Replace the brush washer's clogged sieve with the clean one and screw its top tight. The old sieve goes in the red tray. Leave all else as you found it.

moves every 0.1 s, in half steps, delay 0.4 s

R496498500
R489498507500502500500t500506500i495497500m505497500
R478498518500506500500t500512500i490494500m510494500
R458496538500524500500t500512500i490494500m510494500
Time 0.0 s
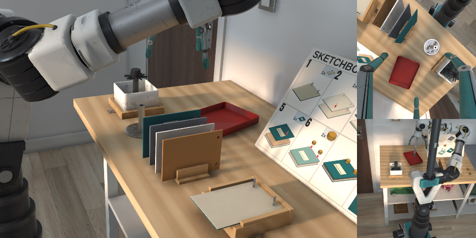C523 R508570521500600500444500583175t500404700i583548700m417548700e523511432

R438496559500548500500t500511500i491495500m509495500
R425498570500572500500t500511500i490495500m510495500e469456571
R421498574500588500500t500511500i490495500m510495500e461450572
R423498570500596500500t500511500i491495500m509495500e454446567
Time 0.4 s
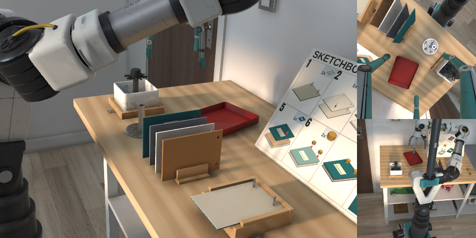C523 R505570524500600500448500586157t500415700i574542700m426542700e522510435

R428498567502600500500t500511500i491494500m509494500
R430498565502600500500t500511500i491494500m509494500
R432498563502600500500t500511500i490494500m510494500e446456560
R430504565502600500500t500511500i490495500m510495500e438456563
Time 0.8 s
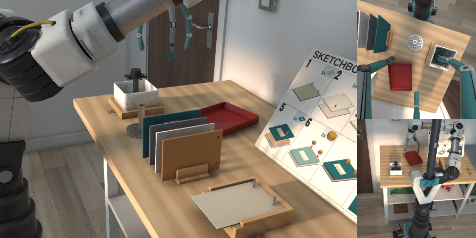C523 R491570538500600499502501600126t500431700i561535700m439535700e516501449

R428514565500602500500t500511500i490494500m510494500e434460567
R436534559502594500500t500512500i490494500m510494500e442472562
R450558545502584500500t500512500i490494500m510494500e455484553
R471572527502560500500t500512500i490494500m510494500e476498537
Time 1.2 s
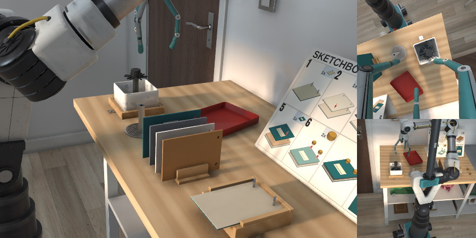C523 R481571548500600500553500584101t500444700i550529700m450529700e506493461

R485570512502536500500t500505500i495498500m505498500
R494556503t500503500i495497500m505497500
R496536500t500505499i494497499m506497499
R498518500t500514497i484490496m516490496
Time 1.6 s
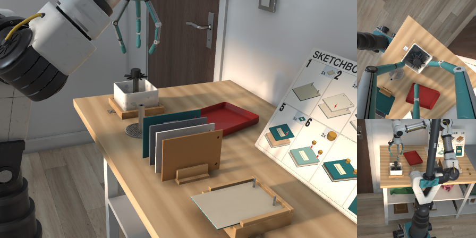C523 R472579557501600499589500547071t500460700i537521700m463521700e497489471

R496506500t500504499i495497499m505497499
Rt500495501i504502501m496502501
hold
hold
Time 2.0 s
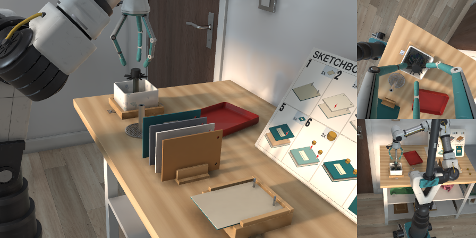C523 R471588558500600500591500541051t500468699i528516698m472516698e497490473

hold
hold
hold
R494498501
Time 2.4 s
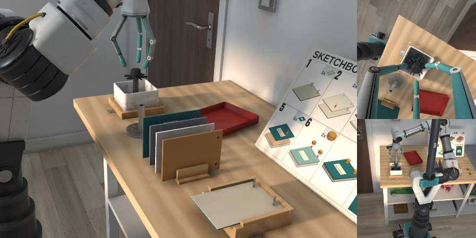C523 R471588558500600500591499541060t500463700i531518699m469518699e497490473

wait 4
R496510498500498500500
R496524498
R496540498500496500500
R496548498498494500500
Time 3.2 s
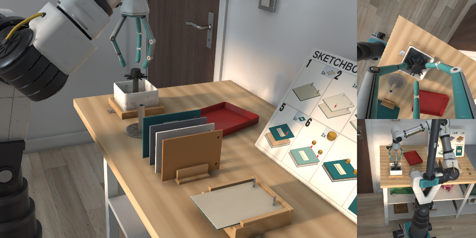C523 R471588558500600500591499541060t500463700i531518699m469518699e497490473

R496544498e507516513
R498532500500498500500e503510510
R498516500
hold
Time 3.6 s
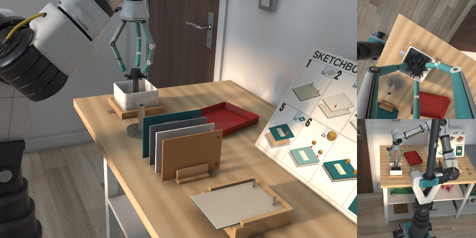C523 R470594557500600500590500543060t500463700i531518699m469518699e498493475

hold
hold
R498498500500498500500t500503500i498499500m502499500
R500500500500496500500t500505500i496498500m504498500
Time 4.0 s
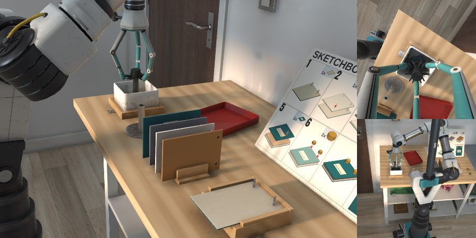C523 R471598557500600500590500544060t500463700i531518699m469518699e498494476

R500500500500492500500t500505500
R498500500500488500500t500505500i496498500m504498500
R496498500500482500500t500506499i493496499m507496499
R496498502500474500500t500517496i479488494m521488494
R494498503500464500500t500527491i466480487m534481487
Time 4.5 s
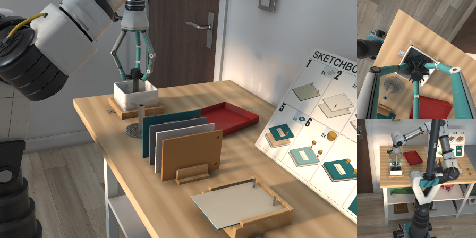C523 R471598557500600500589500547051t500468700i528516699m472516699e499494476

R492498505500454500500t500497501i503499501m499503501
R490498505500446498500t500493502i510499502m498506501e513520507
R488498503500442498500t500492502i513499502m499508501e513520507
R488500501500438500500i512498502m503508501e515522505
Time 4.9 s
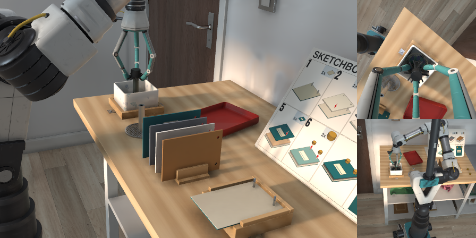C523 R471599558500600500581500558035t500476698i517515698m476509698e501496476

R492500499500436500500t500496501i515496502m505509501
R501498494500430500500t500495501i520493503m509512501
R507498493500422500500i523492503m511514500
R509500493500410500500t500495501i525491503m513515500e532538495
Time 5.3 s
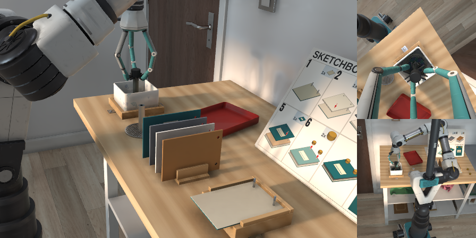C523 R469598559500600500559500581047t500472699i512524698m465505699e503499477

R506500497500404500500i521492502m511513500e528538497
R500498500500412500500t500501500i510492500m508511499
R498498502500430500500t500503499i504494499
R496498502500456500500i496498499m504508499
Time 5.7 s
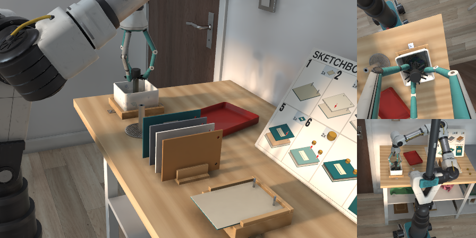C523 R470598557500600500520500598051t500468700i530516700m474513700e507504476

Rt500505499i491505499m504499500
Rt500514496i476498495m514487495
R494498505t500524492i467489490m526479489
Rt500523493i473487491m526480489
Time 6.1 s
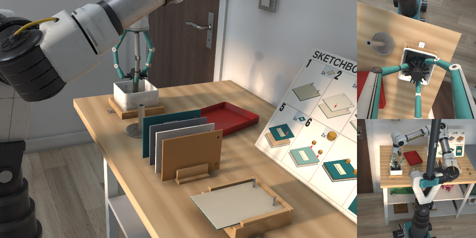C523 R471599557500600500475500597053t500469700i539510700m480519699e511509476

Rt500515497i484493496m519486494
Rt500509499i491497499m512492497
Rt500503499i497499499m504497499
Rt500500499i500500499m500500499
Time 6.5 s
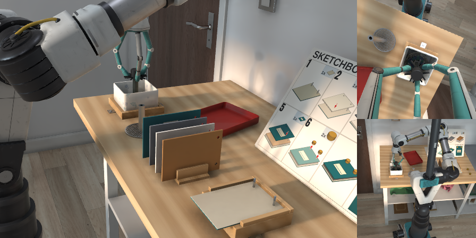C523 R471599557500600500472500596032t500477697i522510697m483512698e511510476

Rt500499499i501501499m499501499
Rt500499499m499501499
Rt500499500i502501500m499501500
Rt500495500i505504501m494504500
Rt500486501i513510502m485508501
Rt500477502i518513502m477512501
Rt500474501i517511501m480509501
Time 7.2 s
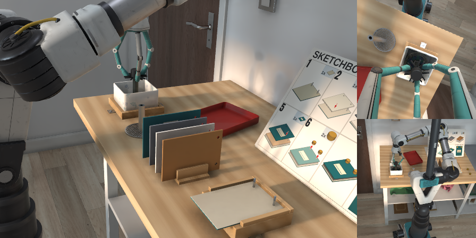C523 R471599557500600500472500596038t500474697i524511697m480514698e511510476

Rt500481501i515509501m484508501
Rt500486500i514508500m487507500
Rt500487500i515509500m486508500
Rt500488500i513508500m488507500
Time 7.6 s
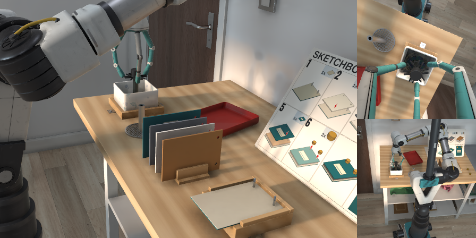C523 R471598557500600500472500596085t500450699i542524699m458525699e510510476

Ri507505500
Rm496502500
hold
R499498508
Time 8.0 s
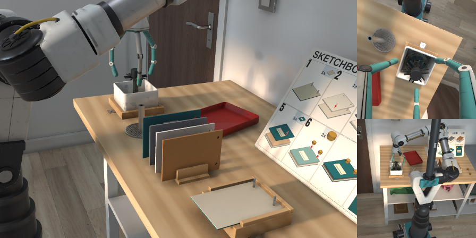C523 R471598557500600500472500596128t500429699i562535700m440535700e511510476

R498498518
R495498531
R492498537e483504530
R488498539
R486498540
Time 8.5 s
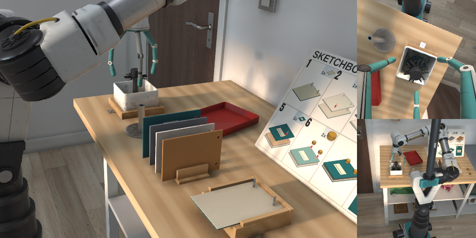C523 R471598559500600500473500596131t500428700i562536700m438536700e510510477

R497498534
R515498533
R526498544
R524498562
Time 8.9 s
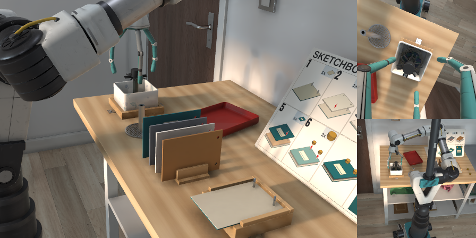C523 R470598565500600500472500596131t500428700i562536700m438536700e507511483

R499498574t500502500e463518556
R469498571e452512561
R439498552t500505501
R422498526t500506501
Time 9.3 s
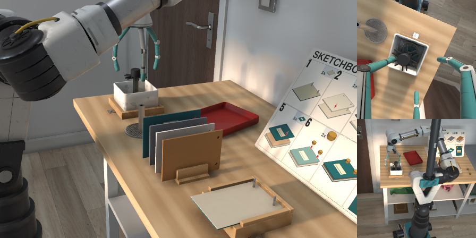C523 R474598574499600500473500596133t500425699i562536700m438536700e505514487

R421498490t500507501
R429496457t500506501
R457496430e522474462
R488498419e533472448
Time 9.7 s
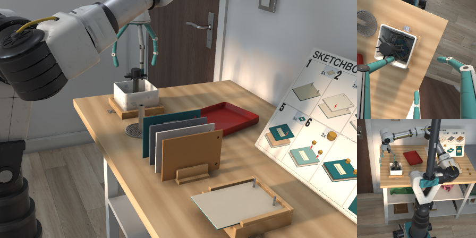C523 R467598583500600499472500596133t500425699i562536700m438536700e497515497

R525498427t500497500
R553500444t500495499
R572498475t500493499
R577498506t500492499
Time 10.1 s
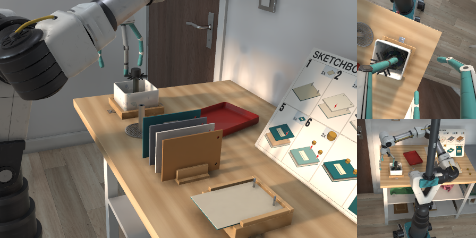C523 R458598574500600500472500596127t500434700i562536700m438536700e499510492

R562498540t500493499
R543498564t500495499
R508498578e464520558
R476498577e450512563
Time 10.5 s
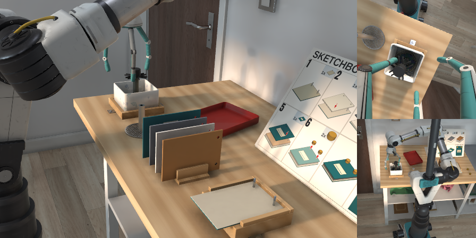C523 R468598567500600500473500596130t500430700i562536700m438536700e506511484

R443498556t500503501
R423498530t500506501
R417498494t500507501
R426498461t500507501
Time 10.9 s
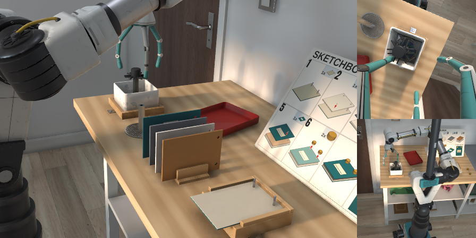C523 R473598579499600499473500596136t500421698i562536700m438536700e502515492

R451498435t500505501e519476466
R482498421e533476450
R519498426t500498500e543484443
R548498439t500495500e547494443
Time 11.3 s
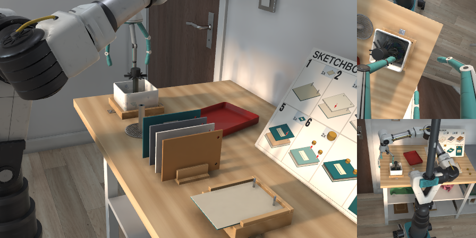C523 R461598581500600500472500596130t500429699i562536700m438536700e497513497

R569498469t500493499
R576498500t500493499
R566498536t500494499
R548498561t500495499
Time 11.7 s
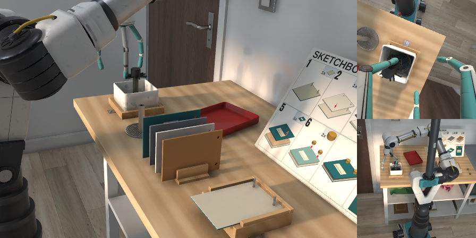C523 R461598568500600500472500596128t500434700i562536700m438536700e503509487

R514498577e467522556
R480498578e452516565
R446498560t500503501e449506557
R425498536t500505501
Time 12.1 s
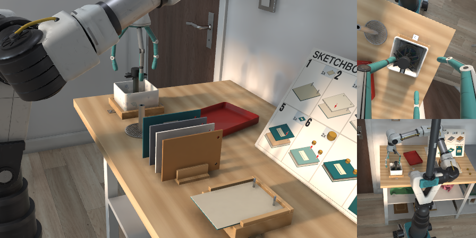C523 R473598571499600500473500596133t500425699i562536700m438536700e506513486

R417496498t500507501
R422496468t500507501
R446496439t500506501
R476498422e530476455
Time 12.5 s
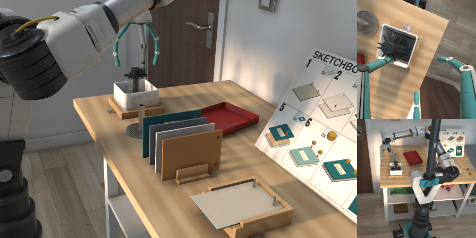C523 R468598582500600499472500596135t500423699i562536700m438536700e498514496

R516498422t500499500e542480441
R546500435t500496500
R567500465t500494499
R576498496t500493499
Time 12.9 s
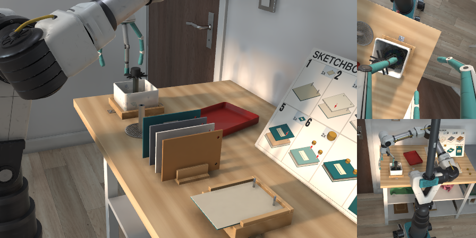C523 R458597575500600500472500596128t500433700i562536700m438536700e499511493

R567498531t500493499
R552498557t500494499e491522529
R518498575t500497499
R486498578
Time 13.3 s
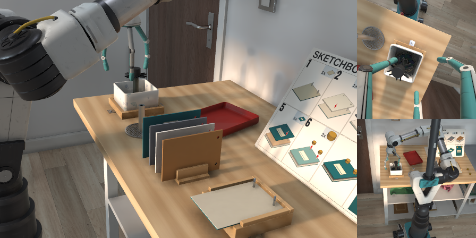C523 R467597567500600500473500596129t500431700i562536700m438536700e506510484

R450498561t500503500
R430498539t500506501
R429496513t500507502e467492527
R443494496t500507502
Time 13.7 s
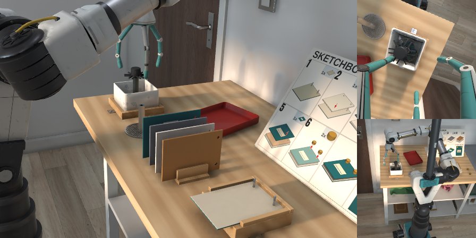C523 R473597579499600499473500596136t500421698i562536700m438536700e502514491

R464486498t500506501
R474478505t500503500
R461476496
R447480471t500499500
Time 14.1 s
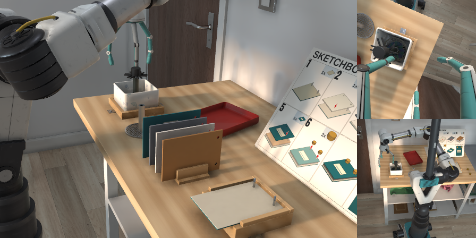C523 R463597582500600500472500596132t500428700i562536700m438536700e496514497

R454488420t500498500e522468458
R484492379t500497500e551462423
R545496371e578476396
R594498392e586496391
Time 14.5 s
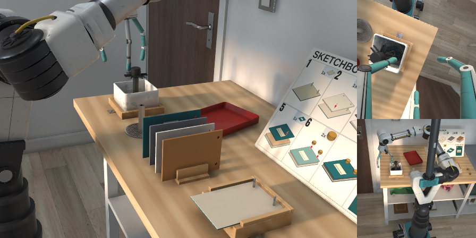C523 R457594581500600500472500596130t500431700i562536700m438536700e494511498

R602500435e566510419
R575500470e538510454
R536498494e516508482
R510498503
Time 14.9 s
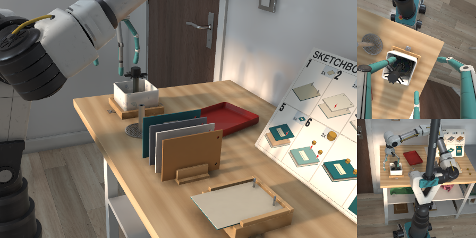C523 R461593561500600501472499596131t500428700i562536700m438536700e505506481

hold
hold
hold
Rt500502500i498498500m502499500
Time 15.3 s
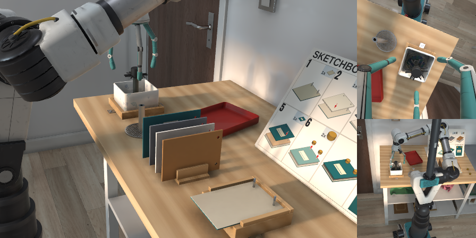C523 R471593557499600500472500596131t500428700i562536700m438536700e510507475

Rt500507500i493496500m507496500
Rt500511500i490494500m510494500
Rt500511500i490494500m510494500
Rt500511500i490494500m510494500
Rt500511500i490494500m510494500
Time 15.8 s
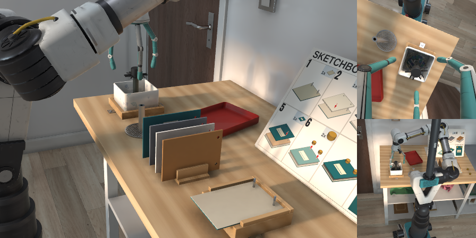C523 R471593558500600500472500596126t500431700i560535700m440535700e510507475

Rt500511500i490494500m510494500
Rt500511500i490494500m510494500
Rt500512500i490494500m510494500
Rt500512500i490494500m510494500
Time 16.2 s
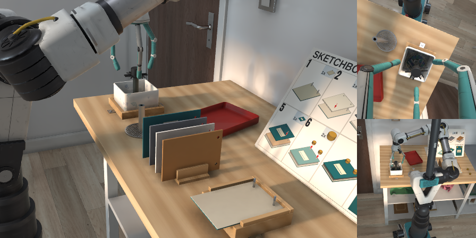C523 R471593558500600500472500596095t500446700i546527699m453527700e510507475

Rt500512500i490494500m511494500
Rt500513500i490494500m511494500
Rt500513500i489494500m511494500
Rt500513500i489494500m511494500
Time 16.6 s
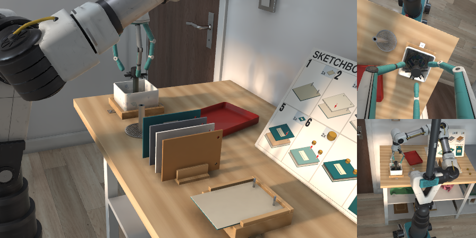C523 R471593558500600500472500596065t500461700i534519700m466520700e510507475

Rt500506500i489494500m510494500
Rt500506500i496497500m505497500
Rt500502499m501499499
Rt500508498i494496498m508496497
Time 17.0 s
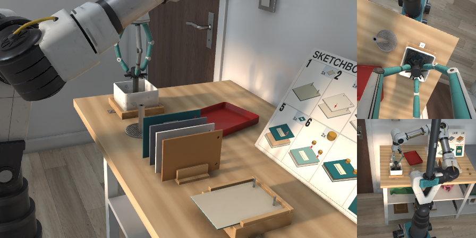C523 R471593558500600500472500596030t500479700i519511700m481511700e510507475

Rt500512496i486492495m515491495
Rt500516495i482490493m519489493
hold
R496498500500496500500
R496498500500486500500
R496498500500450500500
R496498502500410500500e517532504
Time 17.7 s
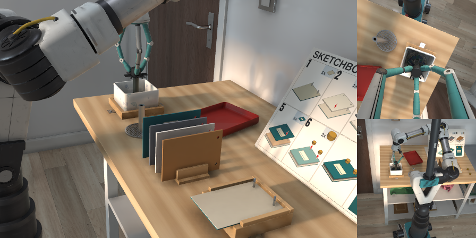C523 R471593557500600500473500596024t500481700i516510699m484509700e510507475

R498498502500380498500i485489494m519491493
R498498502500368498500
R498498502500362500500e519544506
R498498502500362500500
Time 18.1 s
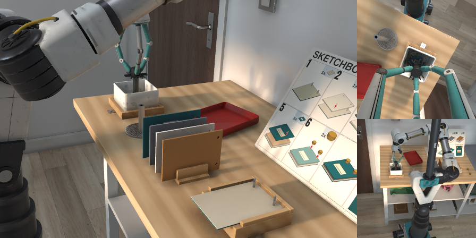C523 R471593557500600500456500590024t500481699i515510699m483509700e511510476

R496496502500362500500
R496496500500362500500e515544507
R496496502500360500500
R496494500500368500500i484488493e511536505
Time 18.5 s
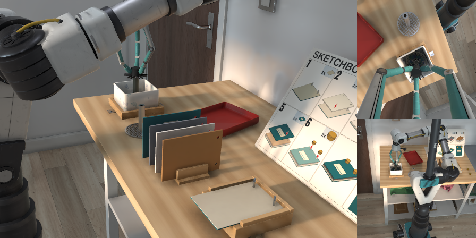C523 R471593557500600500405500531024t500481699i515510699m484509699e514518477

R496494500500408498500
R496496500500454498500
hold
Rt500510497i488494496m511492496
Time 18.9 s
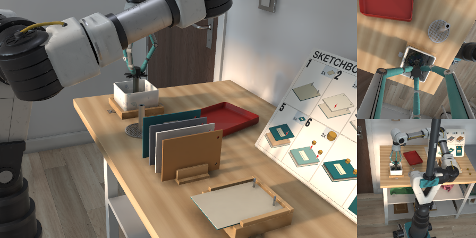C523 R471593558499600500414499450024t500482699i516509699m484510699e517525478

hold
R498496500i487494495
R498486500
R504476504
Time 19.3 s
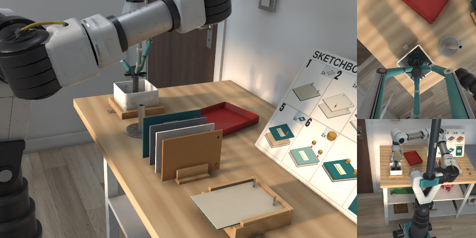C523 R471593558500600500433500426024t500482699i517508699m485510699e517526479

R523472514
R547478527
R575486543e500508504
R592494551e501512506
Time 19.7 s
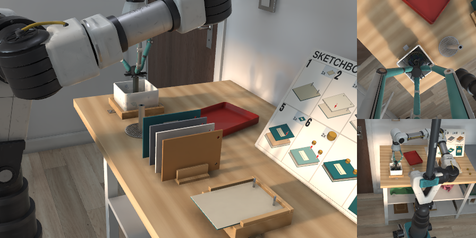C523 R471591558500600500433500426025t500482699i517509699m485510699e516525479

R600506554e499516510
R600522554
R587548548m511491496
R570576537t500511497i486492495m513490495
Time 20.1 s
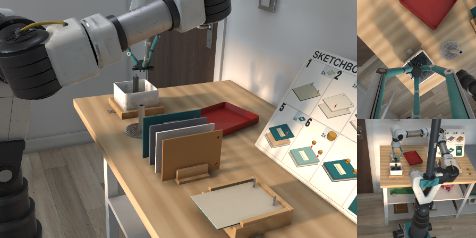C523 R481588563500600499432499426024t500482699i516509699m484510699e516526479

R547598525t500512496i484491494m515489494
R528606515t500513496i483491494m516489494e510558503
R509600507e508548501
R502586502
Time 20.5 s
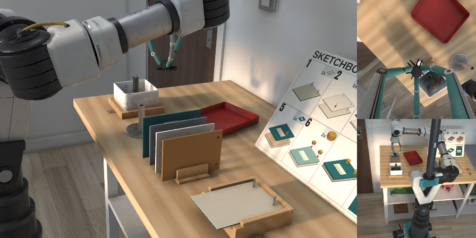C523 R498593571499600499432499426024t500482699i516509699m484509699e516532483

R498566500
R496548500
R496530500502500500500
R496518500
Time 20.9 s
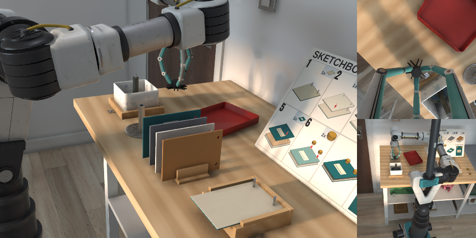C523 R503612574500600499432499426024t500482699i516510699m484509699e518541483

hold
R498502500t500513496i484490494m517490493
hold
Ri483490494
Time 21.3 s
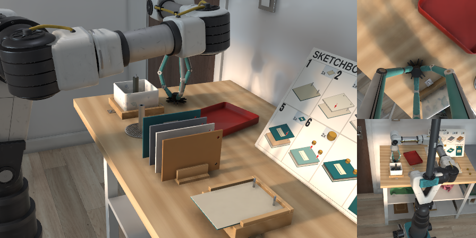C523 R503620574500600500433500426024t500482699i515510699m484509699e518545483

hold
Rt500510497i487492496m513492496
Rt500503499i496497499m504497499
Rt500499500i501500500m499500500
Rt500499500i501501500m499501500
Rt500498500i501501500m499501500
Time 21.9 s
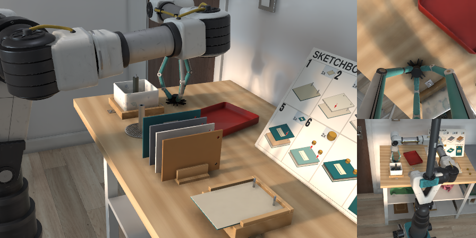C523 R503621574500600500432500426026t500481699i517510699m483510699e519546483

Rt500498500i502501500m498501500
Rt500496500i503502500m497502500
hold
Ri502501500m498501500
Rt500499500
R498494500t500499500i501500500m499500500
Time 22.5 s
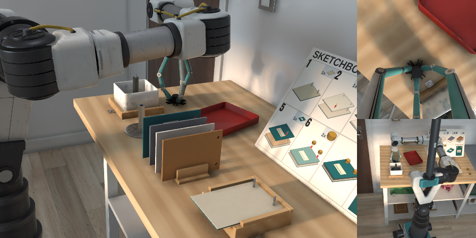C523 R503621574500600500432500426032t500478699i519511699m481511699e519546483

R498482500
R498462500
R496434500
R494408499e492454503
R483388494e490438499
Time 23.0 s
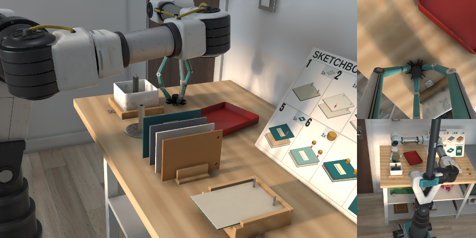C523 R504621574500600500432500426037t500475699i521512699m479512699e519545483

R471380487
R447388473
R426408461
R405440451e498462484
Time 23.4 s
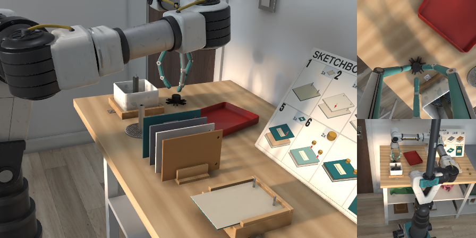C523 R503606574500600500432500426037t500475699i521512699m478512699e518538482

R392470445e500470484
R390496443
R398512446
R424534459
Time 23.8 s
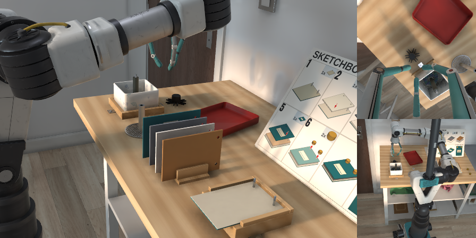C523 R492590568500600501432501426037t500475699i521512699m478512699e517528480

R449552475
R475566488e508532503
R490564497e508534503
R496550500e508526499
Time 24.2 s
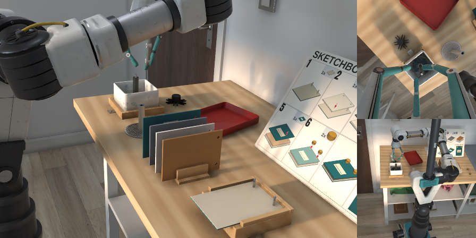C523 R474591559501600501432501426037t500475699i521512699m478512699e517526478

R496534500
hold
hold
R498500500
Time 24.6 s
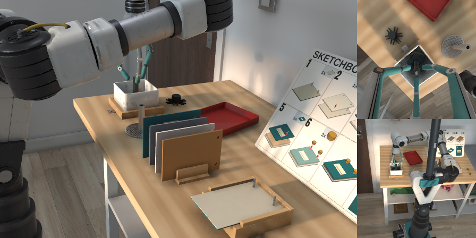C523 R471602557500600500432500426037t500475699i521512699m478512699e518531479

hold
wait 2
Rt500502500i498499500m502499500
Rt500508500i493496500m507496500
Rt500512500i490494500m510494500
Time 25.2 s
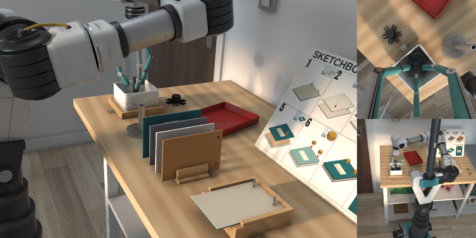C523 R471604557500600500432500426037t500475699i521512699m478512699e518532479

Rt500512500i490494500m510494500
Rt500502499i497498499m503498499
Rt500505498i492495497m508496497
Rt500510496i487493495m512493495
Ri488493495m512493495
R496496500t500510497
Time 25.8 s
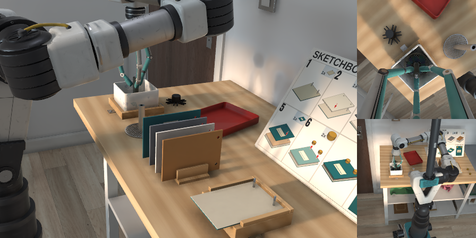C523 R471604557500600500432500426015t500486700i512507700m488507700e518532479

R496482500i489492495m512493495
R498464500
R498440500
R498422500
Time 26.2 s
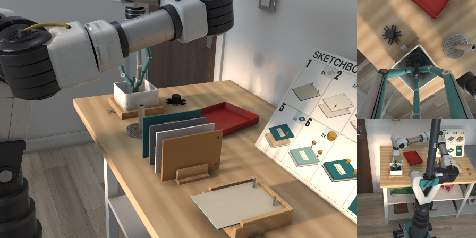C523 R471605557500600500432500426012t500487699i510507699m489506699e519532479

R496410500t500511496i488491495m512491495
R496410500e487454495
R500416500e488456497
R506428497
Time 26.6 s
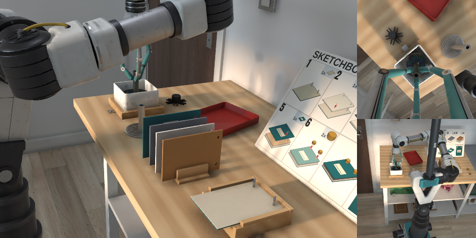C523 R471596557500600500432500426012t500487699i511507699m490506699e518528478

R531444489
R560462480
R592476471e531504445
R609488465e536512438
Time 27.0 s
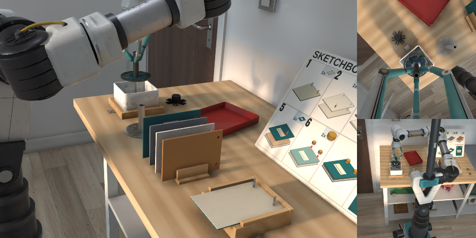C523 R472581557500600500433500426012t500487698i510507699m489506699e515521478

R619492462e538516434
R621496460e535522432
R621498460e530522437
R619500460e524518441
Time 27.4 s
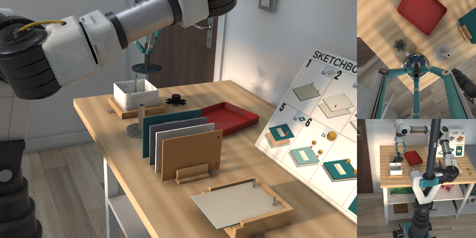C523 R485576552500600500432500426012t500487698i510507699m489506699e520521469

R619504462i488490495e516498440
R619510462e514498442
R615524462e515512448
R607544465e518530456
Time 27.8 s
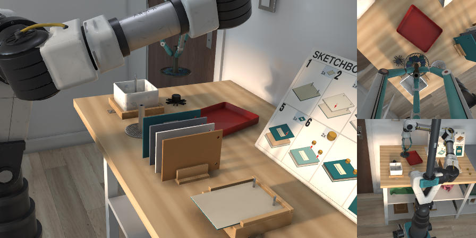C523 R507576545499600500432500426012t500487698i511507699m489506699e525524457

R588568471
R562586478
R533590489
R512582497
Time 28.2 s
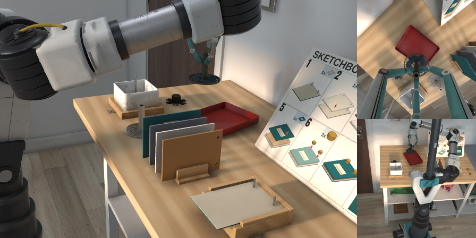C523 R528580538499600500433500426012t500487698i511506699m490506699e527525447

R500560500
R496540500
R496518500500500498500
R496506500i488490494m511490495
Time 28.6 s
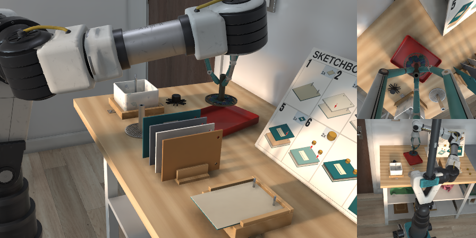C523 R537598535499600500432500426012t500487698i511506699m490506699e530534444

hold
hold
R498514500
R498528500e502510500
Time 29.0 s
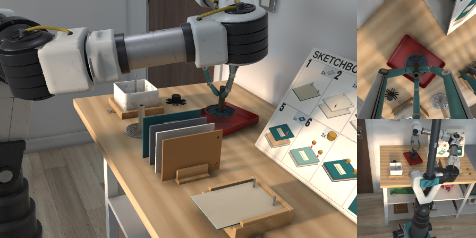C523 R537602535500600500433500426012t500487698i511506699m490506699e531537443

R498540500
R496536500i489490495m512492495
R496530500
R496518500
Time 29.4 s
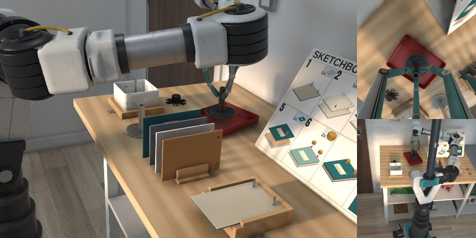C523 R537604534500600500432500426012t500487699i510506698m489505699e531538443

R498508500
hold
hold
R498500500t500506499i494495498m506495498
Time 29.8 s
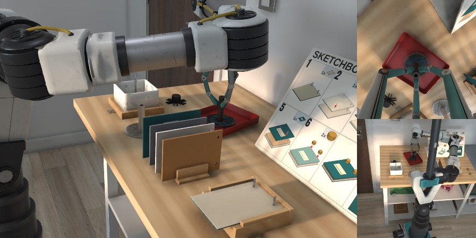C523 R537610535500600500433500426012t500487699i511506698m489505698e531541443

Rt500499500i500500501m501500500
Ri501500500m499500500
Rt500499500i501501500m499501500
Rt500498500i502501499m498501500
Rt500497500i502501500m498501500
R496498500t500493500i506504500m493504500
Ri506504500
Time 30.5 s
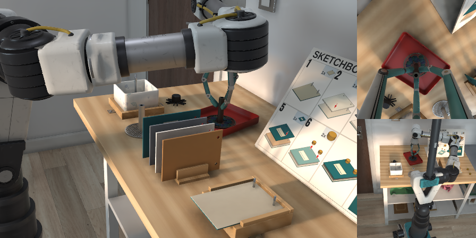C523 R537610535500600500433500426015t500485699i512506699m488506699e531541443

Ri505503501
hold
R498488500
R498474500
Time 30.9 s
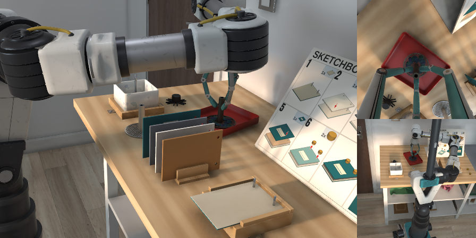C523 R537611535500600500433500426026t500480699i516509699m483509699e531541443

R496452500
R492430499
R471424493
R440434482e495462486
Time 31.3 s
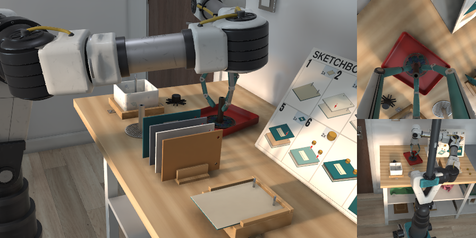C523 R537610534500600500432500426032t500477699i520511700m481511699e531540443

R411454471
R390472463
R379486458
R375496458e500488476
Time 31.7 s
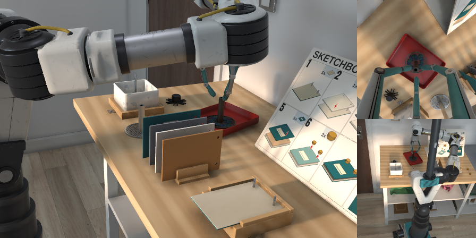C523 R535599534500600500432500426032t500477699i520511700m481511699e530535442

R375498458e498482480
R375498458
R377500458
R381504460
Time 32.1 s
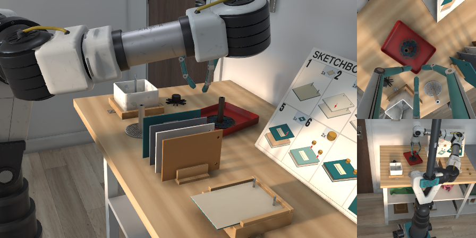C523 R516594528501600500433501426032t500477699i520511700m481511699e530531437

R396510466
R417518472e499496508
R442524482e501502506
R467524489e504508500
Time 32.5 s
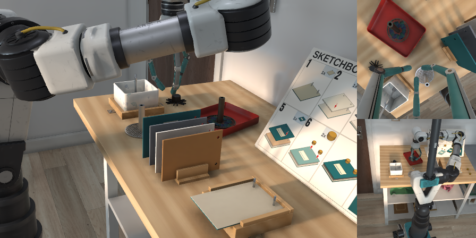C523 R491595520501600500432501426032t500477699i520511700m481511699e529528437

R483518496e506512495
hold
hold
hold
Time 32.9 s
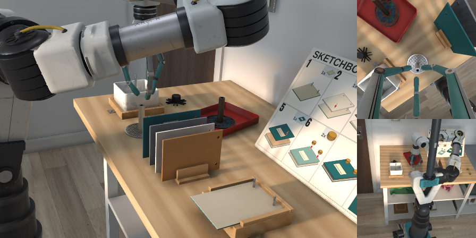C523 R480598516501600500432501426032t500477699i520511700m481511699e529527440

hold
R498516502
R498532502
R498552502
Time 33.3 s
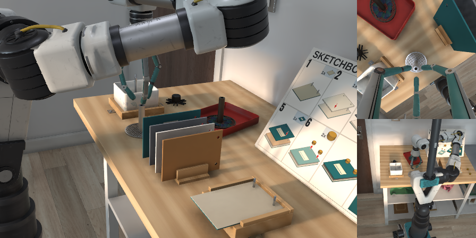C523 R479600516500600500432500426032t500477699i520511700m481511699e529528440

R498560500
R496552500
R496536500
hold
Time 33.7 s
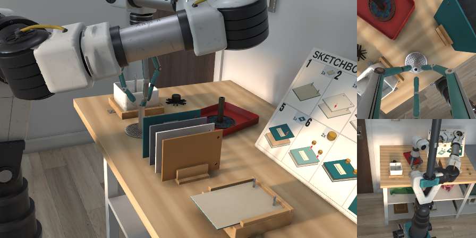C523 R479604516500600500432500426032t500477699i520511700m481511699e530531440

R498506500
hold
hold
R496498500
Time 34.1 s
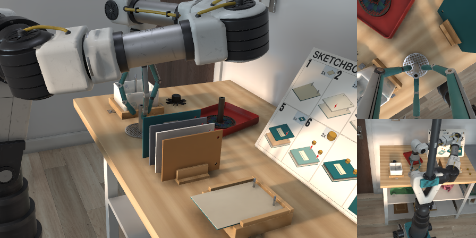C523 R479613516500600500433500426032t500477699i520511700m481511699e531536441

Rt500501501i497499500m502499501
Rt500507501i492496500m506497501
Rt500511500i489494500m510495500
Rt500502499i498499499m503499499
Rt500506498i493496497m508495497
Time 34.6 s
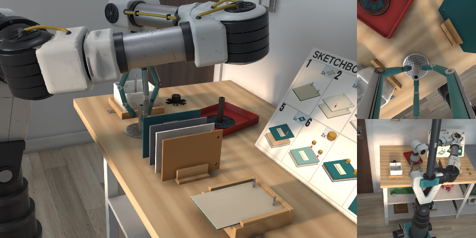C523 R479613516500600500432500426032t500477699i520511700m481511699e531536441

Rt500509497i489493495m512493496
R498496500t500511497i488492496m512493496
R498484502t500507498i492495497m508495497
R496466502e497478492
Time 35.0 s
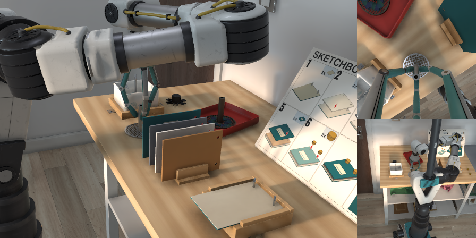C523 R479613516500600500432500426016t500485699i512507699m488507699e531536441

R497436506e495462490
R495412509e491448491
R493392515t500508498i491494497m509494497
R490384523t500509497i489493496m510493496
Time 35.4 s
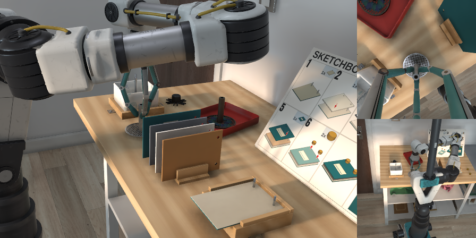C523 R479611516500600500432500426012t500486699i510506699m490507699e530535441

R486386542t500510497i488492495m512492495e477440528
R484396562e473444547
R478418585e469456571
R474440603e467470590
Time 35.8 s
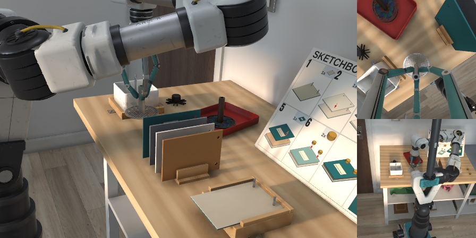C523 R479594518500600500432500426012t500486699i510506699m490507699e528524442

R469468614e464484602
R470488618e462496602
R473504607e465504590
R477510595502500500500e469508573
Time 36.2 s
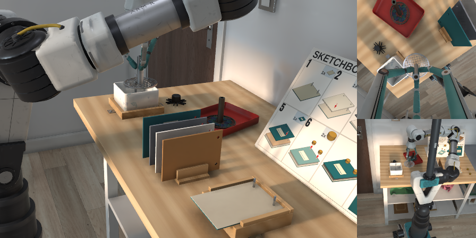C523 R476578532500600500433500426012t500487699i510506699m490506699e522515454

R483516568
R486522546
R492520523
R497514510
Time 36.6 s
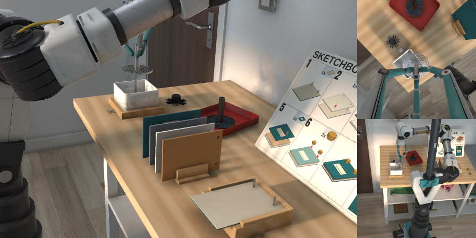C523 R472578551500600499432499426012t500487699i510506699m490506699e515515472

hold
R496502498
hold
hold
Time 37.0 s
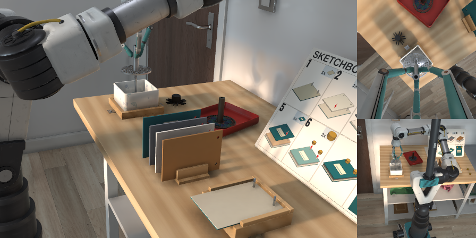C523 R471582557500600500433500426012t500487699i510506699m490506699e514517477

hold
hold
R496502500
R496504500m511491495
R496508500
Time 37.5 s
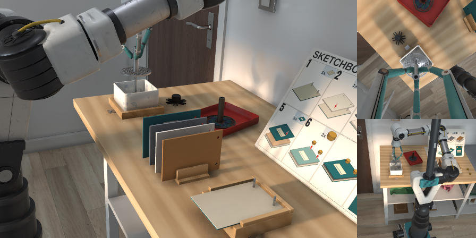C523 R471582557500600500433500426012t500487699i510506699m490506699e514517477

R496510500
R496512500
R496510500
R498506500
hold
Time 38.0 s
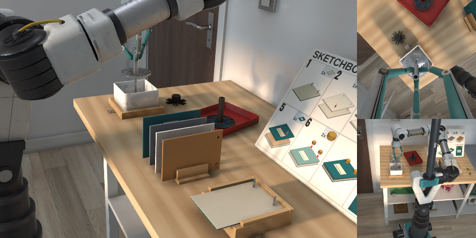C523 R471584557500600500433500426012t500486699i510506698m489506699e514518477

hold
R496498500
hold
R496500500
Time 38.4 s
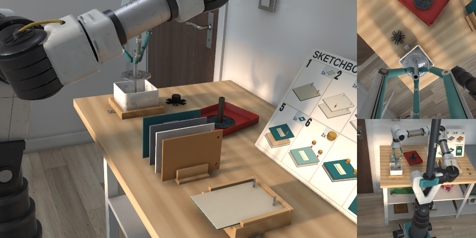C523 R471585557500600500433500426012t500486699i510506698m489506699e515519477

R496512500
R498530500
R498548500e510524501
R498562500e512530501
R498566500e510532503
R498566500e512538503
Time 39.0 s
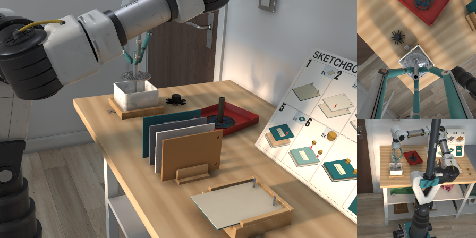C523 R471587557500600500433500426012t500486699i510506698m489506699e515520477

R498556500e508530503
R496546500
R496532500
R496520502
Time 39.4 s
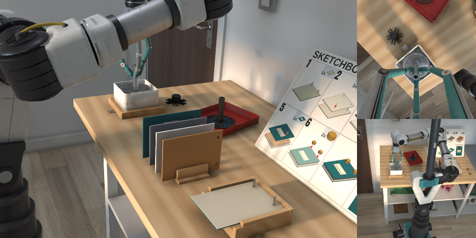C523 R471599557500600500433500426012t500486699i510506698m489506699e517525478

hold
R498502500
hold
hold
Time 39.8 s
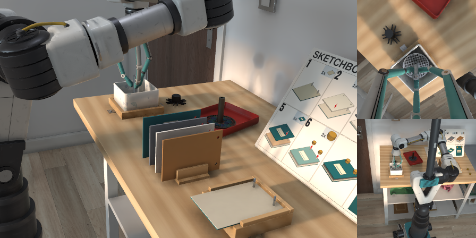C523 R471606557500600500433500426012t500486699i510506698m490506699e518529479

Rt500505498i495496498m506496497
Rt500499500i500500501m501500500
Ri501501500m499500500
Rt500499500i501501500m499501500
Rt500498500i502501499m498501500
Rt500497500i502501500m498501500
Rt500491500i508504500m492504500
Rt500491500i510505500m491505500
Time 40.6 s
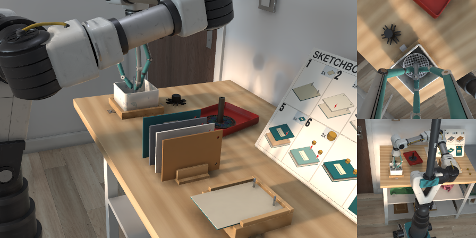C523 R471606557500600500433500426016t500485699i511508699m488507699e518529479

Ri508504501
hold
R496490500
R496476500t500500501i501500500
R496456500
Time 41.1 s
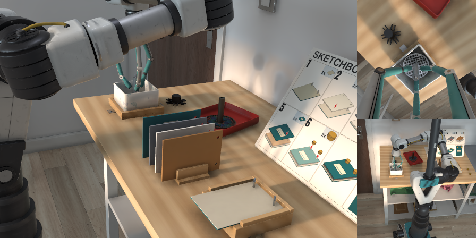C523 R471607557500600500433500426035t500475699i520512699m480512699e518529479

R498434500
R507426505
R521430514e491468495
R545446528
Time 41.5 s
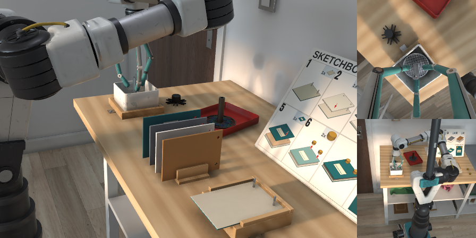C523 R471604557500600500433500426039t500474699i522513700m478513699e517528478

R572464541
R594482551
R604498558e498522518
R602520556e496526522
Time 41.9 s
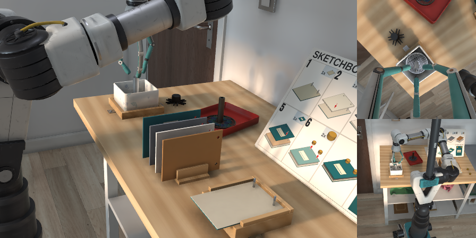C523 R473592559500600500433500426039t500474700i523513700m478513699e516522478

R592546551e498538524
R570570541e502546520
R547590525e507554513
R523590514e509552509
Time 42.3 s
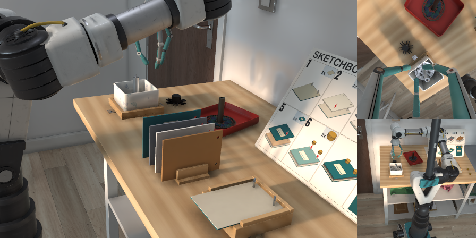C523 R490590567499600500433499426039t500474700i523513700m478513699e516525480

R507580505e508542503
R498560502e506532501
R498540500e504524502
R496522500
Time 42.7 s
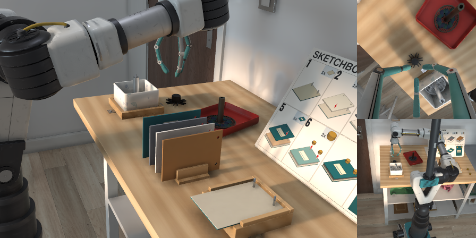C523 R503605574499600499433499426039t500474700i523513700m478513699e516534483

hold
hold
hold
R498508498
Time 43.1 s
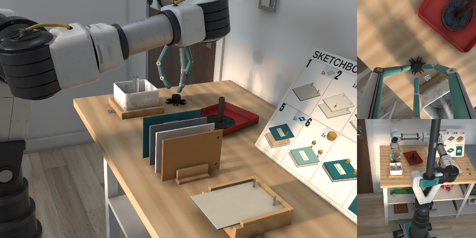C523 R503613574500600500433500426039t500474700i523513700m478513699e517538483

R496520498
R496530498
R496532500
R498524502
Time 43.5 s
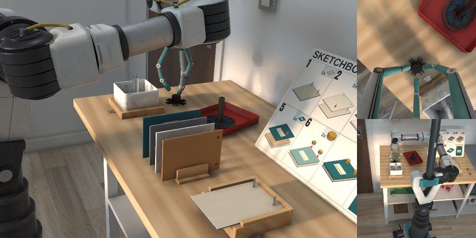C523 R503614574500600500433500426039t500474700i523513700m478513699e518538483

R498516500
R496508500
hold
hold
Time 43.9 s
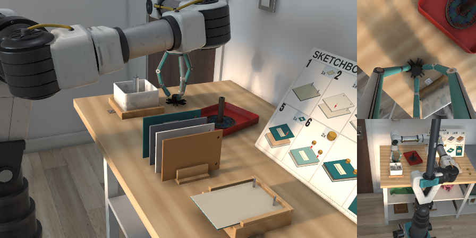C523 R503620574500600500433500426039t500474700i523513700m478513699e518542483

R498498500
hold
hold
hold
Rt500506500i495497500m504498501
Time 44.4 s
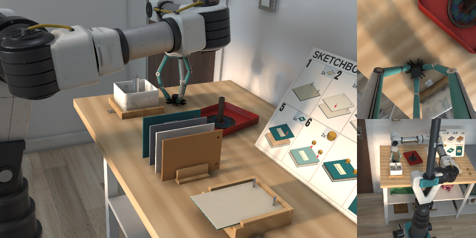C523 R503621574500600500433500426039t500474700i523513700m478513699e518542483

Ri491495500m509495501
Rt500506500i496498500m504498500
Rt500506500i495497500m505497500
Rt500505498i495497498m505497498
Rt500509496i488493495m513492495
Rt500513494i482489492m519489492
Ri482490493
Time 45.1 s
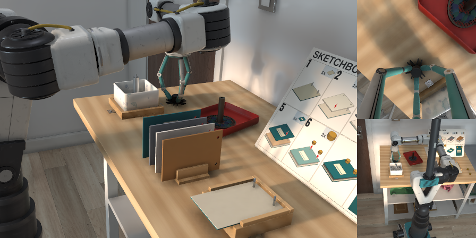C523 R503621574500600500433500426027t500481700i518510700m483510700e518542483

R496490500t500513496
R496474500
R498444500
R498414500e492454501
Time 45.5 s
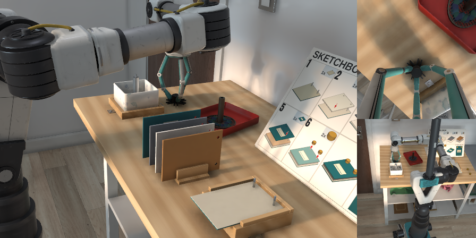C523 R503621574500600500433500426024t500482698i516509699m485509699e518542483

R494390499e490442497
R485376493e487436495
R464378483e487438493
R441390470e490440485
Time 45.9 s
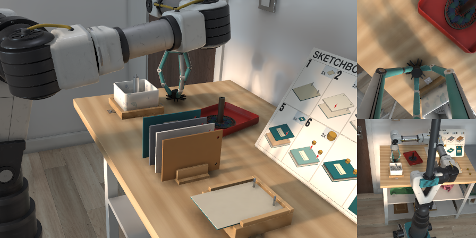C523 R503613574500600500433500426024t500482698i516509699m485510699e518538483

R415418456e496452480
R398448446e500466480
R392478443e500476482
R394494444e501484488
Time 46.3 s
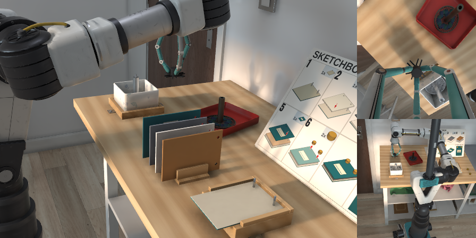C523 R497591571500600501433501426024t500482698i516509699m485510699e516527481

R409508453e499490494
R432518465e502502500
R458522478e504508498
R479516490t500512497i481491493e504508500
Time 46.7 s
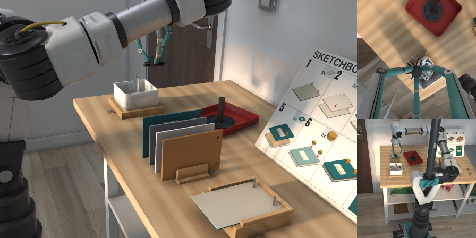C523 R480586562501600501433501426024t500482698i516509699m485510699e515521477

R490512497
hold
hold
hold
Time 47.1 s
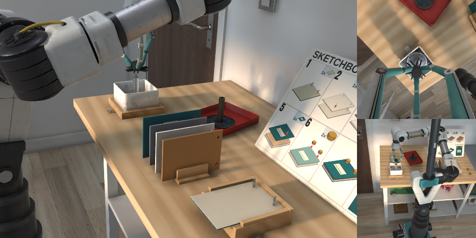C523 R471590557500600500433500426024t500482698i516509699m485509699e515520477

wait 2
R498502500
R498504500
R498506500
R498508500
R498508500
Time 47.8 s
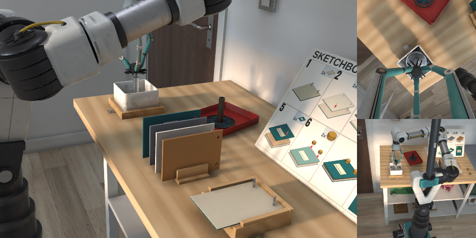C523 R471591557500600500433500426024t500482699i516510699m484509699e516521477

R498508500
R498508500
R496508500
hold
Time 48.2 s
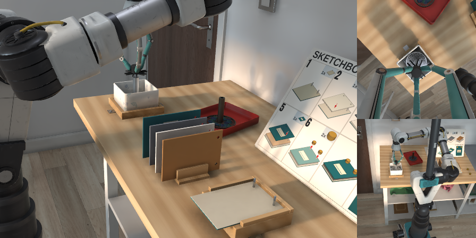C523 R471592557500600500433500426024t500482699i516510699m484509699e516522477

Rm519491493
hold
R498500500
hold
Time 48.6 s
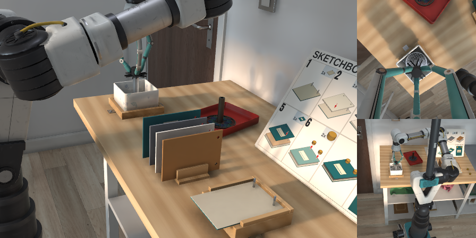C523 R471594557500600500433500426024t500482699i516510699m484509699e516523478

R498500500500518500500
R498500500500550500500e498488496
R496500500500586500500
R496498500500614500500e487464495
R496500498500630500500
R498500498500638500500i480494493m516488493e485456489
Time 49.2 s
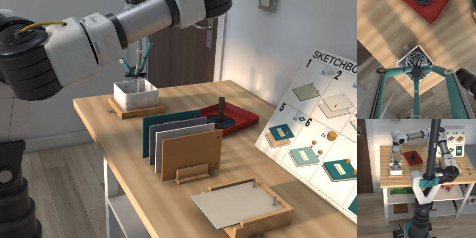C523 R471594558500600500425500434024t500482699i516509699m485511699e516522477

R498500498500636500500
R496498500500626500500e483462494
R496500500500596500500
R496500500500556500500
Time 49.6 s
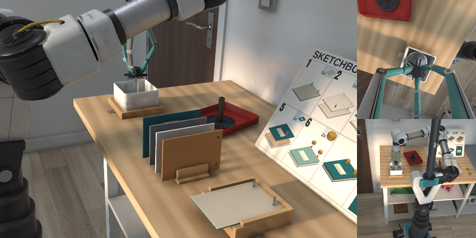C523 R471594558500600500400500491024t500482699i517508699m486511699e514515476

hold
hold
Ri480494493
hold
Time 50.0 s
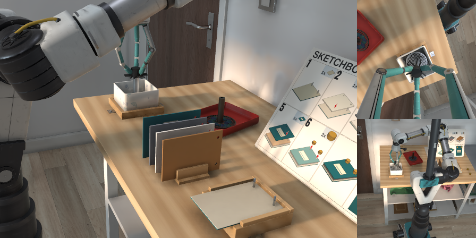C523 R471594558500600500418500558024t500482699i517509699m485510699e511510475

Rt500506498i490497497m508494497
Rt500499500i500499500m501500500
Ri501500500m499500500
Rt500499500i501501500m499501500
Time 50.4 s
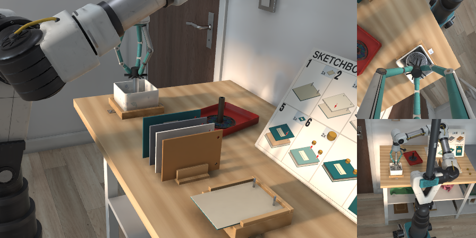C523 R471594557500600500421500562024t500482699i516509699m485510699e511510475

Rt500499500i502502500m499501500
Rt500498500i502502500m498501500
R498498500t500491500i507505500m492504500
Rt500486500i511507500m487507500
Rt500483500i515509500m484508500
Rt500483500i516509500m484508500
Rt500483500i516509500m484508500
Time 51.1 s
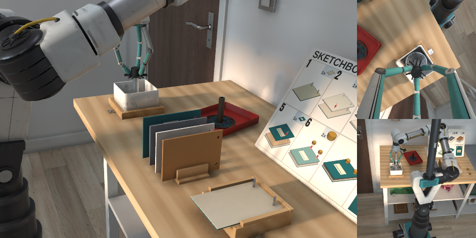C523 R471594557500600500421500562034t500476699i521511699m481512699e511510476

Rt500483500i515509500m485509500
Rt500483500i515509500m485509500
Rt500483500i515509500m485509500
Rt500486500i513508500m487508500
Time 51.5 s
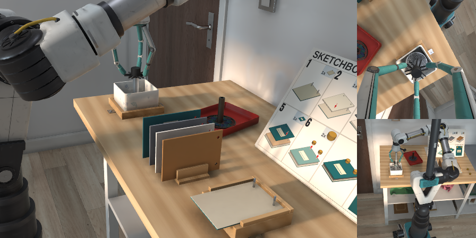C523 R471594557500600500421500562074t500456699i538521699m463521699e511510475

Rm492505500
hold
hold
R497502506
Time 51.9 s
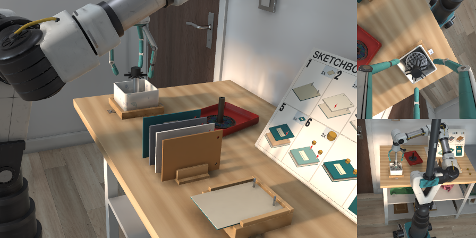C523 R471594557500600500421500562119t500433699i557533699m443533700e511510475

R494508517
R489514527e487506527
R480518536
R471514535
R463508528500500500500
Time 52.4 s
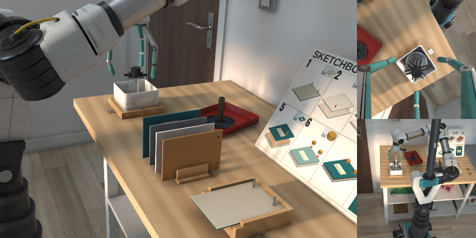C523 R471594558500600500421500562131t500428699i562536699m438536700e511510476

R463502510
R467498489
R461498474
R446498467e494486497
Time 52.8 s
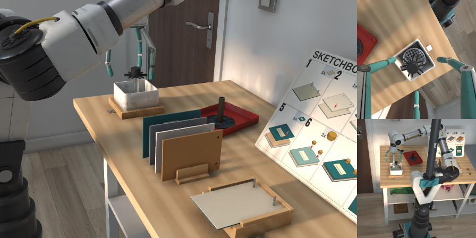C523 R467597564500600500421500562131t500428699i562536699m438536700e507511483

R428498481e480488516
R419498510e464492538
R432500541t500502501e455500553
R455500569
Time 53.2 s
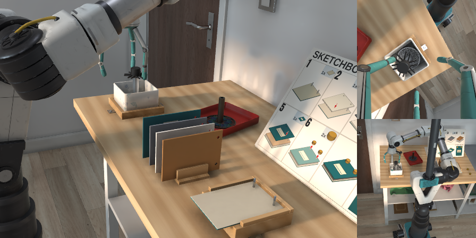C523 R462597562500600500421500562132t500427699i562536699m438536700e506510483

R490498577t500505501
R524500576t500507501
R554500557t500507501
R575500527t500505501e523518490
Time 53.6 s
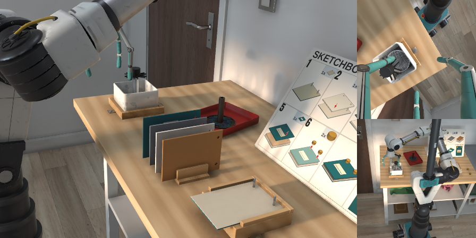C523 R450597564500600500421500561134t500424699i562536699m438536700e499509491

R577498490e539504464
R568498455t500498500e547494447
R539500432t500495499
R506500419t500493499
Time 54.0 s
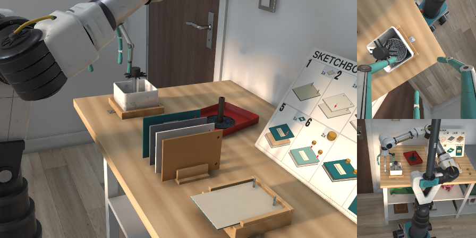C523 R454598576500600499422500562128t500432700i562536699m438536700e498513495

R471500427t500492499
R440498444t500493499
R423498476t500494499
R419498510t500497499e464494540
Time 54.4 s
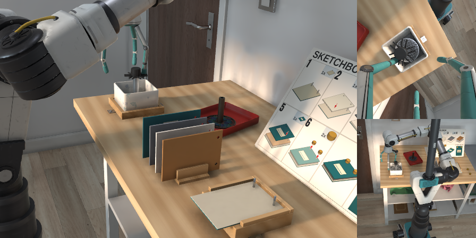C523 R465598567500600500421500562128t500433700i562536699m438536700e505511485

R432498545e453500555
R455500569t500503500e452508559
R490500577t500506501
R526500576t500507501
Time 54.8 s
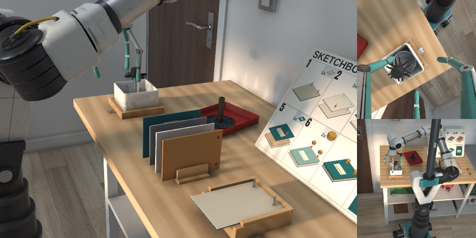C523 R454598561500600500421500561135t500423699i562536699m438536700e504509486

R556498555t500507501
R575500525t500506501
R577500488e539506466
R566500455t500499500e549496445
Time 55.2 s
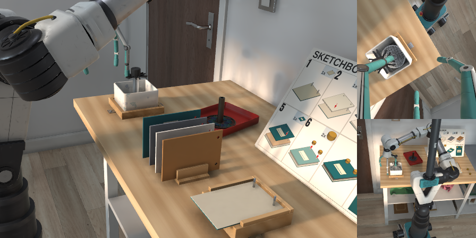C523 R450598573500600500422500562133t500425699i562536699m438536700e497511495

R537498432t500496500e546488439
R506500419t500493499e538484442
R470500425t500493499
R440498444t500493499
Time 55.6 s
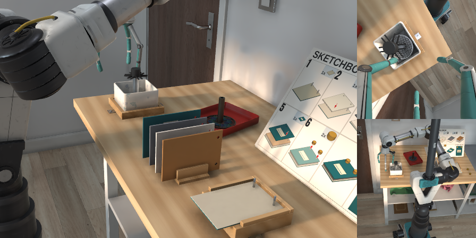C523 R462598575500600500422500562127t500434700i562536699m438536700e502513491

R421498476
R417500512t500497500
R432500545e453500555
R457498569t500503501
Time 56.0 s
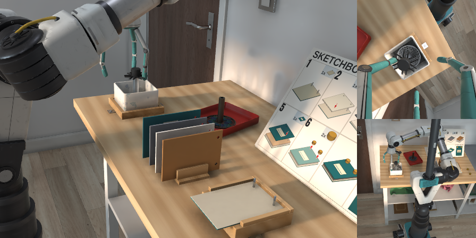C523 R462598562500600501421500561130t500429699i562536699m438536700e506509483

R490498577t500506501
R525500574t500507501
R556500555t500507501
R575500525t500506500
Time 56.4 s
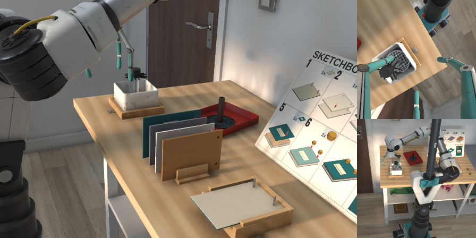C523 R450598565500600500421500562136t500421699i562536699m438536700e499509492

R577498488e539504464
R566500453t500499500
R537498432t500495500
R504500419t500493500
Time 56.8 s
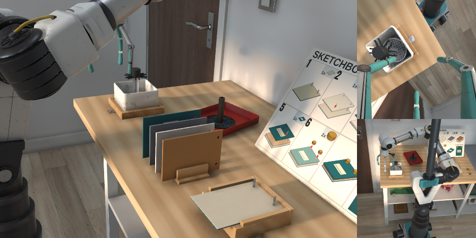C523 R455598576500600499422500562129t500430700i562536699m438536700e498513495

R469500427t500493499
R440498444t500493499e497478486
R423498476t500494499
R419498512
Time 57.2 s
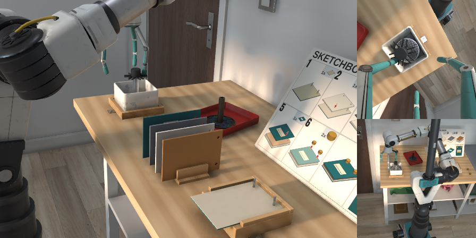C523 R465598567500600500421500562128t500432700i562536699m438536700e506512485

R434500545
R459500568t500503501
R487500572t500506501
R510498561t500507501e481516530
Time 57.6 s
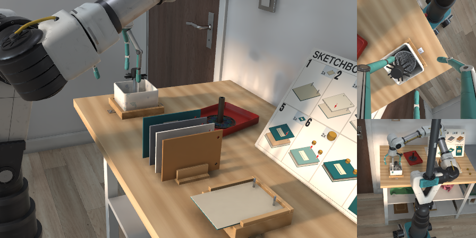C523 R454598561500600500421500561135t500422699i562536699m438536700e503508486

R512492541t500507501
R498480524t500507501
R501474526
R522476540t500501500
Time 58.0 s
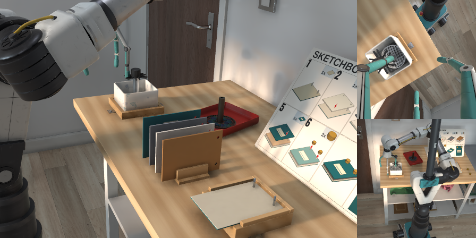C523 R449598571500600499422500562134t500423699i562536699m438536700e497511495

R566484536t500498500
R611492505e545514465
R621496448e575502424
R595498386e586484391
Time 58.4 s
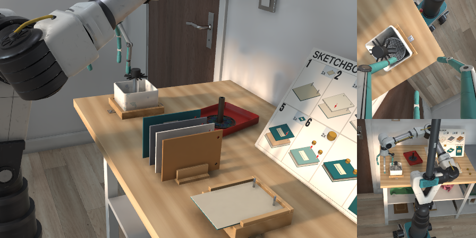C523 R451595577500600500421500562129t500431700i562536699m438536700e495511497

R547498369e573478388
R510498395
R490498441
R488500477
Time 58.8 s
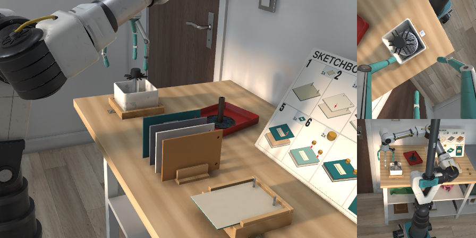C523 R469594575500600500421500562131t500429700i562536699m438536700e505512486

hold
R494498501
hold
hold
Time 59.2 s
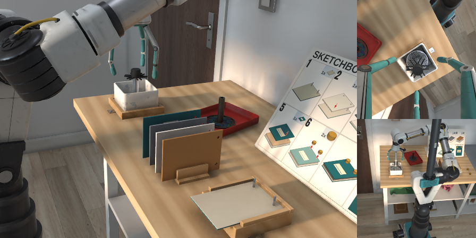C523 R471594557500600501421499562131t500429700i562536699m438536700e511509475

R498500500500498500500t500504500i495497500m504497500
R498502500500496500500t500510500i490494500m509494500
R498508500500492500500t500511500i489494500m510494500
R498512500500492500500t500511500i489494500m510494500
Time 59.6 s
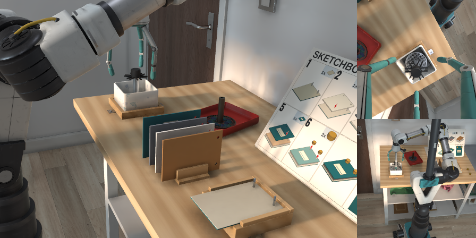C523 R471594557500600500421500562131t500429700i562536699m438536700e511509476

R496516500500494500500t500511500i489494500m510494500
R496516500500496500500t500511500i490494500m510494500
R496514500t500511500i490494500m510494500
R498510500t500512500i490494500m510494500
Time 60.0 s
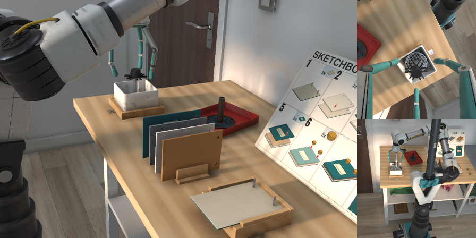C523 R471596557500600500419500558102t500443700i549529699m450529700e511510476

Rt500512500i491494500m510494500
Rt500510498i487492498m513493498
Rt500502500i499499500m501500500
Rt500505499i495497499m506497499
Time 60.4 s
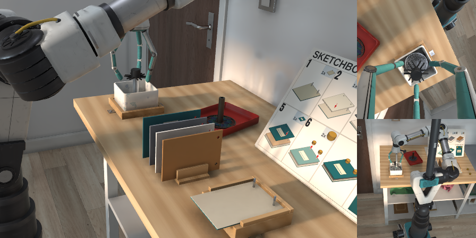C523 R471598557499600500418500557075t500456700i538522699m461522700e512512476

Rt500499501i503502501m498501501
R496498500500502500500t500502500i499499501m502499500
R496498500500512498500t500504501i497498501m503498501
R496498502500526498500t500505500i496498500
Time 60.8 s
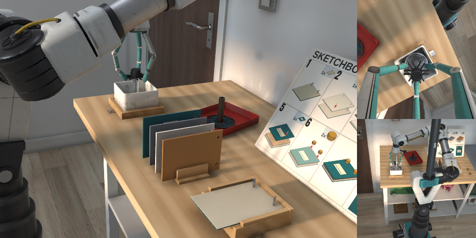C523 R471599557500600500418500557058t500464699i530517699m469518699e512512476

R496498502500550500500t500505500i496498500m504498500e488478499
R498498500500574500500t500510498i488493497m512493497
R498498500500590500500t500520494i475486492m524486492
R496496500500596500500t500525492i469483489m529482489
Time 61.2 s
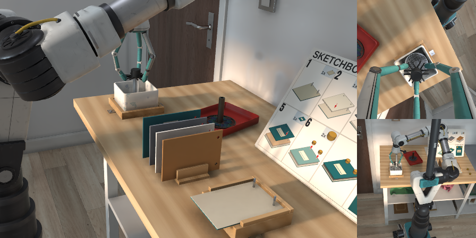C523 R471599557500600500424500565048t500469700i527515699m474515700e511511476

R496496500500598500500t500516496i480489494m519488494e480468498
R496494500500598500500t500510498i486493496m513492496
R498494500500598500500t500505499i492496498m507496498e474462497
R498496500500596500500t500503500i496498499m504497499
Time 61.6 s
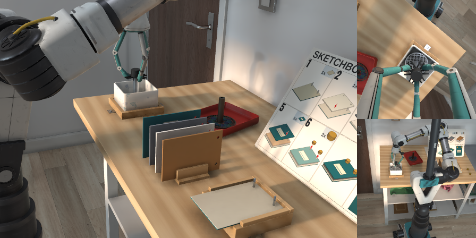C523 R471599557500600500461500592033t500477698i520511698m481512698e509506476

R502496498500590500500t500503500m503498499
R502496496500582500500t500503500i495499499e479470494
R501496494500572500500t500503500i494501500m500496500
R501496494500566500500i493503499m498494500
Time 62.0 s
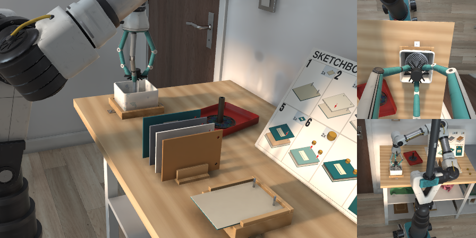C523 R471599557500600500526500596036t500475699i523510699m481514699e504500476

R499498494500560500500t500502499m495493500
R500498496500554500500i490505499e480478496
R498498496500542498500t500502500m492491501
R498496498500528498500t500501500
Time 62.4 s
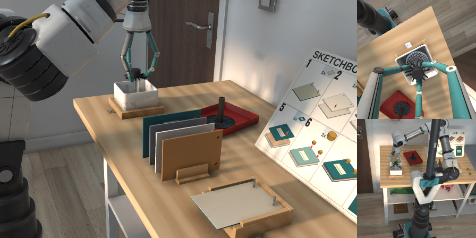C523 R472599556500600500561500580040t500475700i529506700m486519698e500495475

R498496498500520500500i488508500
R498498498500518500500
R498498498500518500500
R496496498500518498500
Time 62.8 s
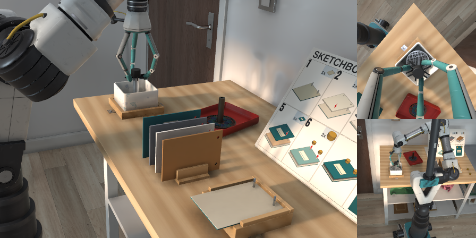C523 R472599555500600500578500562041t500475699i533503700m491522698e497491474

R496496500500516500500m487489502
R496496500500514500500
R498498500500514500500
R498496498500514500500
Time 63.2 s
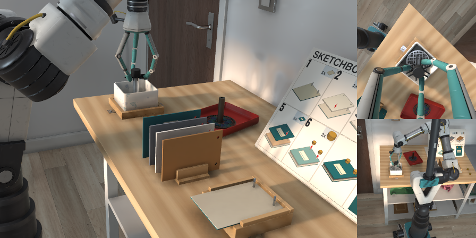C523 R472599555500600500582500557042t500475699i534502700m493523697e497491474

R496496498498514500500
R496496498498514500500
R496496500500514498500
R496496500500514498500
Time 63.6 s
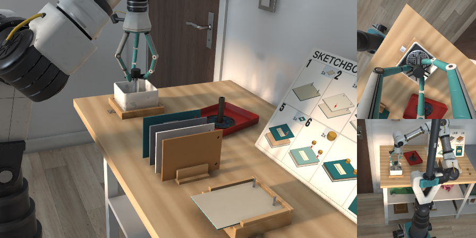C523 R472599555500600500584500554043t500476699i534502700m493523697e496490474

hold
R498498500500512500500
R498498500500512500500
R498498498500514500500
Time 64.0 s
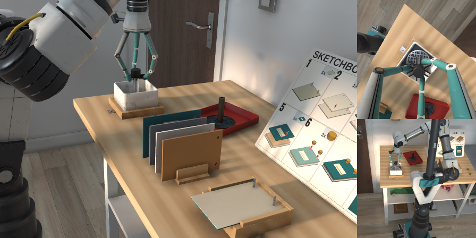C523 R472599555500600500586500551043t500476699i535502700m493524697e496490474

R496498498500516500500
R496496498500520500500
R496496498500520500500
R496498498498522500500
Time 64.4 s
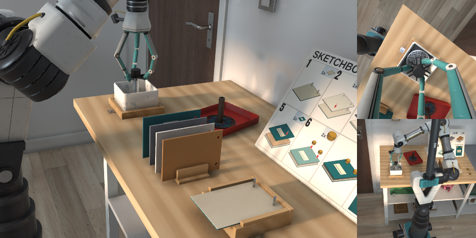C523 R472599555500600500587500549043t500476699i535501700m494523697e496490474

R496498498498520500500
R496498500500522500500
R496496500500522500500
R496498500500498500500
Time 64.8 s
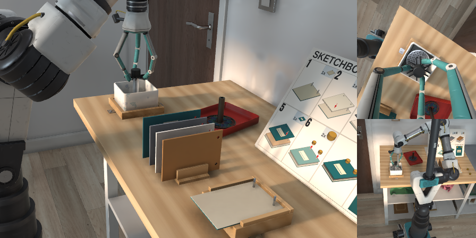C523 R472599555500600500591500542043t500476699i535501700m494524697e495489474

hold
hold
hold
hold
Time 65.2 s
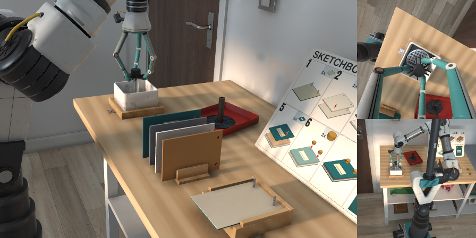C523 R472599554500600500592500539044t500476699i536500700m496524697e495488474

R496498504498480500500
R497496510498452498500e517524510
R493496515500430500500e523532514
R493496513500428500500
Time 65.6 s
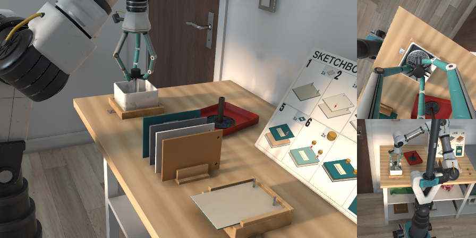C523 R472599555500600500590500543043t500476699i535502700m494524697e495489474

R493498507500448500500
hold
hold
hold
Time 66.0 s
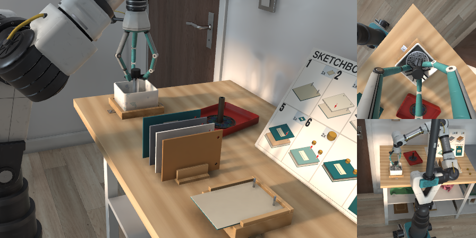C523 R472599557500600500569500573039t500475699i526510700m481516699e499494475

R498498500500500500500
hold
hold
R496494500t500501500i498500499m501499500
R496488500i499500500m500499500
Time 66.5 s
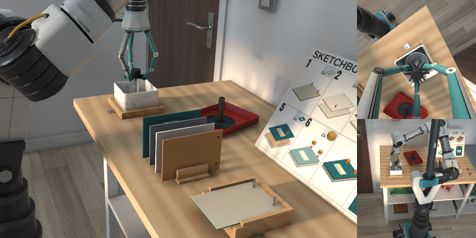C523 R471599557500600500560500580038t500475699i523512700m479514700e500495476

R496474500t500499500i501500500m499500500
R498458500t500498500i501500500m499500500
R496432498t500497500i502501500m498501500
R491412493t500494500i505504500m494503500e487472475
R480398480t500489500i509506500m490505500e482462466
R469396467t500485500i512508499m487507499e480458460
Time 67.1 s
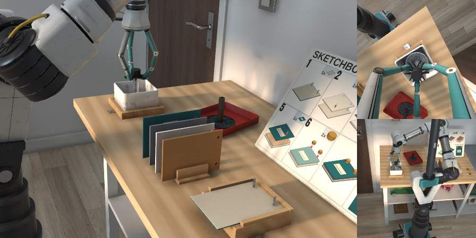C523 R471595557500600500560500580040t500474699i524512700m478514700e500494475

R464410459t500484500i514509499m485507499e484462459
R464430459t500483500i514509499m485508500
R471452469t500483500i515509500m485508500
R480468478t500483500i515509500m485509500
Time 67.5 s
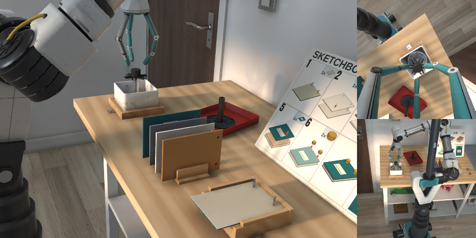C523 R470581555500600500560500580057t500464699i531517700m471518700e497488469

R487482489t500483500i515509500m485509500
Rt500483500i515509500m485509500
Rt500483500i515509500m485509500
Rt500484500i515508500m485508500
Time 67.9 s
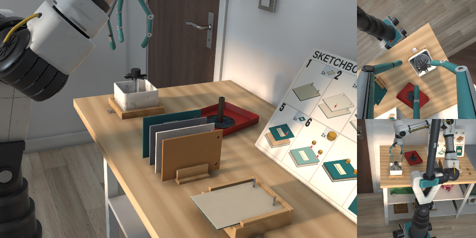C523 R464569549500600500560500580101t500442700i549528700m452528700e495483463

Rt500484500i515508500m485508500
Rt500487500i512507500m487507500
Rt500493500
hold
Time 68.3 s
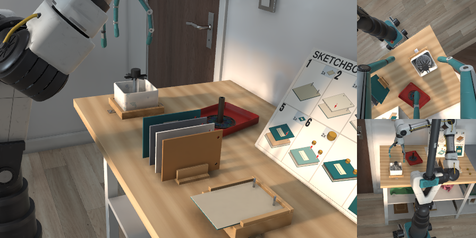C523 R463568548500600500560500580147t500419700i569540700m432540700e495483463

hold
hold
hold
hold
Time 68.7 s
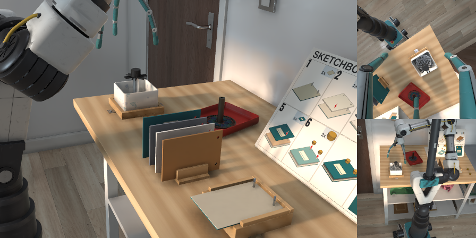C523 R463568548500600500560500580175t500404700i583548700m416548700e495483463

hold
hold
hold
hold
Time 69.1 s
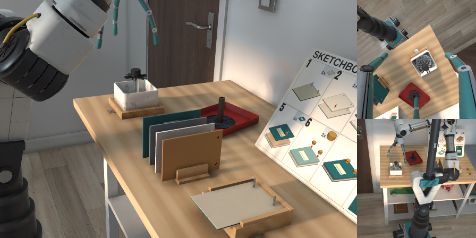C523 R463568548500600500560500580175t500404700i583548700m416548700e495483463

hold
hold
hold
hold
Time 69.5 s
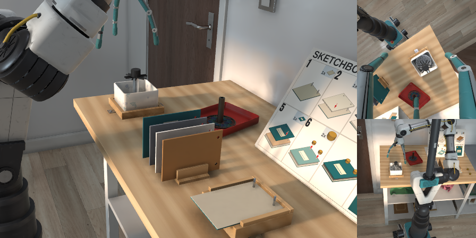C523 R463568548500600500560500580175t500404700i583548700m416548700e495483463

done
